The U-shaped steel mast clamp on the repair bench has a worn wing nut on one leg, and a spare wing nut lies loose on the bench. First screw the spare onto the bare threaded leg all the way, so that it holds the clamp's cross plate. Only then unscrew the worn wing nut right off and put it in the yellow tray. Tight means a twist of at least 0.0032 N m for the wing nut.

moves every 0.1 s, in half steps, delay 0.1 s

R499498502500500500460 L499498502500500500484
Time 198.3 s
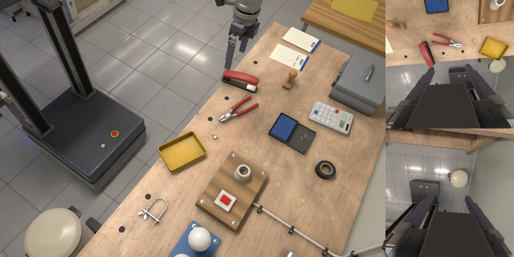C558 R396657340500600500444500417080e384594362 L541657413500600500443500418080e520594427

R512498504498500499460 L500498500499496502500
R528498509497498498460 L502498501495488504500
R555498517492496497500 L504498501492478507500
R579496526489494494460 L504496501487468510500
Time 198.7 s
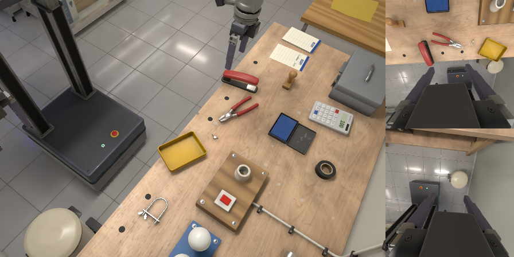C558 R401657341501600498444499417064e388594364 L541657413498600497450497414073e522594429

R599496532486492489460 L504494501485460513500
R613494534485492486467 L504492501485454516500
R619492536487494485500 L506490499484454518500
R621492536487494485500 L506488499484452521500
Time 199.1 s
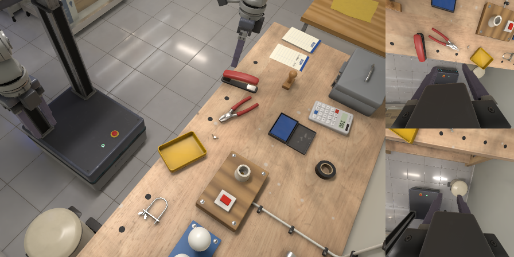C558 R419656346508599490448495415033e397594372 L542656413491599487473485405064e525594433

R621490536488494483500 L507486501484452521500
R622488539491496483500 L506484499486454522500
R620488538492496481500 L506482499484454523500
R623486537492498481500 L504478498486454525500
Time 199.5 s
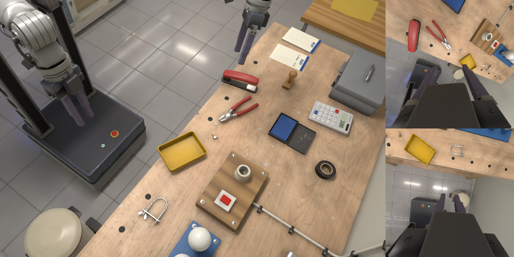C558 R446655354520596482450494413022e415594382 L544653412483594471512473404064e532594442

R623484537493498479500 L506476499488454526500
R625482539494498478500 L504474498486456527500
R621480536494498478500 L506472499486458527500
R621480536496500476500 L504470501487458530500
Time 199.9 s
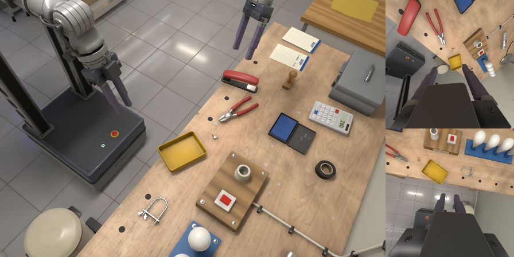C558 R467652361531593478451496413022e425594388 L545650412478588459541470414064e535594448

R621478536497502478500 L504470498488460531500
R621478536500502477500 L506468499488460531500
R621476536500502477500 L506466499488462531500
R620474535500502477500 L506464499490462533500
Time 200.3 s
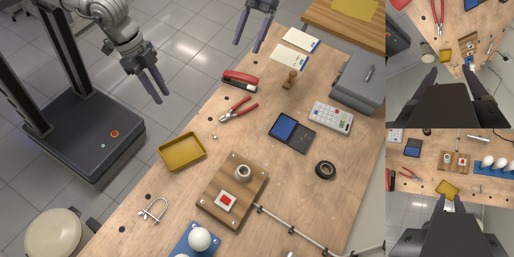C558 R495648369546586476449503414022e443594395 L546643412473578444571477434064e540594457

R620472538501502476500 L504462498489464534500
R619472536503502477500 L504460498489466534500
R608472533503502480500 L503462500490470533500
R590476527503502482500 L503466500492476527500
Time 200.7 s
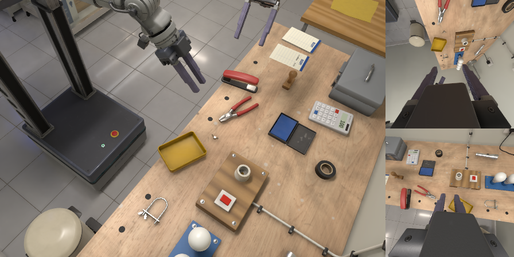C558 R516644375556579476449511415022e455594399 L547637412471568433587490452064e541594461

R564480519503502487500 L501474498494484521500
R541486512502500491500 L498482499495490514500
R519490508499500494500 L498488499497494508500
R508494503500500497500
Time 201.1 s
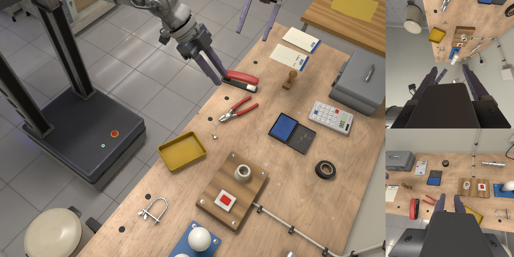C558 R528641378562575477449516415022e465594402 L548633412470562427592500461064e543594465

hold
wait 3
L497498500
R494498501 L494498501
hold
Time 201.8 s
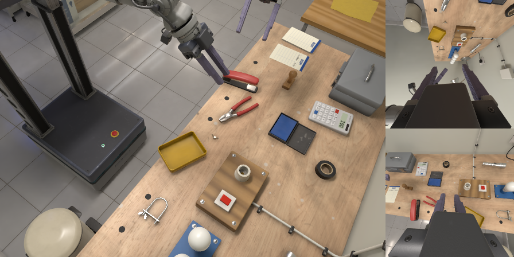C558 R528641379563574477449516415022e465594402 L548633412470562427593500462064e543594465

R496498499
hold
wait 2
R497500500 L498500499
R497506500e497510500 L498506499e503510500
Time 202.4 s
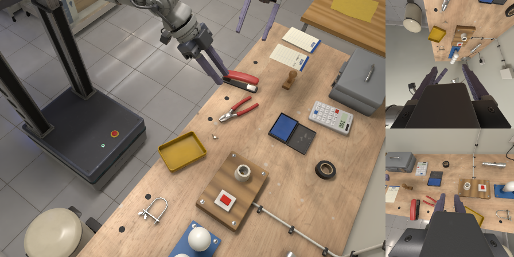C558 R528641379562575477449516415022e465594402 L547633412470562427593500462064e542594465

R497518500e498520499 L497518500e502520501
R499528502e500532500 L497530500e500532500
R499540502e500542500 L499540502e500542500
R499548502e501546498 L500548500e501546498
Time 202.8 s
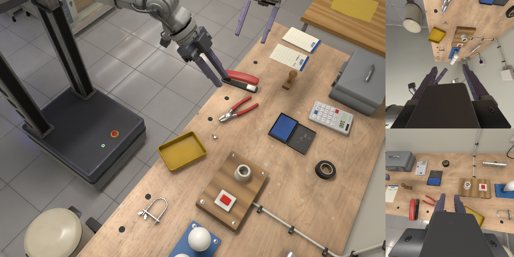C558 R528645379563574477449516415022e465600402 L547637412470562427593500462064e542600465

R498558499e505550496 L499558502e501550496
R498558499e505550496 L497560500e499550494
R498556499500500497500e504548498 L497556500e498548496
R497556500e501548498 L498554499e500548497
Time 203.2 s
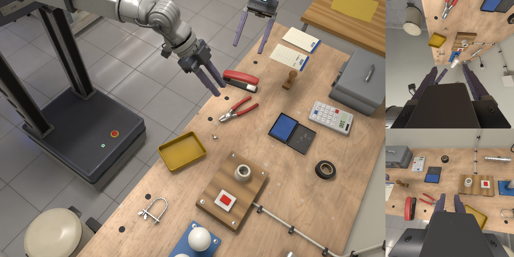C558 R528656379561575477449516415022e466610402 L548648412470563428593500462064e542610465

R497554500e501550498 L497554500e501550498
R497554500e500550500 L497552500e501550498
R497552500e500550500 L497552500e500550500
R497552500e500550500 L498552499e501550498
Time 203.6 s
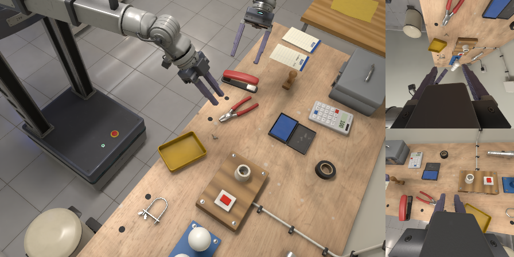C558 R528665379561576477449516416022e466617401 L547657412471563428593500462064e542617465

R500552500e501548498 L498552499e501548498
R500556500e504548498 L497554500e501548498
R500556500e503550500 L499554502e500550500
R497554500e500550500 L499552502e500550500
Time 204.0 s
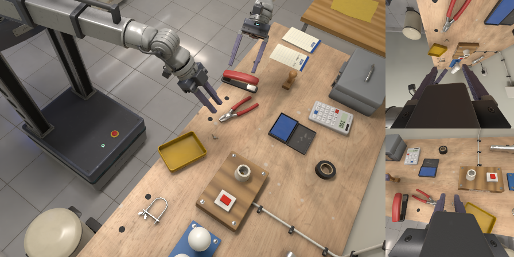C558 R528676379561576477449516416022e466630401 L547668412471563428593500462064e542630465

R497552500e500550500 L500552500e501550498
R497552500e500548500 L497552500e501548498
R497554500e503548500 L497554500e500548497
R497554500e503548500 L497554500e500548497
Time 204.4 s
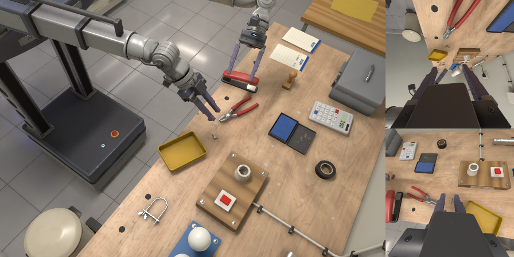C558 R528686379562575477449516415022e466640402 L548678412470563428593500462064e542640465

R497554500e503548500 L498552499e501548498
R500552500e501548498 L498550499e501548498
R500546500e499548502 L498544499e502548501
R500538500e493546502 L499536502e504546505
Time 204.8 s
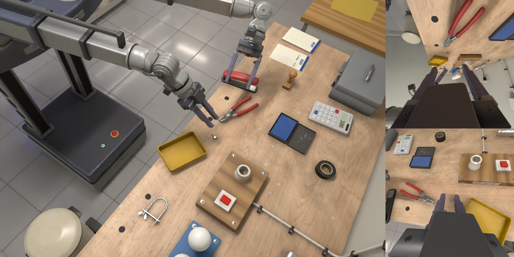C558 R528696379562575477449516415022e465650402 L547688411470563428593500462064e542650465

R497526500e496532502 L499526502e502532504
R497512500e497516500 Le502516501
Re500504500 L497500500
hold
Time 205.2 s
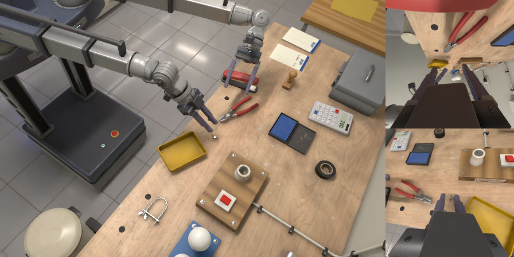C558 R528701379563574477449516415022e465654402 L548693411470561427593500462064e542654465

hold
hold
R500508500502500507500
R504520498506500515500
R510534497509500525500
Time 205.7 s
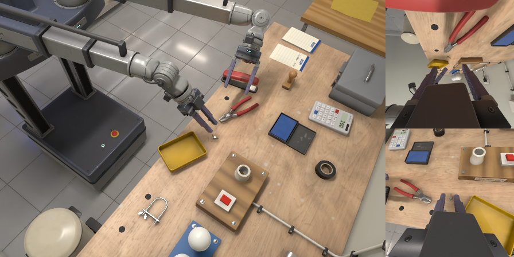C558 R528702379561576477449516416022e465654402 L547693412470561427593500462064e542654465

R512542497511500534500
R512546497514498541500
R510544497516498545500
R504538498518500545500
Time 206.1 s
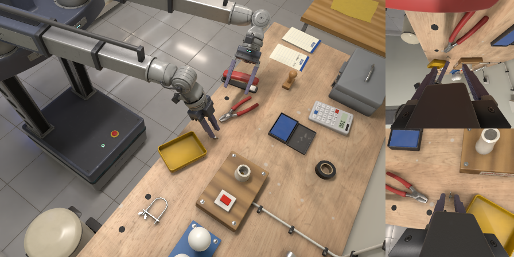C558 R531710378542590484446510416022e478654397 L547693412470561427593500462064e542654465

R498530499517500543500
R497520500515500539500
R497512500513500535500
R499504502511500529500
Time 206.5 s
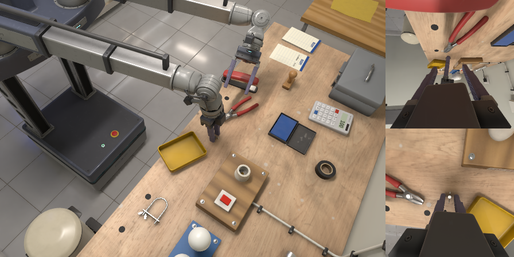C558 R531716378512599496444503417022e499654389 L548693412470561427593500462064e542654465

R497500500508500522500
R497498500505500514500
R497498500504500508478
R498498499502500504500
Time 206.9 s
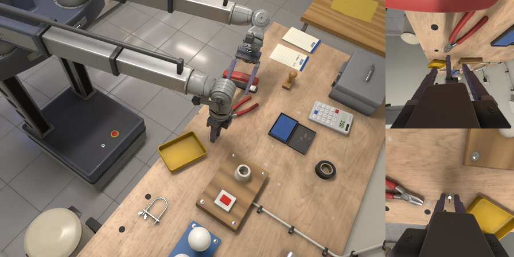C558 R531717378501600500444500417022e506654387 L548693412470561427593500462064e542654465

hold
hold
R499498502
hold
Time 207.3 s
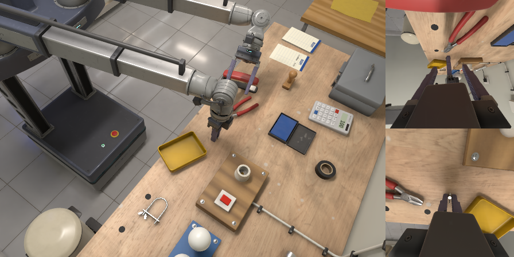C558 R531717378500600500444500417010e507654386 L547693412470561427593500462064e542654465

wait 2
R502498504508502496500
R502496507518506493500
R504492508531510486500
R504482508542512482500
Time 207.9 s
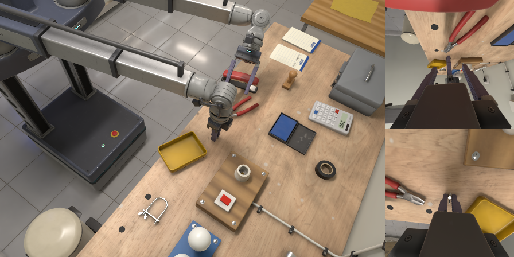C558 R531717379503600507442507419010e506654384 L547693412470561427593500462064e542654465

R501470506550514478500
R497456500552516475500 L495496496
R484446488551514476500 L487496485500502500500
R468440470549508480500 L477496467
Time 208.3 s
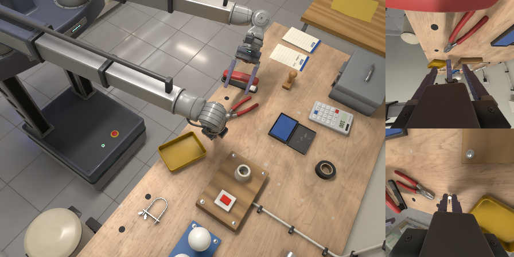C558 R531710379521589541439545435011e495654365 L547693411470561427592500462064e542654465

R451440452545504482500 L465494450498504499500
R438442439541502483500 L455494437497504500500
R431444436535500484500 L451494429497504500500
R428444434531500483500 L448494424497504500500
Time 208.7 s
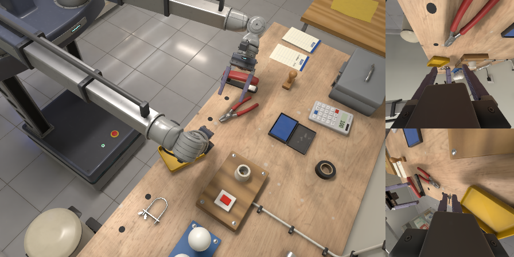C558 R520699368532571563444567452011e480654343 L539692399468560427591500459064e536654455

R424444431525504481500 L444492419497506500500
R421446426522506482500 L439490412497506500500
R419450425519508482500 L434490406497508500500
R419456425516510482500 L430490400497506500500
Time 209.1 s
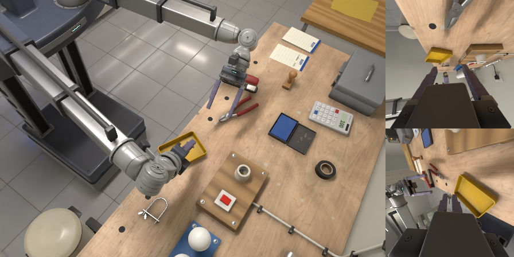C558 R507690355541558571451579464010e466654330 L530691384465559427590499456064e530654444

R418460423513512483500 L429490396496508502500
R420464427511512486500 L429488396496506502500
R421466426508512486500 L429488396496508502500
R421468429508512486500 L429490396496506502500
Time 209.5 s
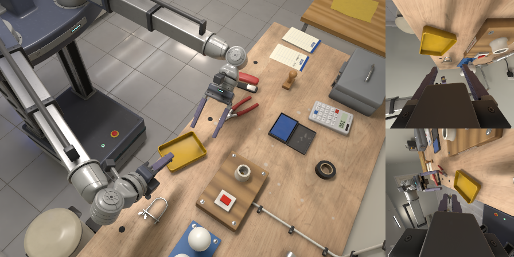C558 R490683338553545572458588476010e441654314 L514690361460557428587499451064e519654422

R421470426507514488500 L430490395496506502500
R421470429507514488500 L430488395496506502500
R423472430505512486500 L430488398496506502500
R423472430503512487500 L430488398496506502500
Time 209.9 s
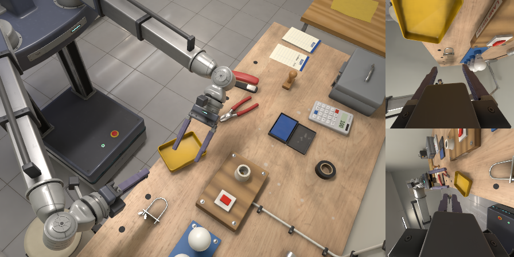C558 R475677324563537568464592484010e422654303 L501689341457555429585499448064e510654403

R423474430503514487500 L429488396495506504500
R426474432504514488500 L432488399496506505500
R434478441503512490500 L439488412
R448482452502508491500 L452490432496502502500
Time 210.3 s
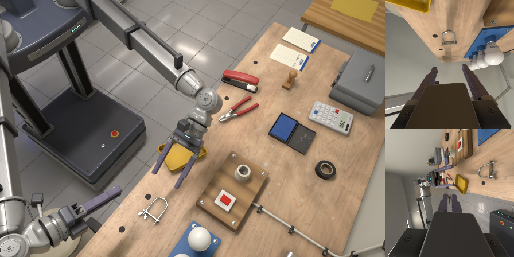C558 R462673312571530564470595488010e409654296 L489687323453553429583500445064e503654389

R465486470 L468492457497502500500
R478490483500504497500 L481494472
R491494493 L491494488
R496496499500502500500
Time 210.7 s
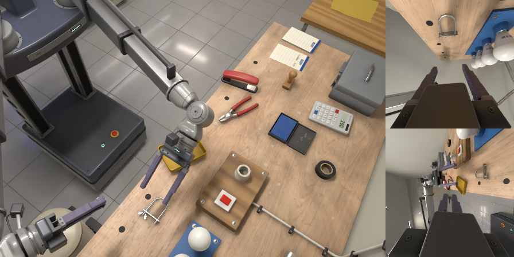C558 R455672305574528561473596490010e399654291 L483687314452551429583500444064e497654378

R500496503
hold
L500496503500500500500
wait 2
R502496504 L504496505
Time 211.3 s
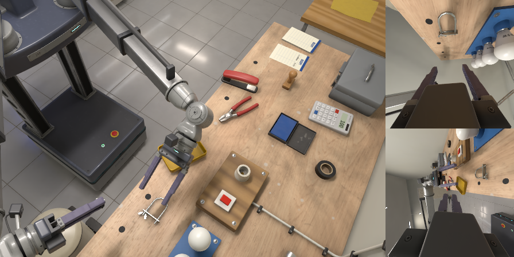C558 R455672305574527561473596490010e399654291 L483686314452551429583500444064e497654378

R504496505
hold
hold
hold
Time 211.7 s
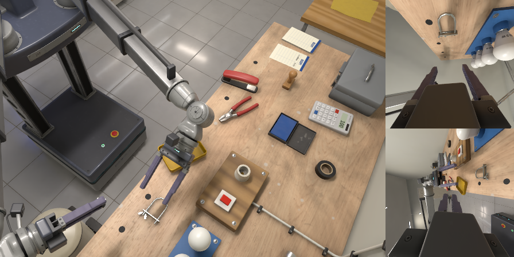C558 R456672305574527561473596490010e400654291 L483686314452551429583500444064e498654378

R499498504 L500498503
R499506504e500510500 L500508503e500510500
R500522503e500526500 L500522503e500526500
R499540502e501540498 L500540503e500540500
R499554502e503548500 L499554502e500548497
R500560503e502550501 L499560502e498550496
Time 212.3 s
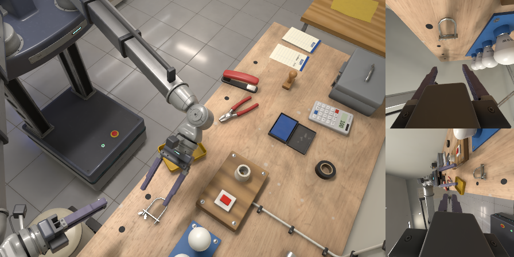C558 R456676306574528561473596490010e400658291 L483691314452551429583500444064e498658378

R500558503e503550500 L498558503e498550496
R500552503e501550498 L500552503e500550500
R499548502e500550500 L500548503e502550501
R499540502e498548499 L500540503e503548502
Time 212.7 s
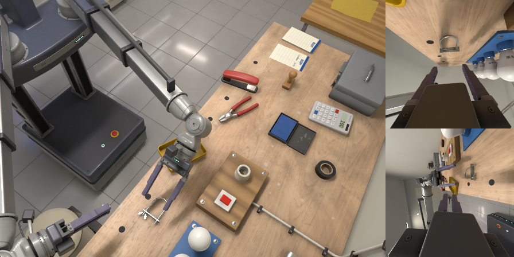C558 R456688306574529561472595489010e400671291 L483703314452553430583500444064e498671378

R500526503e498536499 L500526503e503536502
R500508503
hold
hold
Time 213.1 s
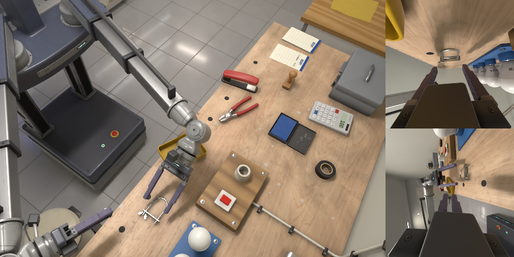C558 R456693305574527561473596490010e400675291 L483708314452551429583500444064e498675379

hold
hold
L497504498503500500500
L495510494505500496500
L493520487511502493500
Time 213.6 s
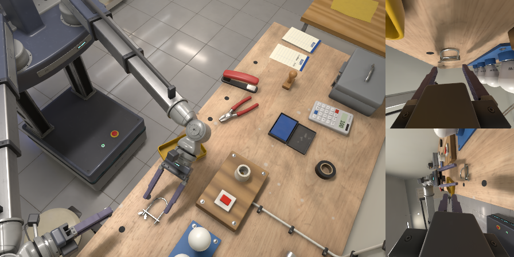C558 R456693306574527561473596490010e400675291 L483708314452552429583500444064e498675378

L492526484513502490500
L493528487513500490500
L495522494512500491500
L497516498509500495500
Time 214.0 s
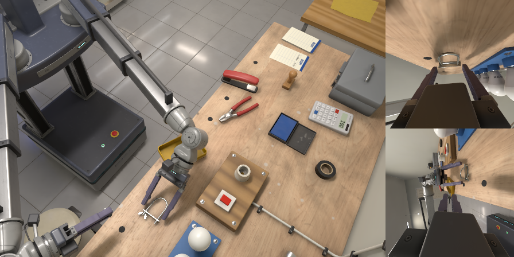C558 R456693305574527561473596490010e400675291 L482714311455561434582500443064e495675372

L498510499505500496500
hold
hold
L500498503500500500500
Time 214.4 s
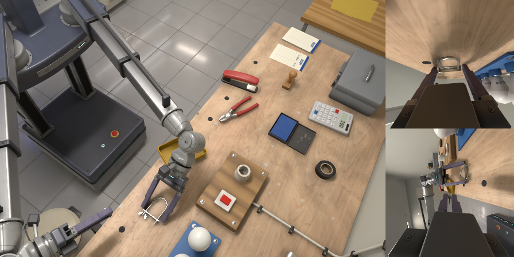C558 R456693306574527561473596490010e400675291 L481716310456564437582500443064e494675370

L499498502500500500460
L499496502500500500460
L499496502500500500460
L500496503
L500496503500500500460
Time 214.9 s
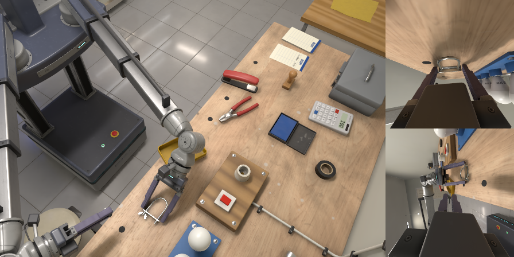C558 R456693305574527561473596490010e400675291 L481716310456564437582500443053e494675370

L500496503500500500460
L500496503500500500490
L500496503500500500490
L500496503500500500490
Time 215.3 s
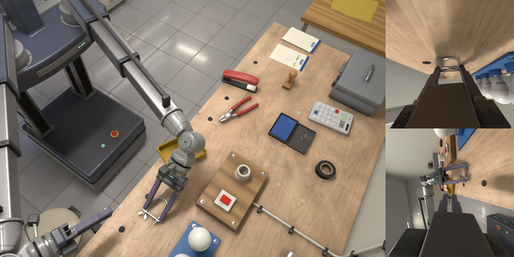C558 R456693305574527561473596490010e400675291 L481716310456564437582500443048e494675370

hold
hold
hold
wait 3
R501496506497498498500 L500482503492500507500
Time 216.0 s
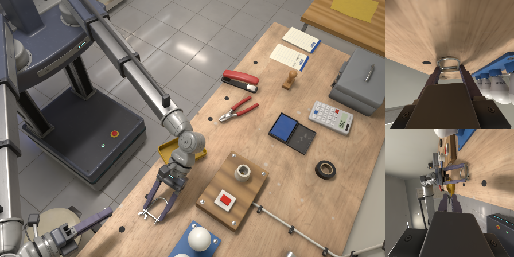C558 R456693305574527561473596490010e400675291 L481716310456564437582500443048e494675370

R502494507493496492500 L500462503485498513500
R510488513484494482500 L499438504471500518500
R518482516473490469500 L499420507461502515500
R526474522460486454500 L504420518448506495500
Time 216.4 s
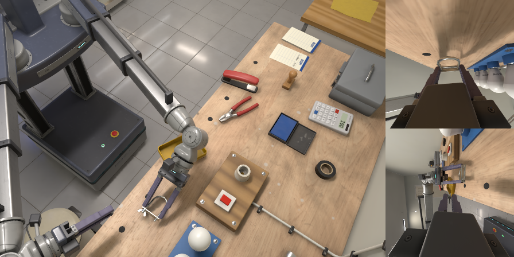C558 R457692307575526561481597482010e400675292 L481708310451552430582500443048e496675373

R530468526449484442500 L509432530444506471500
R532466530443484436500 L509444540443504453500
R534464531442486435500 L511448544445500444500
R534464531440486433500 L513452545448498437500
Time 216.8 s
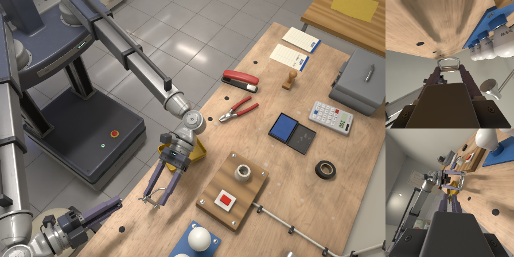C558 R463687311577518562520585451010e404675296 L483696316457533416576463447048e495675386

R534464531440488433500 L513454545450494434500
R534464531442490432500 L513458545456492430500
R537464534443492433500 L512458547458490430500
R537464534445494437500 L512460547464488429500
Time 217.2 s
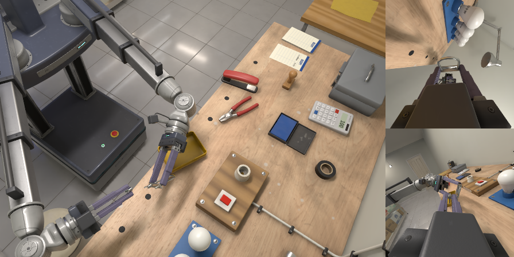C558 R471680318577506563557536426010e411675301 L486687325474518405546416471048e485675404

R537470534451498442500 L511464544470488434500
R540478536467498461500 L511472534478490447500
R542486538483500479500 L509480525487492462500
R537492531493500492500 L505486514492494478500
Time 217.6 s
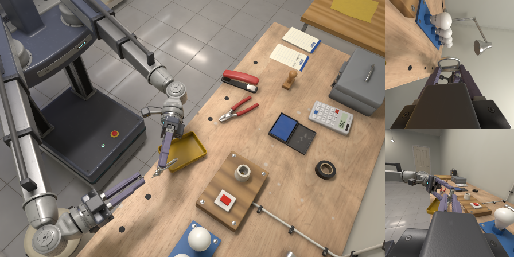C558 R478676325577500564564500423010e418676307 L488682332487510401513402488048e480676413

R524496521 L501490508496496489500
R510498510
R504498505 L499496502500500497500
hold
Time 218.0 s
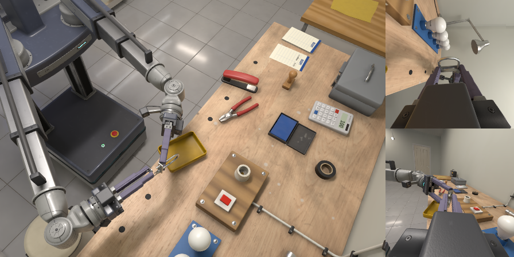C558 R482675327577499564564498423010e421675309 L488681333489509401509401490048e479675414

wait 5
R497496500 L499496502
hold
hold
hold
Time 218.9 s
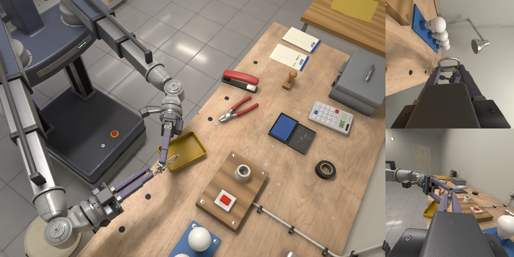C558 R481675327577499564564499423010e420675309 L488681333489509401508401490048e479675414

R506498505499498502500
R511500506499496502500
R512498507
R508498506
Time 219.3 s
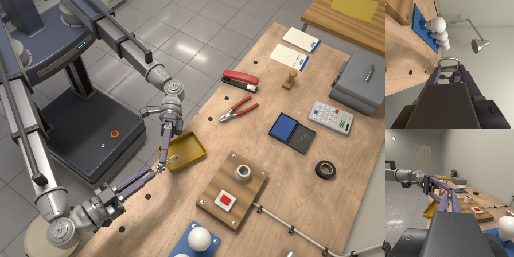C558 R483676328576500565565499424010e422675309 L488681333489509401508401490048e479675414

R505496506
R505496506
R505496506
R505496506
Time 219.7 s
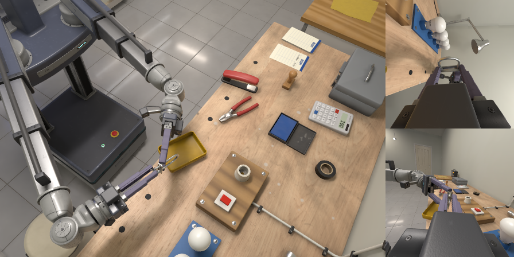C558 R484676329576500565565499424010e424675310 L488681333489509401508401490048e478675414

hold
hold
hold
R500498503518500516500 L497496500
R500496503540500533500
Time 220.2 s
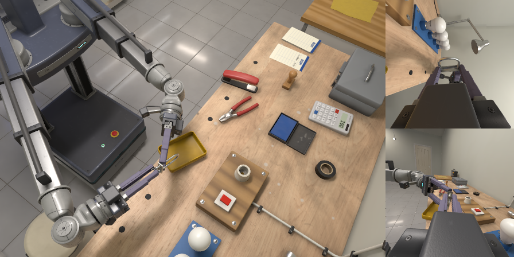C558 R484676329576500565565499424010e424675310 L488681333489509401508401490048e478675414

R500496503561500552500
R500496503573498562500
R502498504580498570500
R502498504583500572500
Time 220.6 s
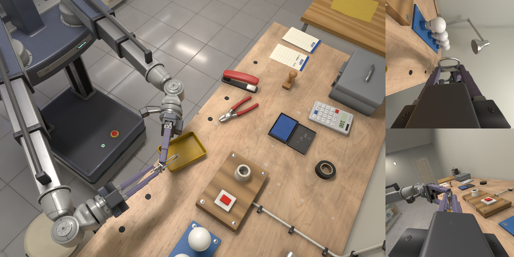C558 R484676329576500565556552435010e424675310 L488681333489508401508401491048e478675414

R502498504582500571500
R500496503582500571500
R502498501583500572500
R500498503583500572500
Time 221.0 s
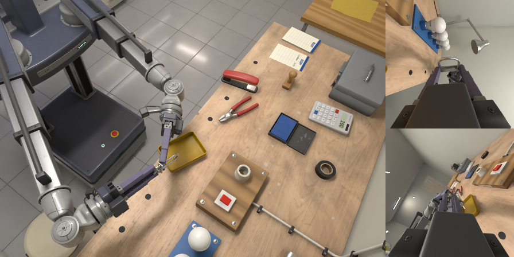C558 R485676329576500565519596478010e424675310 L488681333489508401508401491048e478675414

R502498504583500572500
R502498504582500571500
R502498504582500571500
R502498504577500567520
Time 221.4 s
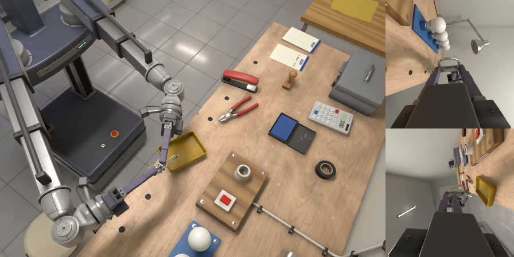C558 R485676329576500565472590533010e424675310 L488681333489508401508401491048e478675414

R500498503551500545500
hold
hold
hold
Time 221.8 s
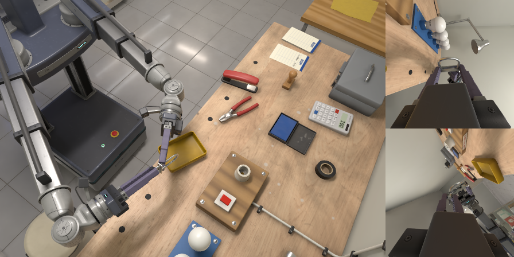C558 R485676329576500565452567557024e424675310 L488681333489509401508401491048e478675414

hold
R499494502500500500500
R492482497502500494500
R483466492505500486500
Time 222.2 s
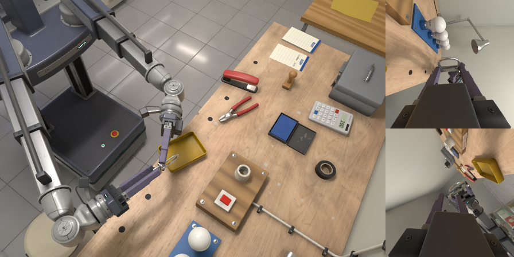C558 R485676329576499565452567557030e424675310 L488681333489509401508401491048e478675414

R486460489506500482500
R495462486505500484500
R512474481501500488500
R521488476498500493500
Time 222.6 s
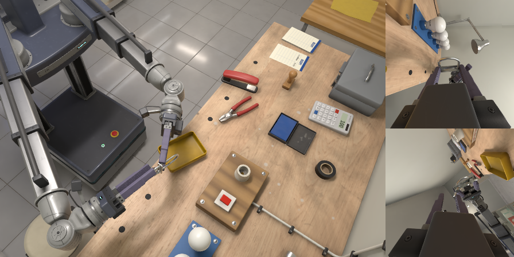C558 R483669325576489564460570559030e423675307 L488681333489509401508401491048e478675414

R526504477494500501500
R522518482491500505500
R515528491487500510500
R506532502487500510500
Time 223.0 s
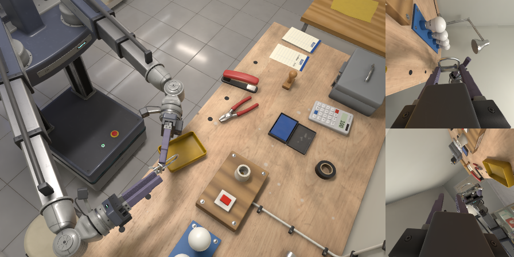C558 R487671322576492565459572556030e427675303 L488681333489509401508401490048e478675414

R493528515488502509500
R484520523491502505500
R475504529496500499500
R474488530498500493500
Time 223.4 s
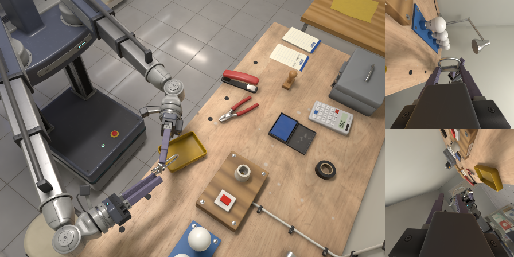C558 R486676325576501565456574551030e425675306 L488681333489509401508401490048e478675414

R478474526503500487500
R484464518503500482500
R493462502503500482500
R502466491505500484500
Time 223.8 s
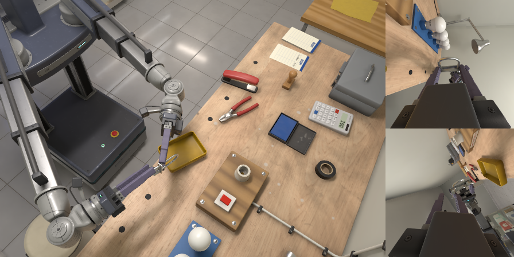C558 R482671328576492565463577552030e422675309 L488681333489509401508401490048e478675414

R513476480501500488500
R521488476
R526506477496500499500
R525518481492500504500
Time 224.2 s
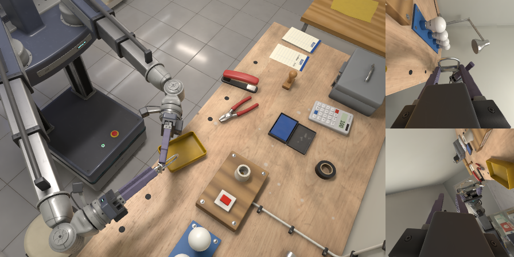C558 R486669323576489565467579552030e425675305 L488681333489509401508401490048e478675414

R517528488488500509500
R507532501487500510500
R495528514488502509500
R484520523491502505500
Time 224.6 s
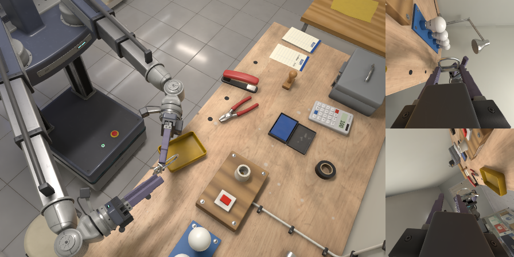C558 R488674322576497565463580547030e427675303 L488681333489509401508401490048e478675414

R475504529496500499500
R473490532498500493500
R476476527501500488500
R482466519504500485500
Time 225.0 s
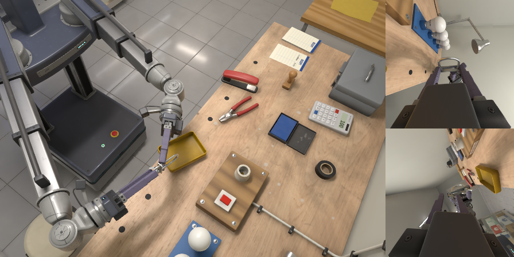C558 R483674328576497565465582545030e422675309 L488681333489509401508401490048e478675414

R492464504505500484500
R501466493503500482500
R512476481503500487500
R521486476499500492500
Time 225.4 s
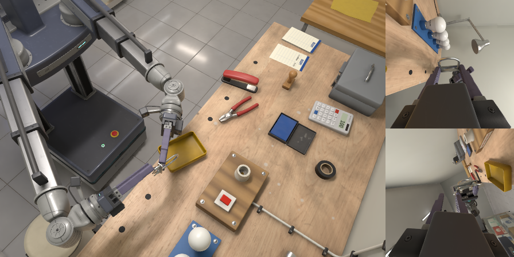C558 R483668327576488564474584547030e423675308 L488681333489509401508401490048e478675414

R525504474496500499500
R526516477492500504500
R519526489489500507500
R510532500488502509500
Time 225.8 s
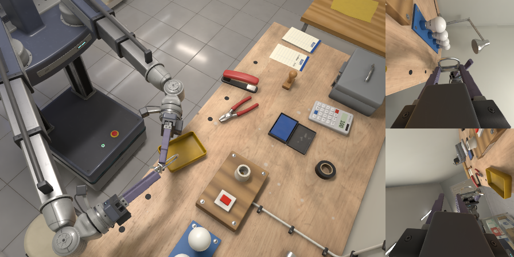C558 R488671322576492565472586543030e427675303 L488681333489509401508401490048e478675414

R495528514488502509500
R483520522491500505500
R475506529494500501500
R474494533498500496500
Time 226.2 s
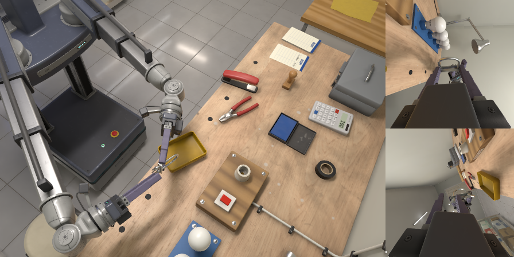C558 R485675325576499565469587537030e425675307 L488681333489509401508401490048e478675414

R475478529501500488500
R481468521502500484500
R491464505503500482500
R501466493505500484500
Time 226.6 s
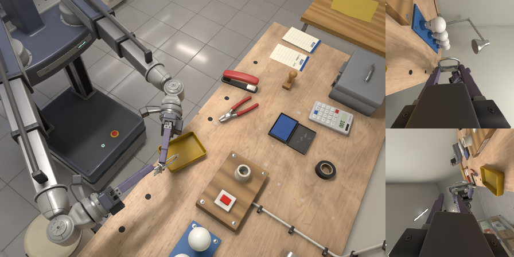C558 R482671329576493565476589538030e421675310 L488681333489509401508401490048e478675414

R512474481503500487500
R521486473499500492500
R526502472496500499500
R526514477492502504500
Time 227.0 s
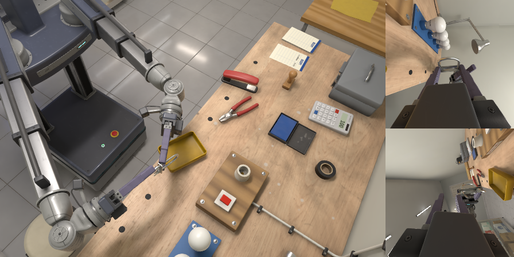C558 R485668324575488565482591538030e425675306 L488681333489509401508401490048e478675414

R519524489489502507500
R510530500488500509500
R495528514488500509500
R484522523491500505500
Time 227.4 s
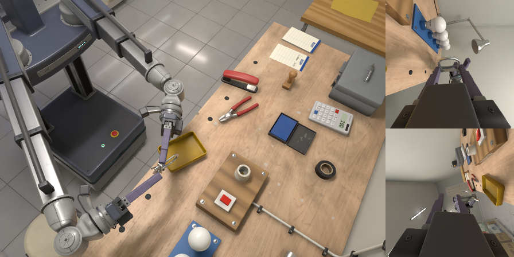C558 R487673323576497565477592532030e427675304 L488681333489509401508401490048e478675414

R475508532494500501500
R474494533498500496500
R475480529500500490500
R480470520502500484500
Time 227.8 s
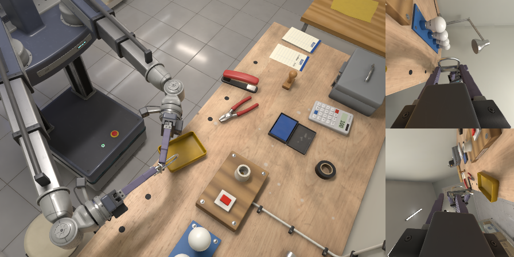C558 R483674329576497565479593529030e422675310 L488681333489509401508401490048e478675414

R491464505503500482500
R501466493505500484500
R511474483503500487500
R517484478500500490500
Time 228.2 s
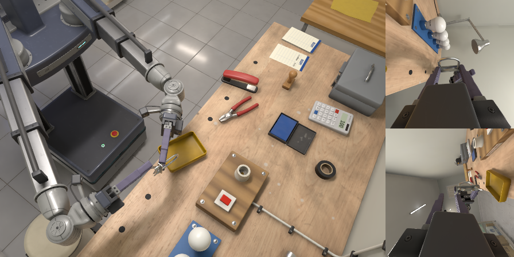C558 R482668328575488565489594531030e422675310 L488681333489509401508401490048e478675414

R516494482498502496500
R510500490
hold
R500498503498500499500
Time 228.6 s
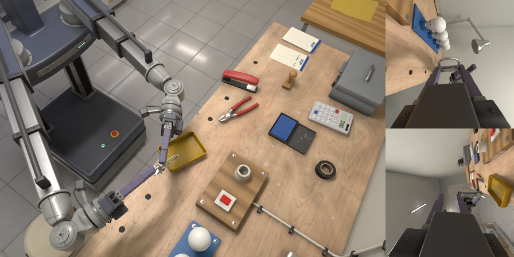C558 R485668325576487564490595530030e424675307 L488681333489509401508401490048e478675414

hold
hold
R499498502
R504502498499500502500
R513510490499500504500
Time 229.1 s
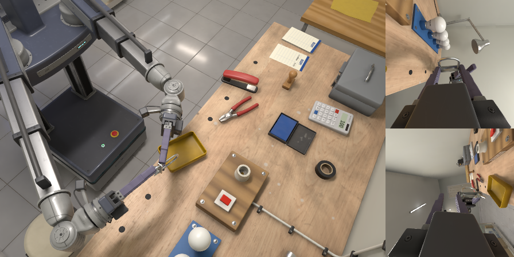C558 R485668325576488564490595529030e424675307 L488681333489509401508401490048e478675414

R517518488495502509500
R513528493493502512500
R501530506491500511500
R487526520493500509500
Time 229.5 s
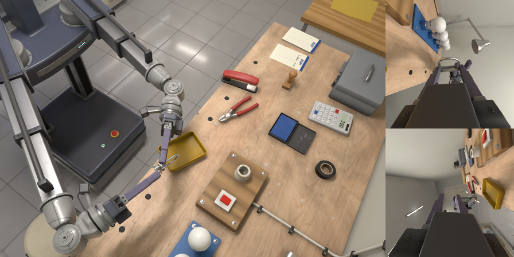C558 R487673324577496564484595526030e426675305 L488681333489509401508401490048e478675414

R475512532
R472494536500500497500
R474478530503500492500
R482468519507500488500
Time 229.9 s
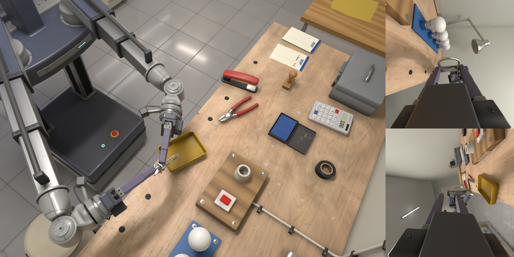C558 R483673329577496564484596525030e422675311 L488681333489509401508401490048e478675414

R492464504508500486500
R504466488508500486500
R517476475505500491500
R525490468
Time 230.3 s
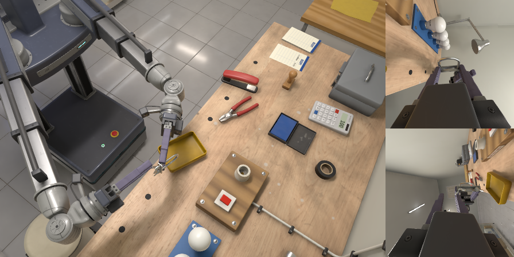C558 R483668328576487564491595529030e422675310 L488681333489509401508401490048e478675414

R529506472498500503500
R526520480494500508500
R515528494491500511500
R501532508490500513500
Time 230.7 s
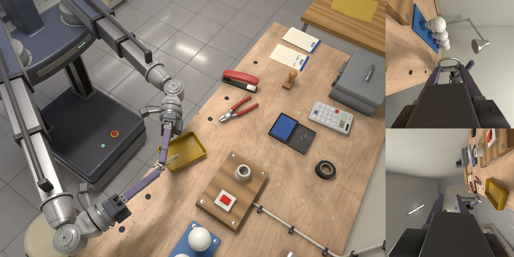C558 R488671323576492564487596526030e427675305 L488681333489509401508401490048e478675414

R488526521493500509500
R478514531495500506500
R471498534500500500500
R473482532503500492500
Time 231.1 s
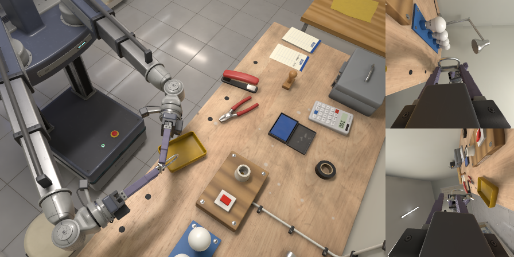C558 R484674328577498564483596523030e423675310 L488681333489509401508401490048e478675414

R478470521507500488500
R489464507508500486500
R502466491508500486500
R514474478506500489500
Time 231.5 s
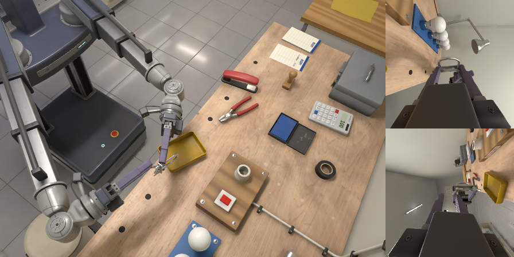C558 R482669330576489564491596528030e421675312 L488681333489509401508401490048e478675414

R522488472502500494500
R528502471497500500500
R526518477495500506500
R519528489493500512500
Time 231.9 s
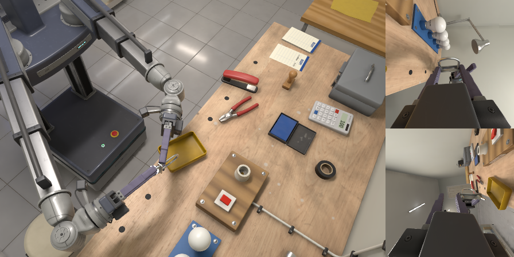C558 R487669324576489564491596527030e426675306 L488681333489509401508401490048e478675414

R505532504492500514500
R491528518491500511500
R479516530
R473502535
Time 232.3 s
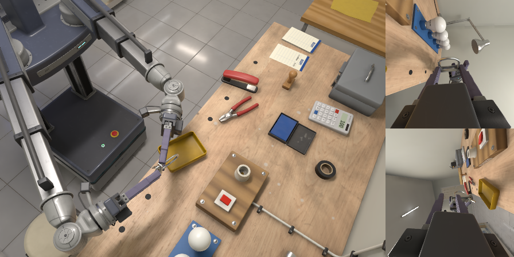C558 R486674326577498564484596522030e425675308 L488681333489509401508401490048e478675414

R474486533502500494500
R478472526506500489500
R487464510508500486500
R498464493508500486500
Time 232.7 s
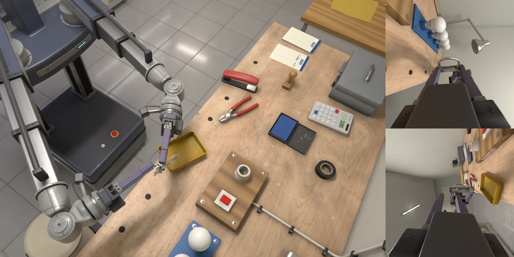C558 R482671331576493564488596524030e421675312 L488681333489509401508401490048e478675414

R510472480506500489500
R522482472503500492500
R528498471498500499500
R528514474495500506500
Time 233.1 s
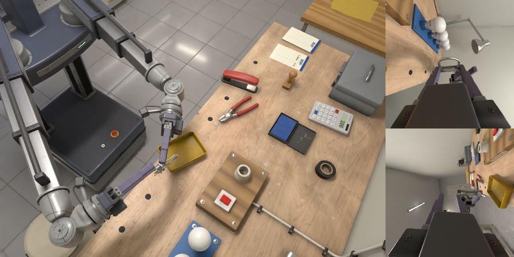C558 R485667326576487564494596527030e425675307 L488681333489509401508401490048e478675414

R520526488493500509500
R509532502492500514500
R495528516491500511500
R481520528494500508500
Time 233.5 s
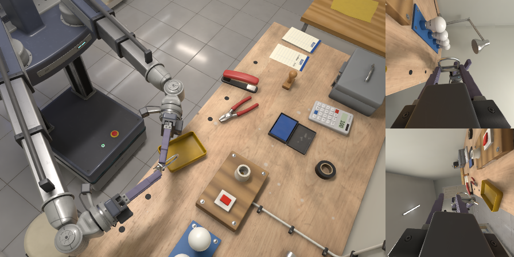C558 R488673324576495564487597523030e427675305 L488681333489509401508401490048e478675414

R473506535
R471490534502500497500
R478476526505500491500
R485466513507500485500
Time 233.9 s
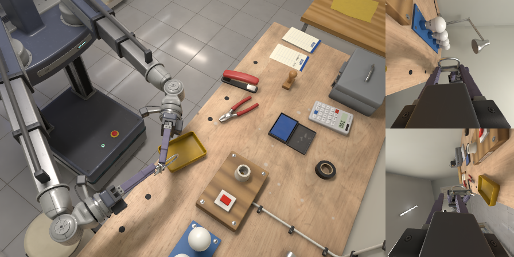C558 R483673330576496564486597522030e423675311 L488681333489509401508401490048e478675414

R497464498507500485500
R508468483507500488500
R519480472
R526494470501500498500
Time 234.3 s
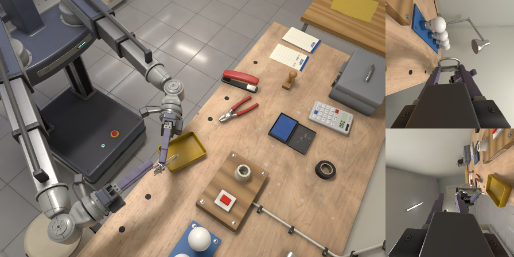C558 R484667328576487564495596526030e423675310 L488681333489509401508401490048e478675414

R528510474496500505500
R522524484493500509500
R511530499491500511500
R497530513491500511500
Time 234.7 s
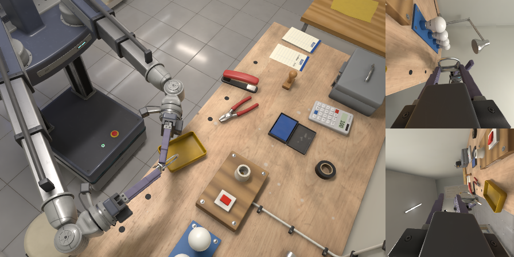C558 R488671324576493564490597522030e427675305 L488681333489509401508401490048e478675414

R485522526493500509500
R474510533
R471494534501500498500
R474478530505500491500
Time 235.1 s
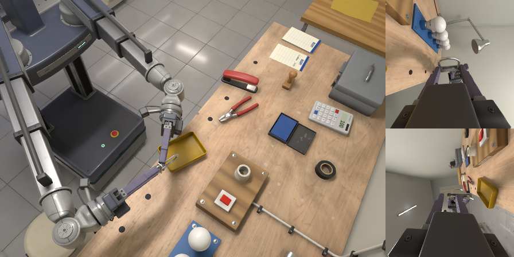C558 R485674328576498564486597519030e425675309 L488681333489509401508401490048e478675414

R482468517507500488500
R494464501508500486500
R507468485507500488500
R518476474505500491500
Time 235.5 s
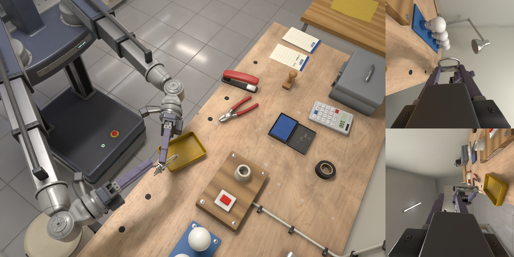C558 R483668330576489564494597524030e422675312 L488681333489509401508401490048e478675414

R525492471
R529506472498500503500
R525520481494500508500
R515530494491500511500
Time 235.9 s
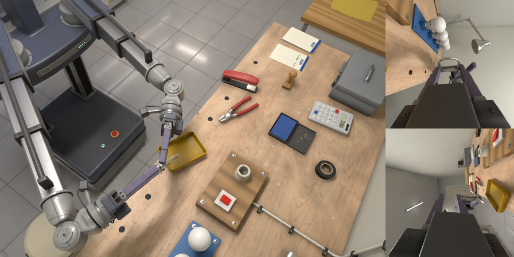C558 R487669325576489564494597524030e426675307 L488681333489509401508401490048e478675414

R502530507491500511500
R492522517493502509500
R486514522
R484506521498500503500
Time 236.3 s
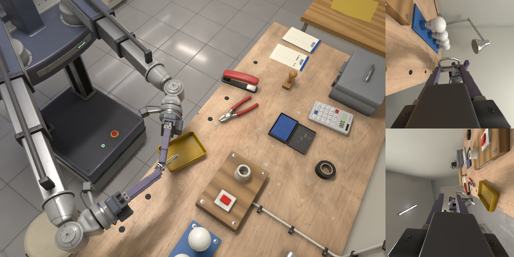C558 R487674326577498564487597519030e426675308 L488681333489509401508401490048e478675414

R488500516
R491496511
R494496508501500498500
R495496506
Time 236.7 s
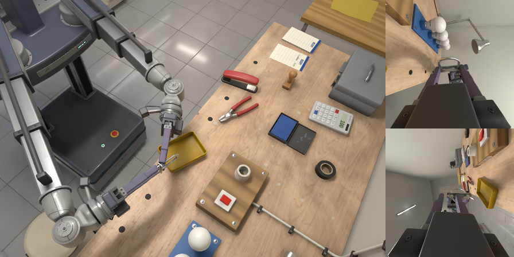C558 R485674328577498564487597518030e424675310 L488681333489509401508401490048e478675414

R498496503
hold
hold
hold
R501500506475500480500
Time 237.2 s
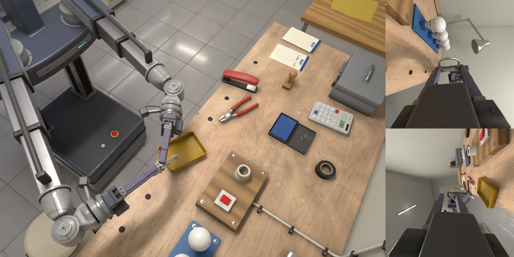C558 R485674329577498564487597519030e424675310 L488681333489509401508401490048e478675414

R501500508452502460500
R501502508438502449500
R502502507436502448500
R504504505434500448500
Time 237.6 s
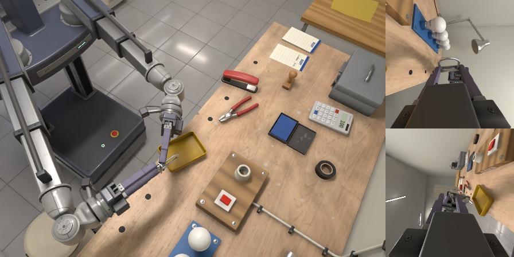C558 R485675329577499564512599488030e424675311 L488681333489509401508401490048e478675414

R505502506440500453478
R502500504461500469500
hold
R499498502495500496500
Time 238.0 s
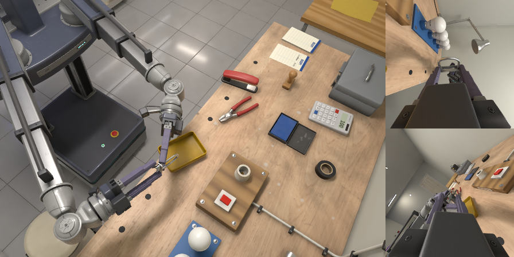C558 R486675330577500564536583457021e425675311 L488681333489509401508401490048e478675414

hold
hold
R500496503505500504500
R500496503521500516497
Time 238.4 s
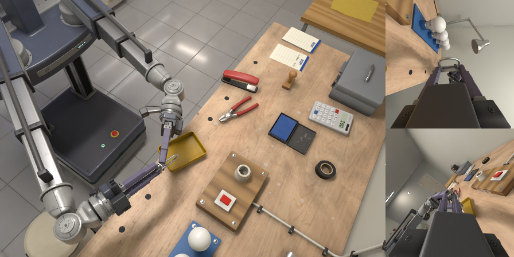C558 R486676330577500564537582456010e425675311 L488681333489509401508401490048e478675414

R500496503539500531500
R500498503559500548500
R500498503575500560500
R500498503581500568500
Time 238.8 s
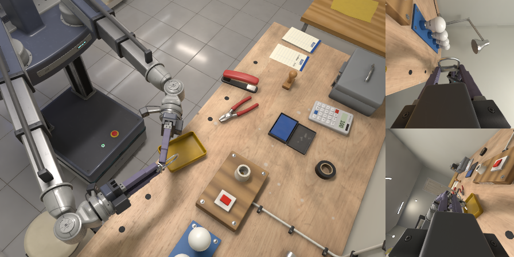C558 R486676330577500564515597482010e425675311 L488681333489509401508401490048e479675414

R499498502584500571500 L499498502
R499498502584500571500
R499498502584500571500
R500498503584500571500
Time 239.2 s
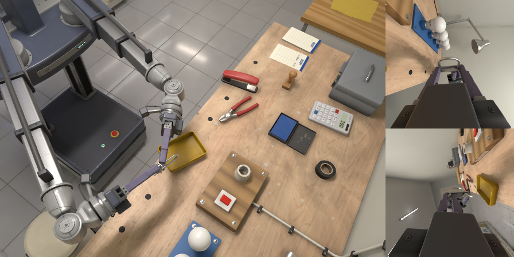C558 R486676330577500564474592530010e425675311 L488681333489509401508401490048e478675414

R500498503584500571500
R500498503584500571500
R500498503582502567500
R500498503570502557500
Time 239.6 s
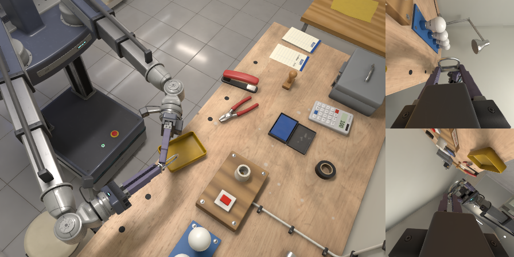C558 R486676330577500564441541570010e425675311 L488681333489509401508401490048e478675414

R500498503556500546500
R499498502540500533500
R499498502530500523500 L499498502
R499496502519500515500
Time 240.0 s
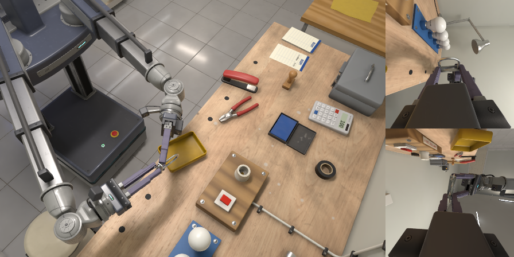C558 R486676330577500564436488576010e424675312 L488681333489509401508401490048e478675414

R500496503
hold
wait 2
R500498503500500500511
hold
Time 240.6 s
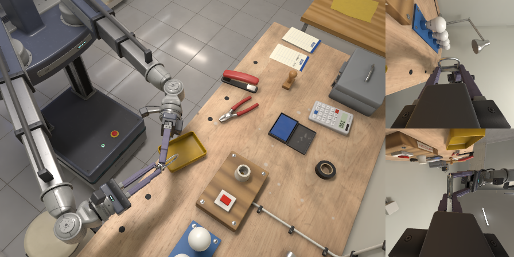C558 R486676330577500564437481575011e425675311 L488681333489509401508401490048e478675414

hold
hold
hold
hold
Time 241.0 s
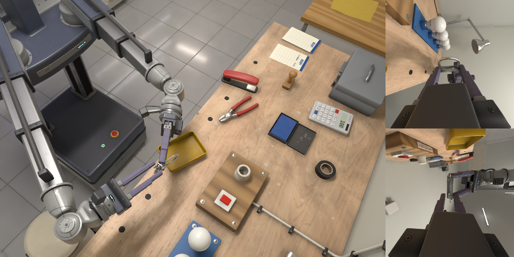C558 R486676330577500564437480575022e425675312 L488681333489509401508401490048e478675414

R497496500
R491498493
R484498485
R479498481
R481498485497500498508
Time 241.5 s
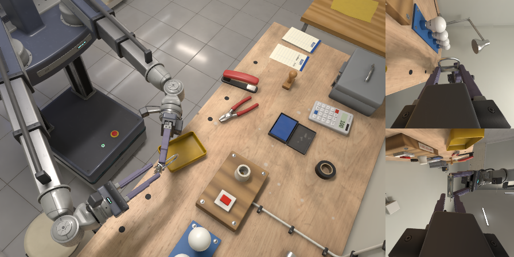C558 R484676328577500564437480575022e424675310 L488681333489509401508401490048e478675414

R487500490487500490500 L500494503498500499500
R495500496473500479500 L500490503495500496500
R501502498456500466500 L499486502494502495500
R502502497442498455500 L498482503492502494500
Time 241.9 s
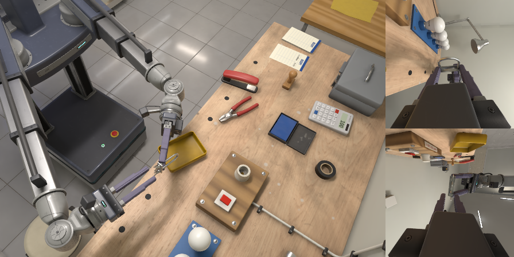C558 R482676326577501564436495577025e421675308 L488680333489508401506401491048e478675414

R502504497435498450500 L498480503491502493500
R502504497432498447500 L499478504491500493500
R504504498432498447500 L499480502491500493500
R504504498432498447500 L499480502491500493500
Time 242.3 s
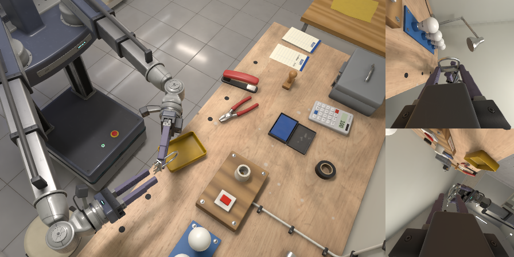C558 R483677325577503564443548566030e422675307 L488677333488503401502400497048e479675414

R504504498434498448500 L499480502491502493500
R502504497434498448500 L499480502491502493500
R504504495432496447500 L500478503491500493500
R504504495432496447500 L498478503491500493500
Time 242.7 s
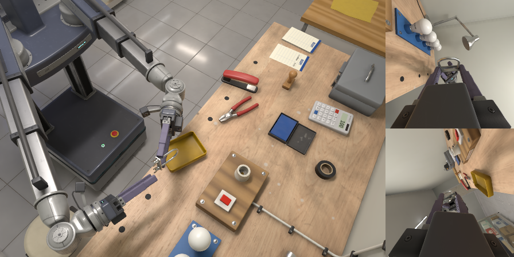C558 R484679324577505564466588534030e422675306 L488674333487498401497400503048e479675414

R502502497438496452500 L498480503489500494500
R501502498446496458500 L498482503492500494500
R501502498461496469500 L500488503494500495500
R500500500475498480500 L500490503
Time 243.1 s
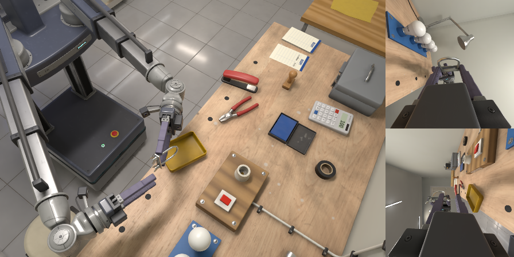C558 R484680323577506564496600496030e423675305 L487671333487492401492401509048e479675414

R499498502489500491500
hold
R500496503498500499500 L499496502
hold
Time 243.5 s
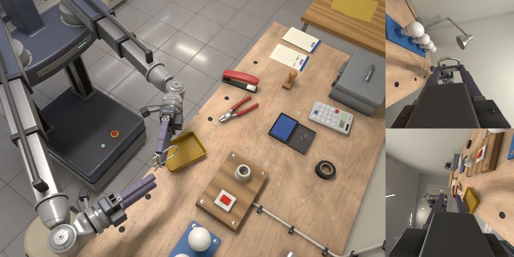C558 R484680323577506563502599488030e423675305 L487670333487491401492401510048e479675414

hold
R499498502
hold
R502498504
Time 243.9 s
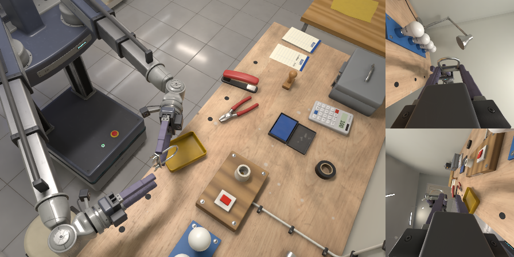C558 R484680323577506563502599487030e423675305 L487670333487491401492401510048e479675414

R508498509498500499500
R512498514496500499500
R513500515
R507494513500500497500
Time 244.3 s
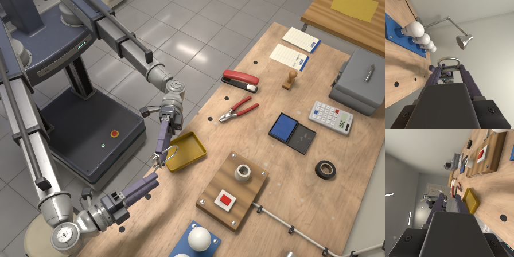C558 R486680325577507563503599486030e425675307 L487670333487491401492401510048e479675414

R501482516504500495500
R488478521505500494500
R478482531504500495500
R474494533500500500500
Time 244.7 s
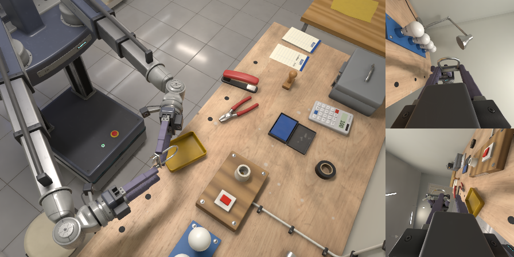C558 R485678328577503563506599488030e423675310 L487670333487491401492401510048e479675414

R474510530496500505500
R481522518493500509500
R490530503492500514500
R503528487493500512500
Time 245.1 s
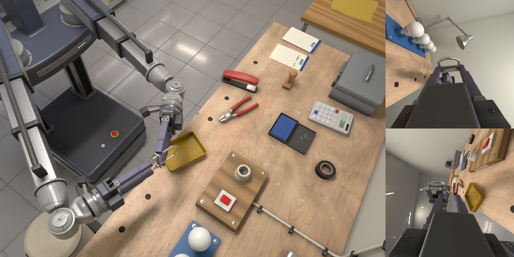C558 R481681332577509563501599485030e420675314 L487670333487491401492401510048e479675414

R514522475494500511500
R522508469496500505500
R528492471501500498500
R524478478503500492500
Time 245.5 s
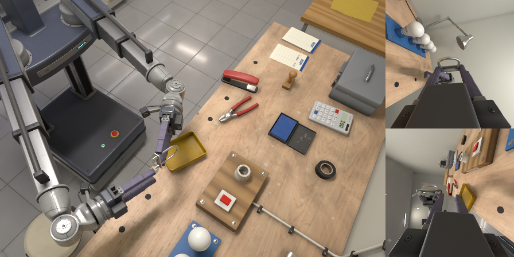C558 R485684326577513563497599483030e424675309 L487670333487491401492401510048e479675414

R517466491507500488500
R504464505508500486500
R491466518507500488500
R479478530
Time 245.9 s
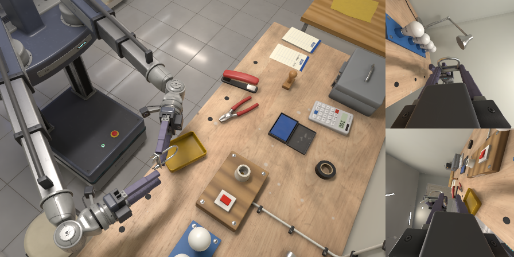C558 R487679326577505563504599487030e425675307 L487670333487491401492401510048e479675414

R473492535
R473506532498500503500
R477520523495500509500
R485528509493500512500
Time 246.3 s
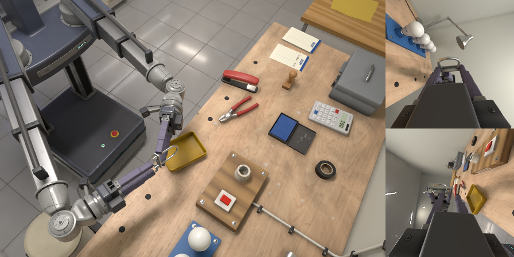C558 R482679332577505563504599487030e420675314 L487670333487491401492401510048e479675414

R498530493492500514500
R510524480491500511500
R521514470
R526498470500500500500
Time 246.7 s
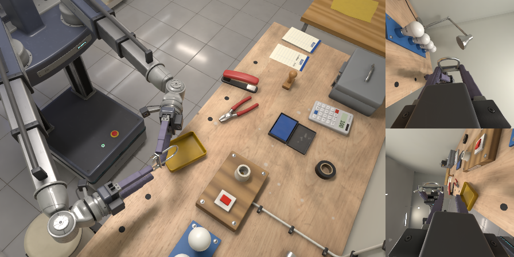C558 R482684329577513563497598483030e421675313 L487670333487491401492401510048e479675414

R526484472504500495500
R521472486506500489500
R508464499508500486500
R495464514507500488500
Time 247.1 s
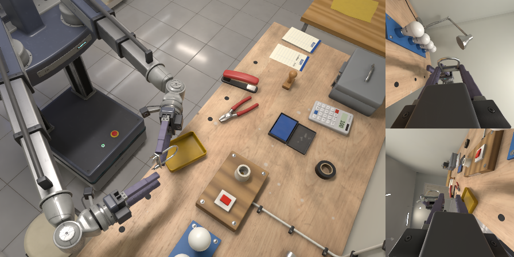C558 R487681325577509563501599485030e425675307 L487670333487491401492401510048e479675414

R482472526506500489500
R474486533
R473500535499500502500
R476516527497500508500
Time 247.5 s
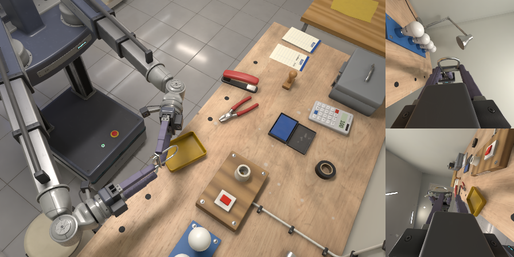C558 R483677329577502563507599488030e423675311 L487670333487491401492401510048e479675414

R482526517493500512500
R493530499492500514500
R505528484493500512500
R516518472494500508500
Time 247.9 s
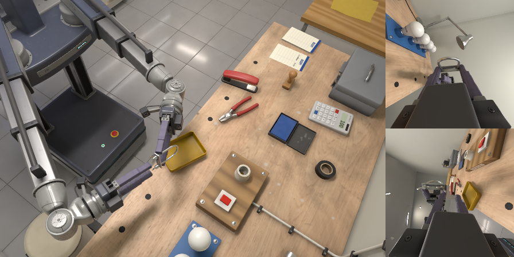C558 R481683331577512563498599484030e420675313 L487670333487491401492401510048e479675414

R525504468498500503500
R526488472502500497500
R525474481505500491500
R514466495507500488500
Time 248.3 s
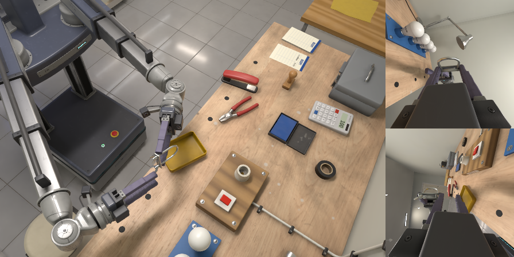C558 R486682325577510563500599484030e425675307 L487670333487491401492401510048e479675414

R501464508507500488500
R487468520506500489500
R475480532503500492500
R473494535500500500500
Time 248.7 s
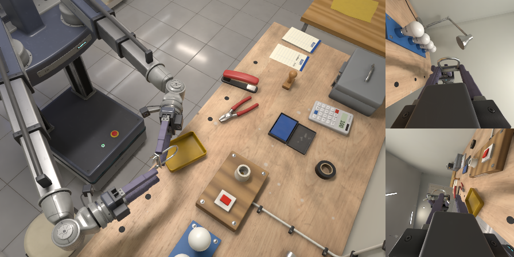C558 R485677328577502563507599488030e423675310 L487670333487491401492401510048e479675414

R473510532498500506500
R480522520494500511500
R488530506492500514500
R502530491490500513500
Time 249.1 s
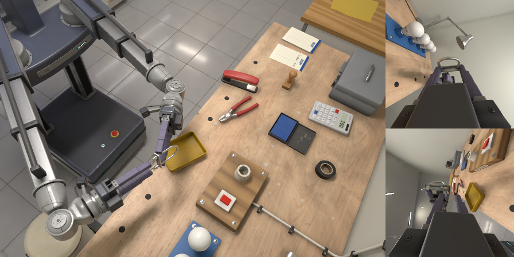C558 R480681332577509563501599485030e419675314 L487670333487491401492401510048e479675414

R513522477493500509500
R522510469
R527494468501500498500
R526480477505500494500
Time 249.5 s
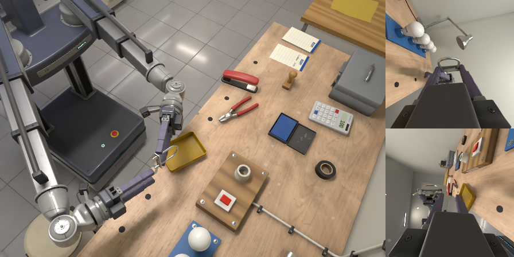C558 R483684327577513563497598482030e422675310 L487670333487491401492401510048e479675414

R519468489507500488500
R505464504507500488500
R492466517507500488500
R481476528505500491500
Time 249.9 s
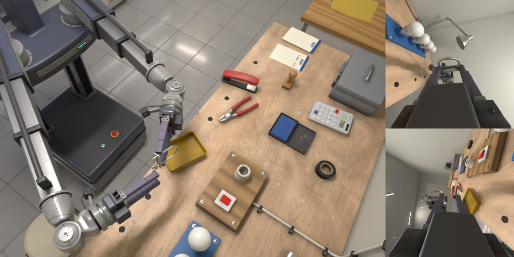C558 R486678326577504563505599488030e424675308 L487670333487491401492401510048e479675414

R473488535502500497500
R471504534498500503500
R476520524495500509500
R487528510493500512500
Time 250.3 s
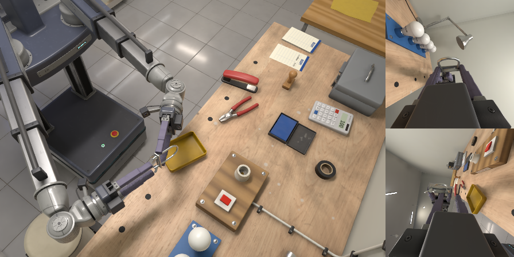C558 R481678331577504563505599487030e421675312 L487670333487491401492401510048e479675414

R498530496492500514500
R509524482491500511500
R519514472
R525500468499500502500
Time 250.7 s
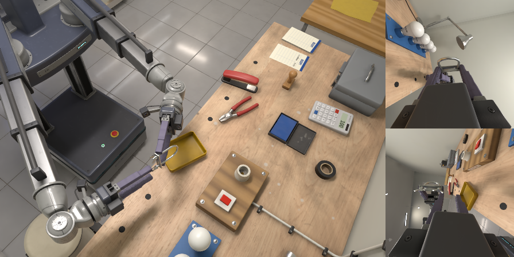C558 R482684328577513563497598483030e421675311 L487670333487491401492401510048e479675414

R526486472504500495500
R519472485506500489500
R511464499508500486500
R499464512507500488500
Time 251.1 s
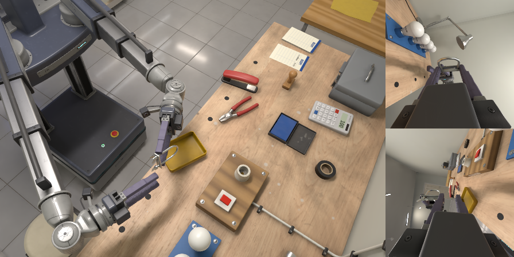C558 R486680324577507563502599486030e425675307 L487670333487491401492401510048e479675414

R486470522506500489500
R480480525
R484492521501500498500
R491500511
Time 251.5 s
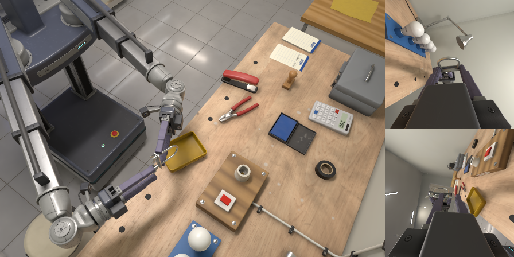C558 R484677328577502563507599489030e422675310 L487670333487491401492401510048e479675414

hold
hold
hold
R491504511498500503500
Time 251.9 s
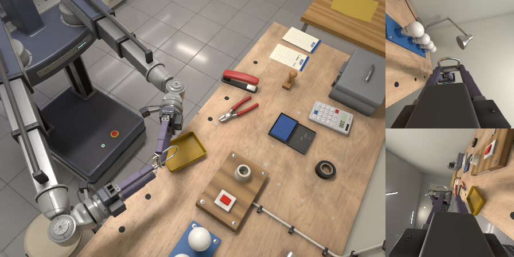C558 R483677328577502563507599488030e422675311 L487670333487491401492401510048e479675414

R484510521496500505500
R481520521494500511500
R486528512493500512500
R498528493493500512500
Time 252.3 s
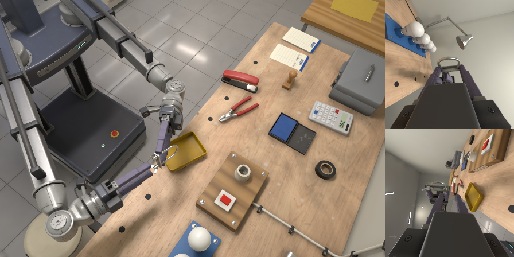C558 R481680331577507563502599486030e420675313 L487670333487491401492401510048e479675414

R510524480493500509500
R523510470
R529496469500500500500
R526480477505500494500
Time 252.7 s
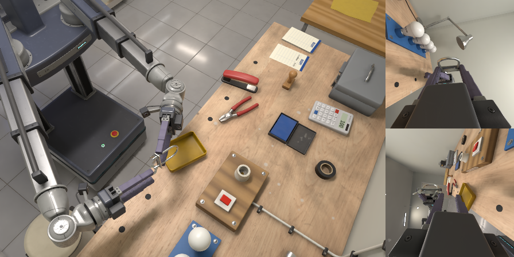C558 R484684326577513563497598483030e423675309 L487670333487491401492401510048e479675414

R517468488507500488500
R505462504508500486500
R493464515507500488500
R481476528505500491500
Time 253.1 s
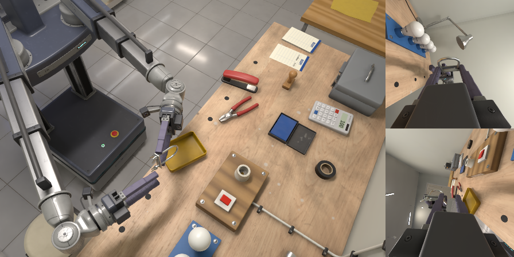C558 R486678325577504563505599488030e424675307 L487670333487491401492401510048e479675414

R473488535
R471506534498500503500
R475520526495500509500
R485528509493500512500
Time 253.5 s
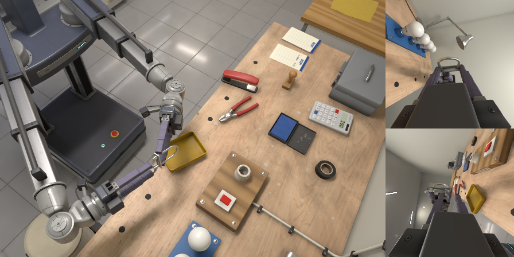C558 R481679331577505563504599487030e419675313 L487670333487491401492401510048e479675414

R496530495492500514500
R510524480493500512500
R519516472
R526498470499500502500
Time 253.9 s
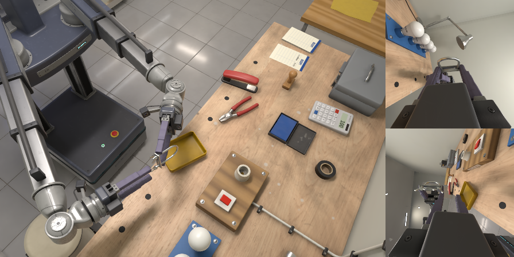C558 R482684328577513563497598483030e421675311 L487670333487491401492401510048e479675414

R528484474502500494500
R521472486506500489500
R510464497507500488500
R495464514507500488500
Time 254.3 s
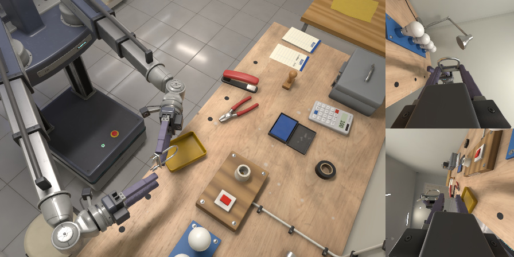C558 R486680324577507563502599486030e425675306 L487670333487491401492401510048e479675414

R483470525506500489500
R474484533
R471500534499500502500
R476516527495500509500
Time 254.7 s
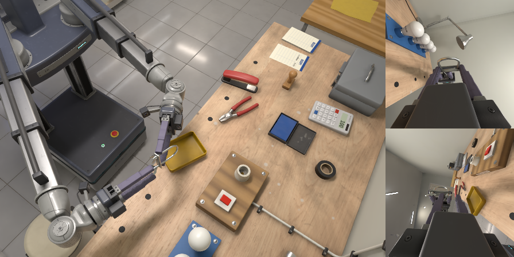C558 R482677329577502563507599488030e422675310 L487670333487491401492401510048e479675414

R482526517493500512500
R494530501492500514500
R504528485491500511500
R518518474494500508500
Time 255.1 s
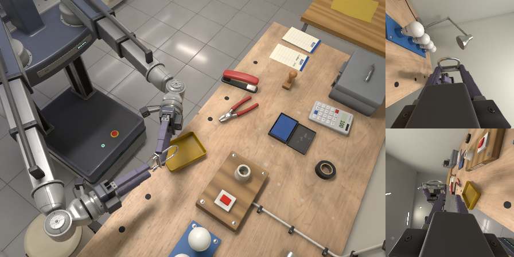C558 R480683330577512563498599484030e419675312 L487670333487491401492401510048e479675414

R525504468498500503500
R526488472502500497500
R523474480505500491500
R514466495507500488500
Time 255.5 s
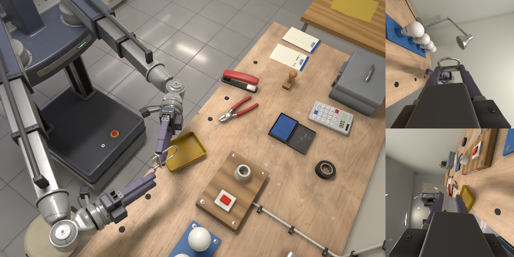C558 R485682324577510563500599484030e424675307 L487670333487491401492401510048e479675414

R501464508508500486500
R486468522506500489500
R477478530503500492500
R471496534500500500500
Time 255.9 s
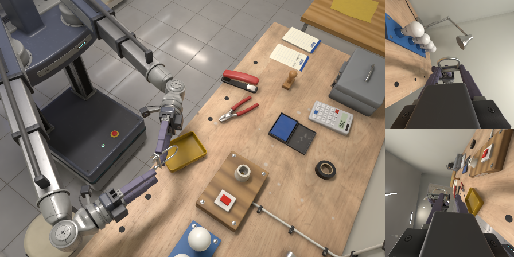C558 R483677327577502563507599488030e422675309 L487670333487491401492401510048e479675414

R473510532498500506500
R480524520494500511500
R491530505492500514500
R503530490492500514500
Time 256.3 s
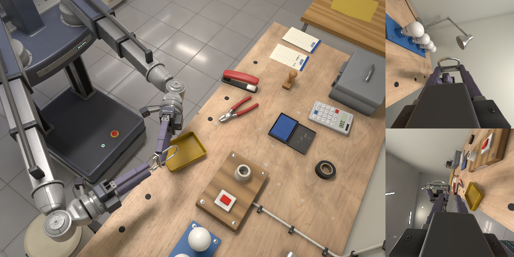C558 R480680331577507563502599486030e419675313 L487670333487491401492401510048e479675414

R513522477494500511500
R523508470496500505500
R527494468500500497500
R526478477503500492500
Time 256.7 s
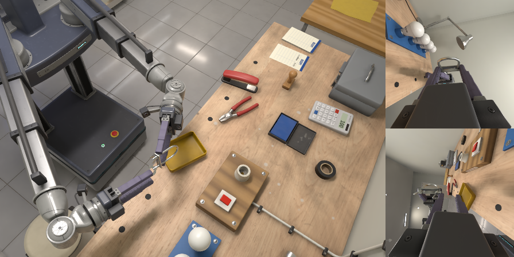C558 R483684325577513563497599483030e422675308 L487670333487491401492401510048e479675414

R516468489507500488500
R504464505508500486500
R491466518507500488500
R479476530
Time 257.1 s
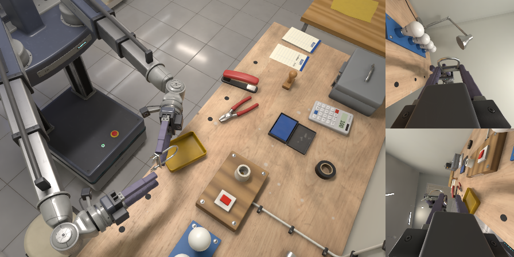C558 R485679324577505563504599487030e424675306 L487670333487491401492401510048e479675414

R473490535
R473506532498500503500
R476520524495500509500
R487528510493500512500
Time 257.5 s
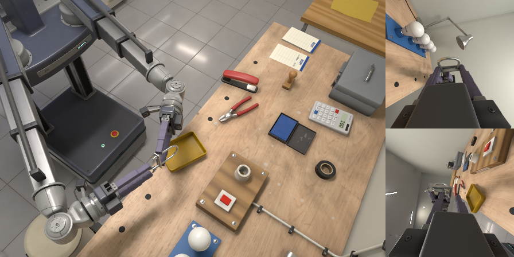C558 R480679331577505563504599487030e419675313 L487670333487491401492401510048e479675414

R498530496492500514500
R512524479493500509500
R521514470495500506500
R526498470500500500500
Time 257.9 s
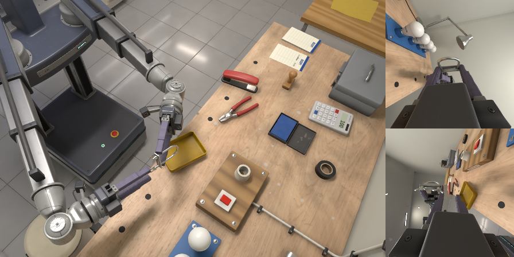C558 R481684327577513563497598483030e420675310 L487670333487491401492401510048e479675414

R528484474504500495500
R519470485506500489500
R510464497507500488500
R497468510507500488500
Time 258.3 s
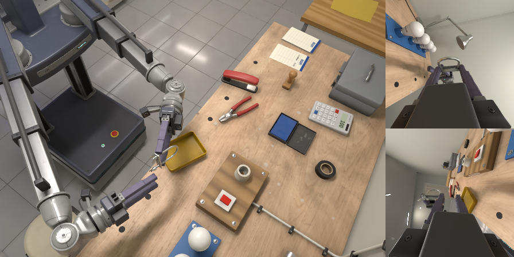C558 R485680324577507563502599486030e424675306 L487670333487491401492401510048e479675414

R489474517505500491500
R485484519
R487490517
R489494514
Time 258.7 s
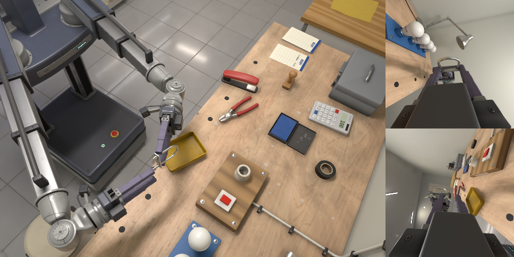C558 R483677327577502563507599488030e422675309 L487670333487491401492401510048e479675414

R493496509
R495498506
hold
hold
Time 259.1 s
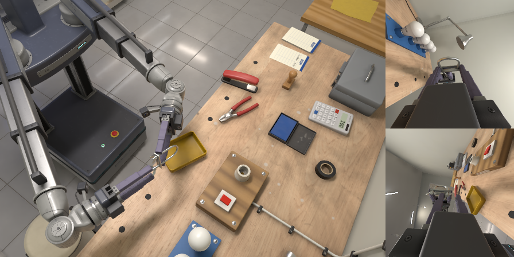C558 R482677328577502563507599488030e421675310 L487670333487491401492401510048e479675414

hold
hold
R502494507535502527500
R504492511569502554500
R507490511590502570500
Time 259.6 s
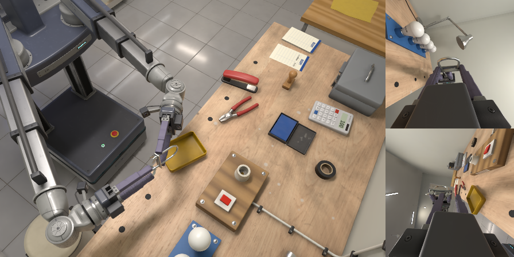C558 R482677328577502563502600494030e421675310 L487670333487491401492401510048e479675414

R507490508585502566479
R505492504558502545500
R500494503525500520500
hold
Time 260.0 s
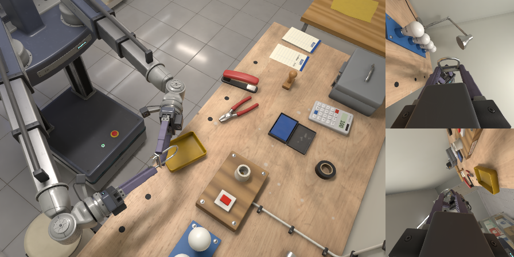C558 R484676329578500563462580547020e422675311 L487670333487491401492401510048e479675414

hold
R500498503500500500497
R499498502497500498500
R497498500481500485500
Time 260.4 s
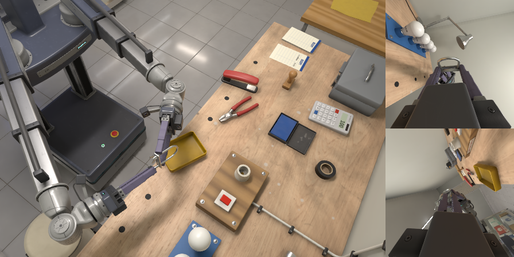C558 R484676329578500563462579547010e422675311 L487670333487492401492401510048e479675414

R494498498461500469500
R494496498441500452500
R496496499427500441500
R497498500421500436500
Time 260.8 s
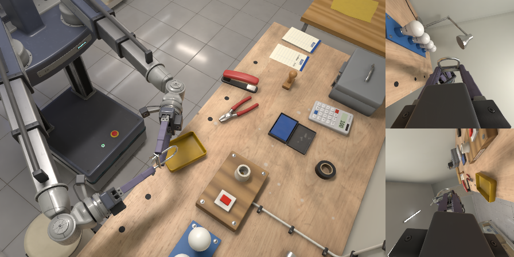C558 R483676329578500563487598516010e422675311 L487670333487491401492401510048e479675414

R497498500418500433500
R497498500418498433500
R497498500418498433500
R497498500418500433500
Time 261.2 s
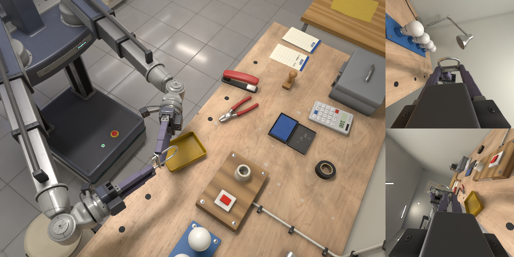C558 R483676329577500563530588463010e422675311 L487670333487491401492401510048e479675414

R496498502418500433500
R496498502418500433500
R497498500418498433500
R497498500419498435500
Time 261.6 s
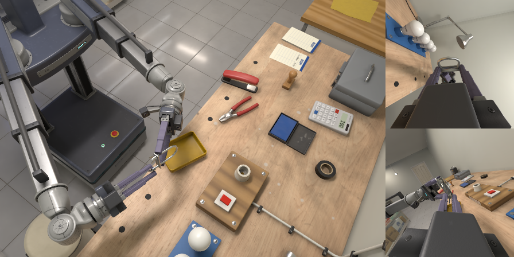C558 R483676329577500563559537428010e422675311 L487670333487492401492401510048e479675414

R497498500419500435500
R497498500425500440500
R497498500433500446500
R497498500441500452500
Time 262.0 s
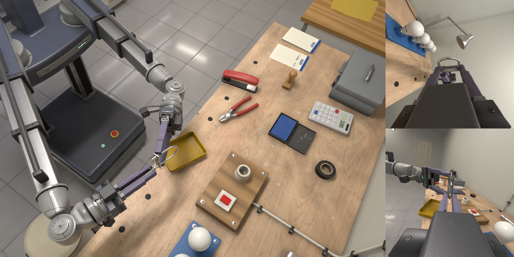C558 R483676329577500563562480424010e422675311 L487670333487492401492401510048e479675414

R498496503451500459500
R499496502468500475500
R499496502486500489500
hold
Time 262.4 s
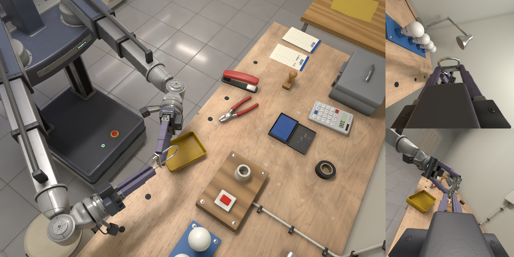C558 R483676329577500563553446435010e421675311 L487670333487491401492401510048e479675414

hold
R486498492508502506500 L499498502
R472498478517506513500 L498500499502502504500
R456500466530508526500 L496506495506504512500
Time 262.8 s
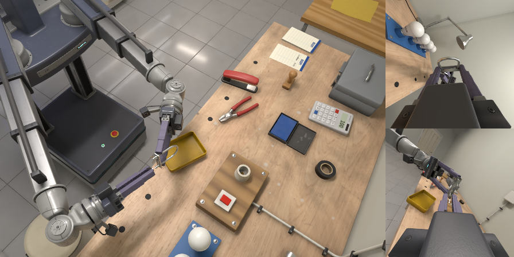C558 R481676327578500563554449433010e421675311 L487670333487492401492401510048e479675414

R453504463541508535500 L496510489510508523500
R456510466553506546500 L493518479516514538500
R465516473558504553500 L491526473524518551500
R470520477560504557500 L492532468529520558500
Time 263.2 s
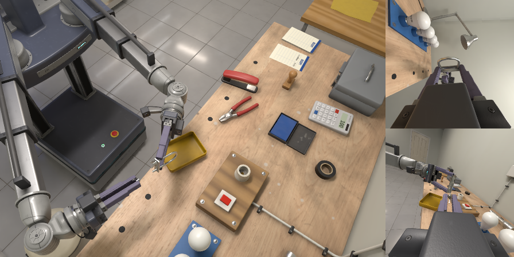C558 R472678320581504559559492420010e410675306 L486674329480498402516401499048e482675410

R473520479560504557500 L492534468532520560500
R473520479560506557500 L492536468536518561500
R475520480560506557500 L490538467539514561500
R475520480560506559500 L490540467543512559500
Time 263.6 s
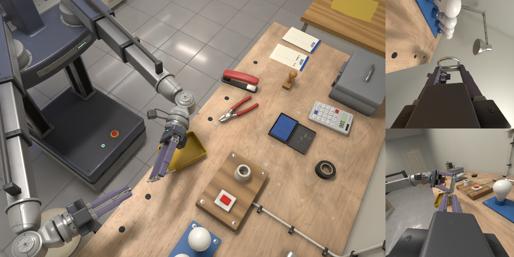C558 R467682316580510559551539424010e407675302 L485681323468508406548415477048e487675403

R475520483559508558500 L489542469544510557500
R476520482559510558500 L491544470548506555500
R475520483559512558500 L491546470551504555500
R476520482559512558500 L491548470554500552500
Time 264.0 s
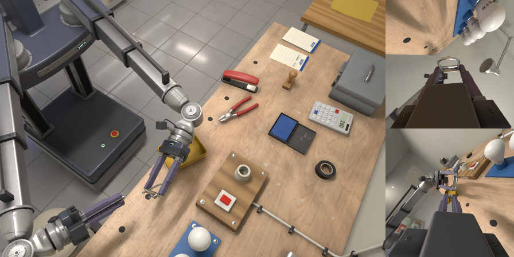C558 R462687311578518560519585451010e403675297 L483691316456524414574456450048e494675390

R476518482555512556500 L491550470556498546500
R478518483552514553500 L491554475554496535500
R478514486549514551500 L496560482551494522500
R481512488541512542500 L497564490545496504500
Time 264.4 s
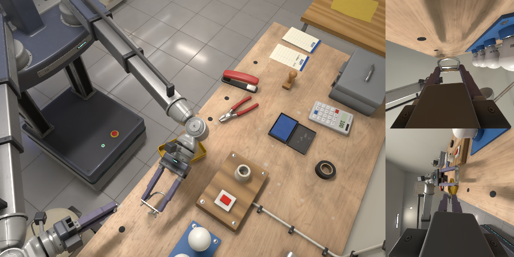C558 R458691307576524560482597484010e401675293 L481702310450542424582495443048e497675378

R486508492531508532500 L498562499535498491500
R491504495521506522500 L499552502527500485500
R494502498513504515500 L499540504519500485500
R496500499508504509500 L500526503513500487500
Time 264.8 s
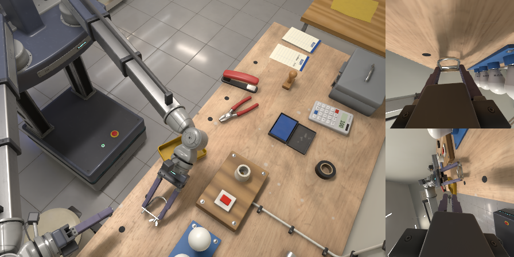C558 R456693306574527561465594502010e400675291 L481713310454559434582501443048e495675372

L500516503507500491516
hold
hold
hold
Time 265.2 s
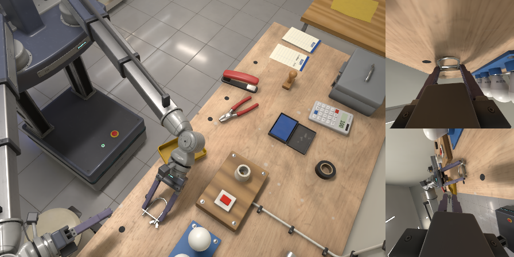C558 R455693305574527561463593504010e400675291 L481715310456563436582500443061e494675371

hold
hold
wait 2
L501482506494500505500
L504464511486500512500
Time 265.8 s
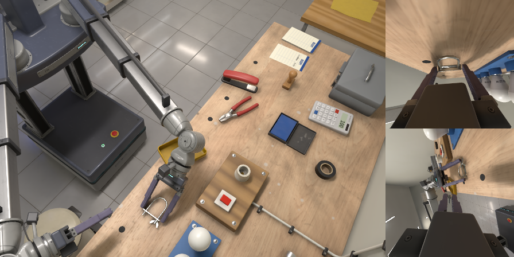C558 R455693305574527561463593504010e400675291 L481715310456563436582500443064e494675371

R502496507503502502500 L515448529478500516500
R507498513507504508500 L525440550475498516500
R519500528519510518500 L536450581479496514500
R529504541528516526500 L541464603487494510500
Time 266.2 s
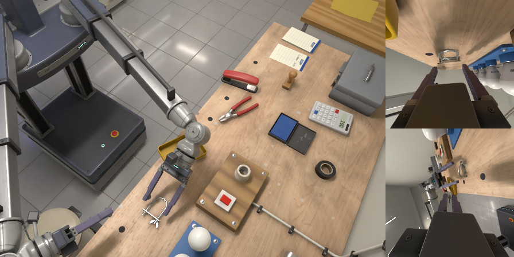C558 R456693306575527561461592506010e400675292 L484707315451551429583500444064e498675379

R538506549535520533500 L546478617492492507500
R538506552537520534500 L545484618495492504500
R541506555539522535500 L544486620495492504500
R541506555537522534500 L542486619495490504500
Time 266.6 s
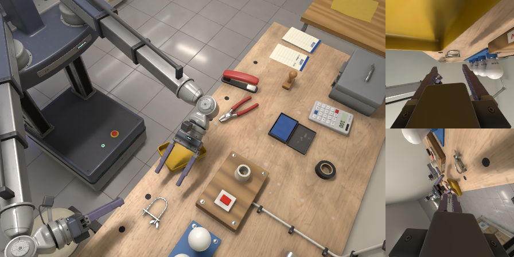C558 R463695316576530558444576534010e406675304 L493702338453542423586501448064e505675408

R543508559537524534500 L542488619498490503500
R546508561539524535500 L544488620498490503500
R551510568539524535500 L545490618496490502500
R556512574539526535500 L545490618497488500500
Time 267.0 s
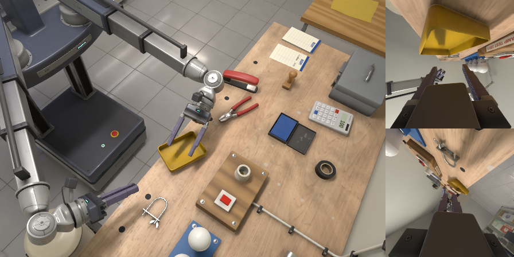C558 R472697327577534554437550560010e413675317 L502700361458539418589501454064e509675431

R565518586537528537500 L543492617497488500500
R572522594535528537500 L541494613497488500500
R575526596529526535500 L540496602498490499500
R573528592521524532500 L533496589498490499500
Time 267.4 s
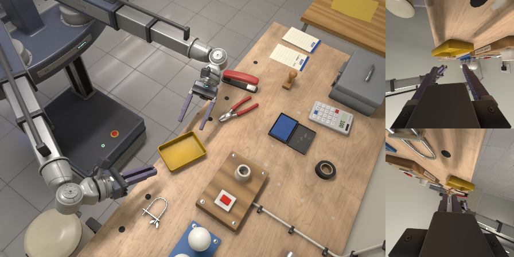C558 R485701344578540549441517579010e424675336 L510699384465538414592501462064e511675452

R561526581513518525500 L524496567
R550522566508514519500 L516498545500494500500
R534514544503508512500 L510498523
R520508526 L503498512
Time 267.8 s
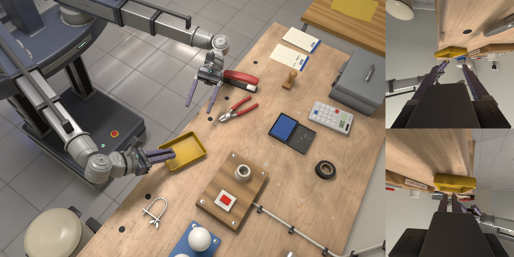C558 R497706359576549543450501587010e433675351 L515699396469537413594500466064e512675461

R507502511500502503500
hold
hold
hold
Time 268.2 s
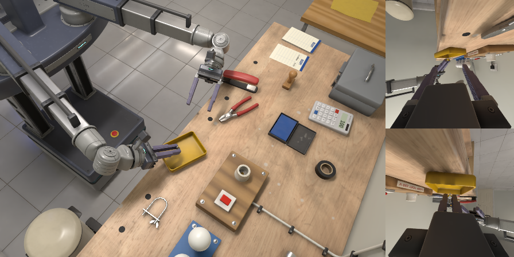C558 R499707361575550543451500587010e434675352 L515699397469537413594500466064e512675462

hold
R499498502
hold
L498498499
hold
R500496500
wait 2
R505504504498500503500
R509512507495500506500
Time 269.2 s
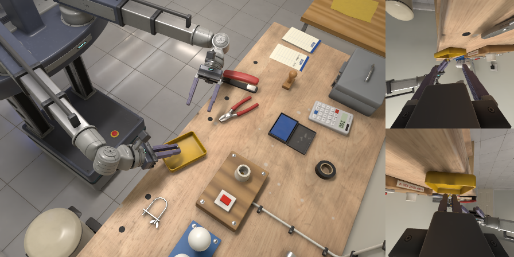C558 R499707361575550543451500587010e434675352 L515699396469537413594500466064e512675462

R517520511494498511500
R519526512492498514500
R517524511492498514500
R514520511493500509500
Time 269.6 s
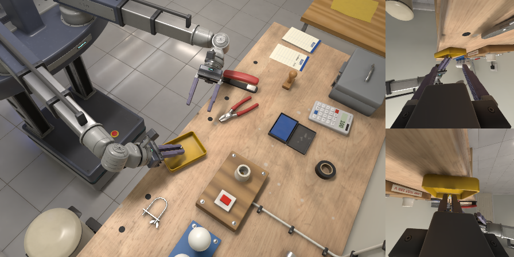C558 R502711363571557541450500587010e439675354 L515699396469537413594500466064e512675462

R511512506495500506500
R506506502496500505514
R502502501
hold
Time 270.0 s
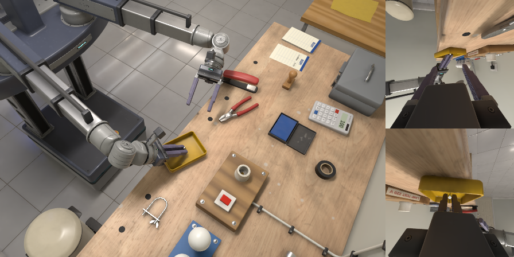C558 R504714364568561539450500586010e443675356 L515699396469537413594500466064e512675462

hold
hold
hold
hold
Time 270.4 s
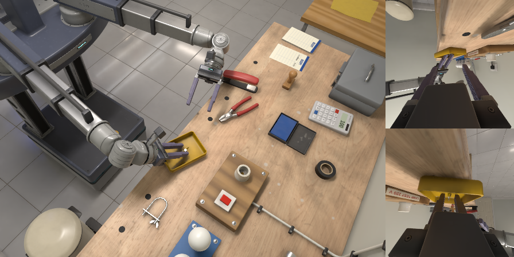C558 R504714364568561539450500586024e443675356 L515699397469537413594500466064e512675462

hold
R498486499504500495500
R496474499507500488500
R491456495512500481500
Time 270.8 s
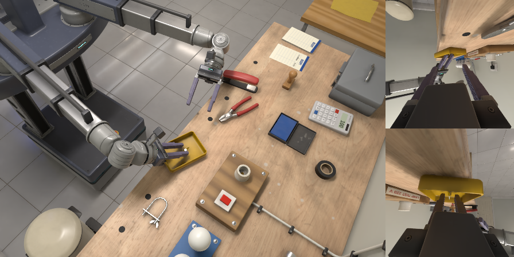C558 R504712364570558541450500586024e441675355 L515699397469537413594500466064e512675462

R483444492514500475500
R465436480516500472500
R451436475516500472500
R449444471513500477500
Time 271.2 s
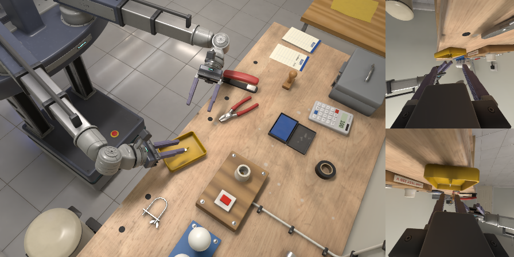C558 R500703361578543545450500587024e435675352 L515699397469537413594500466064e512675462

R456456476509500482500
R468472483506500489500
R480482490505500494500
R491490495
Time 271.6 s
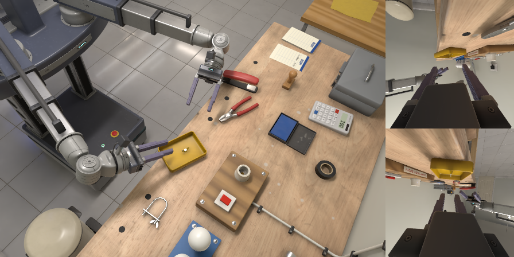C558 R492696357582532547450500587024e425675347 L515699397469537413594500466064e512675462

hold
hold
hold
hold
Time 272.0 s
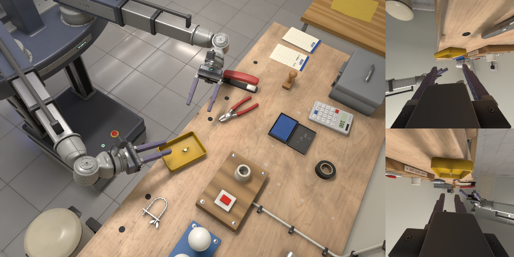C558 R491695356582531548450500587024e424675346 L515699396469537413594500466064e512675462

hold
hold
hold
hold
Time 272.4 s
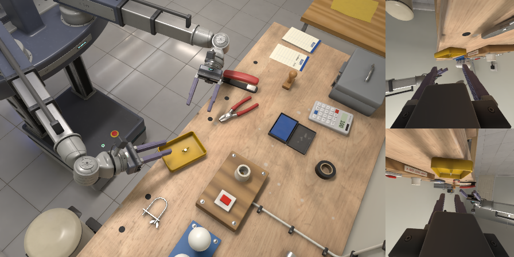C558 R491695356582531548450500587024e424675346 L515699396469537413594500466064e512675462

hold
hold
hold
hold
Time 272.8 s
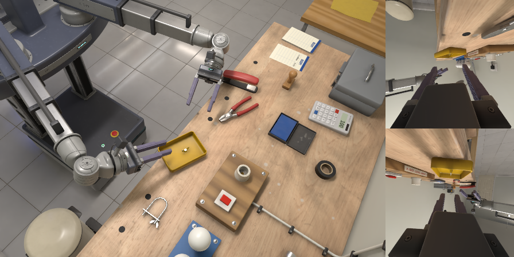C558 R491695356582531548450500587024e424675346 L515699396469537413594500466064e512675462

done
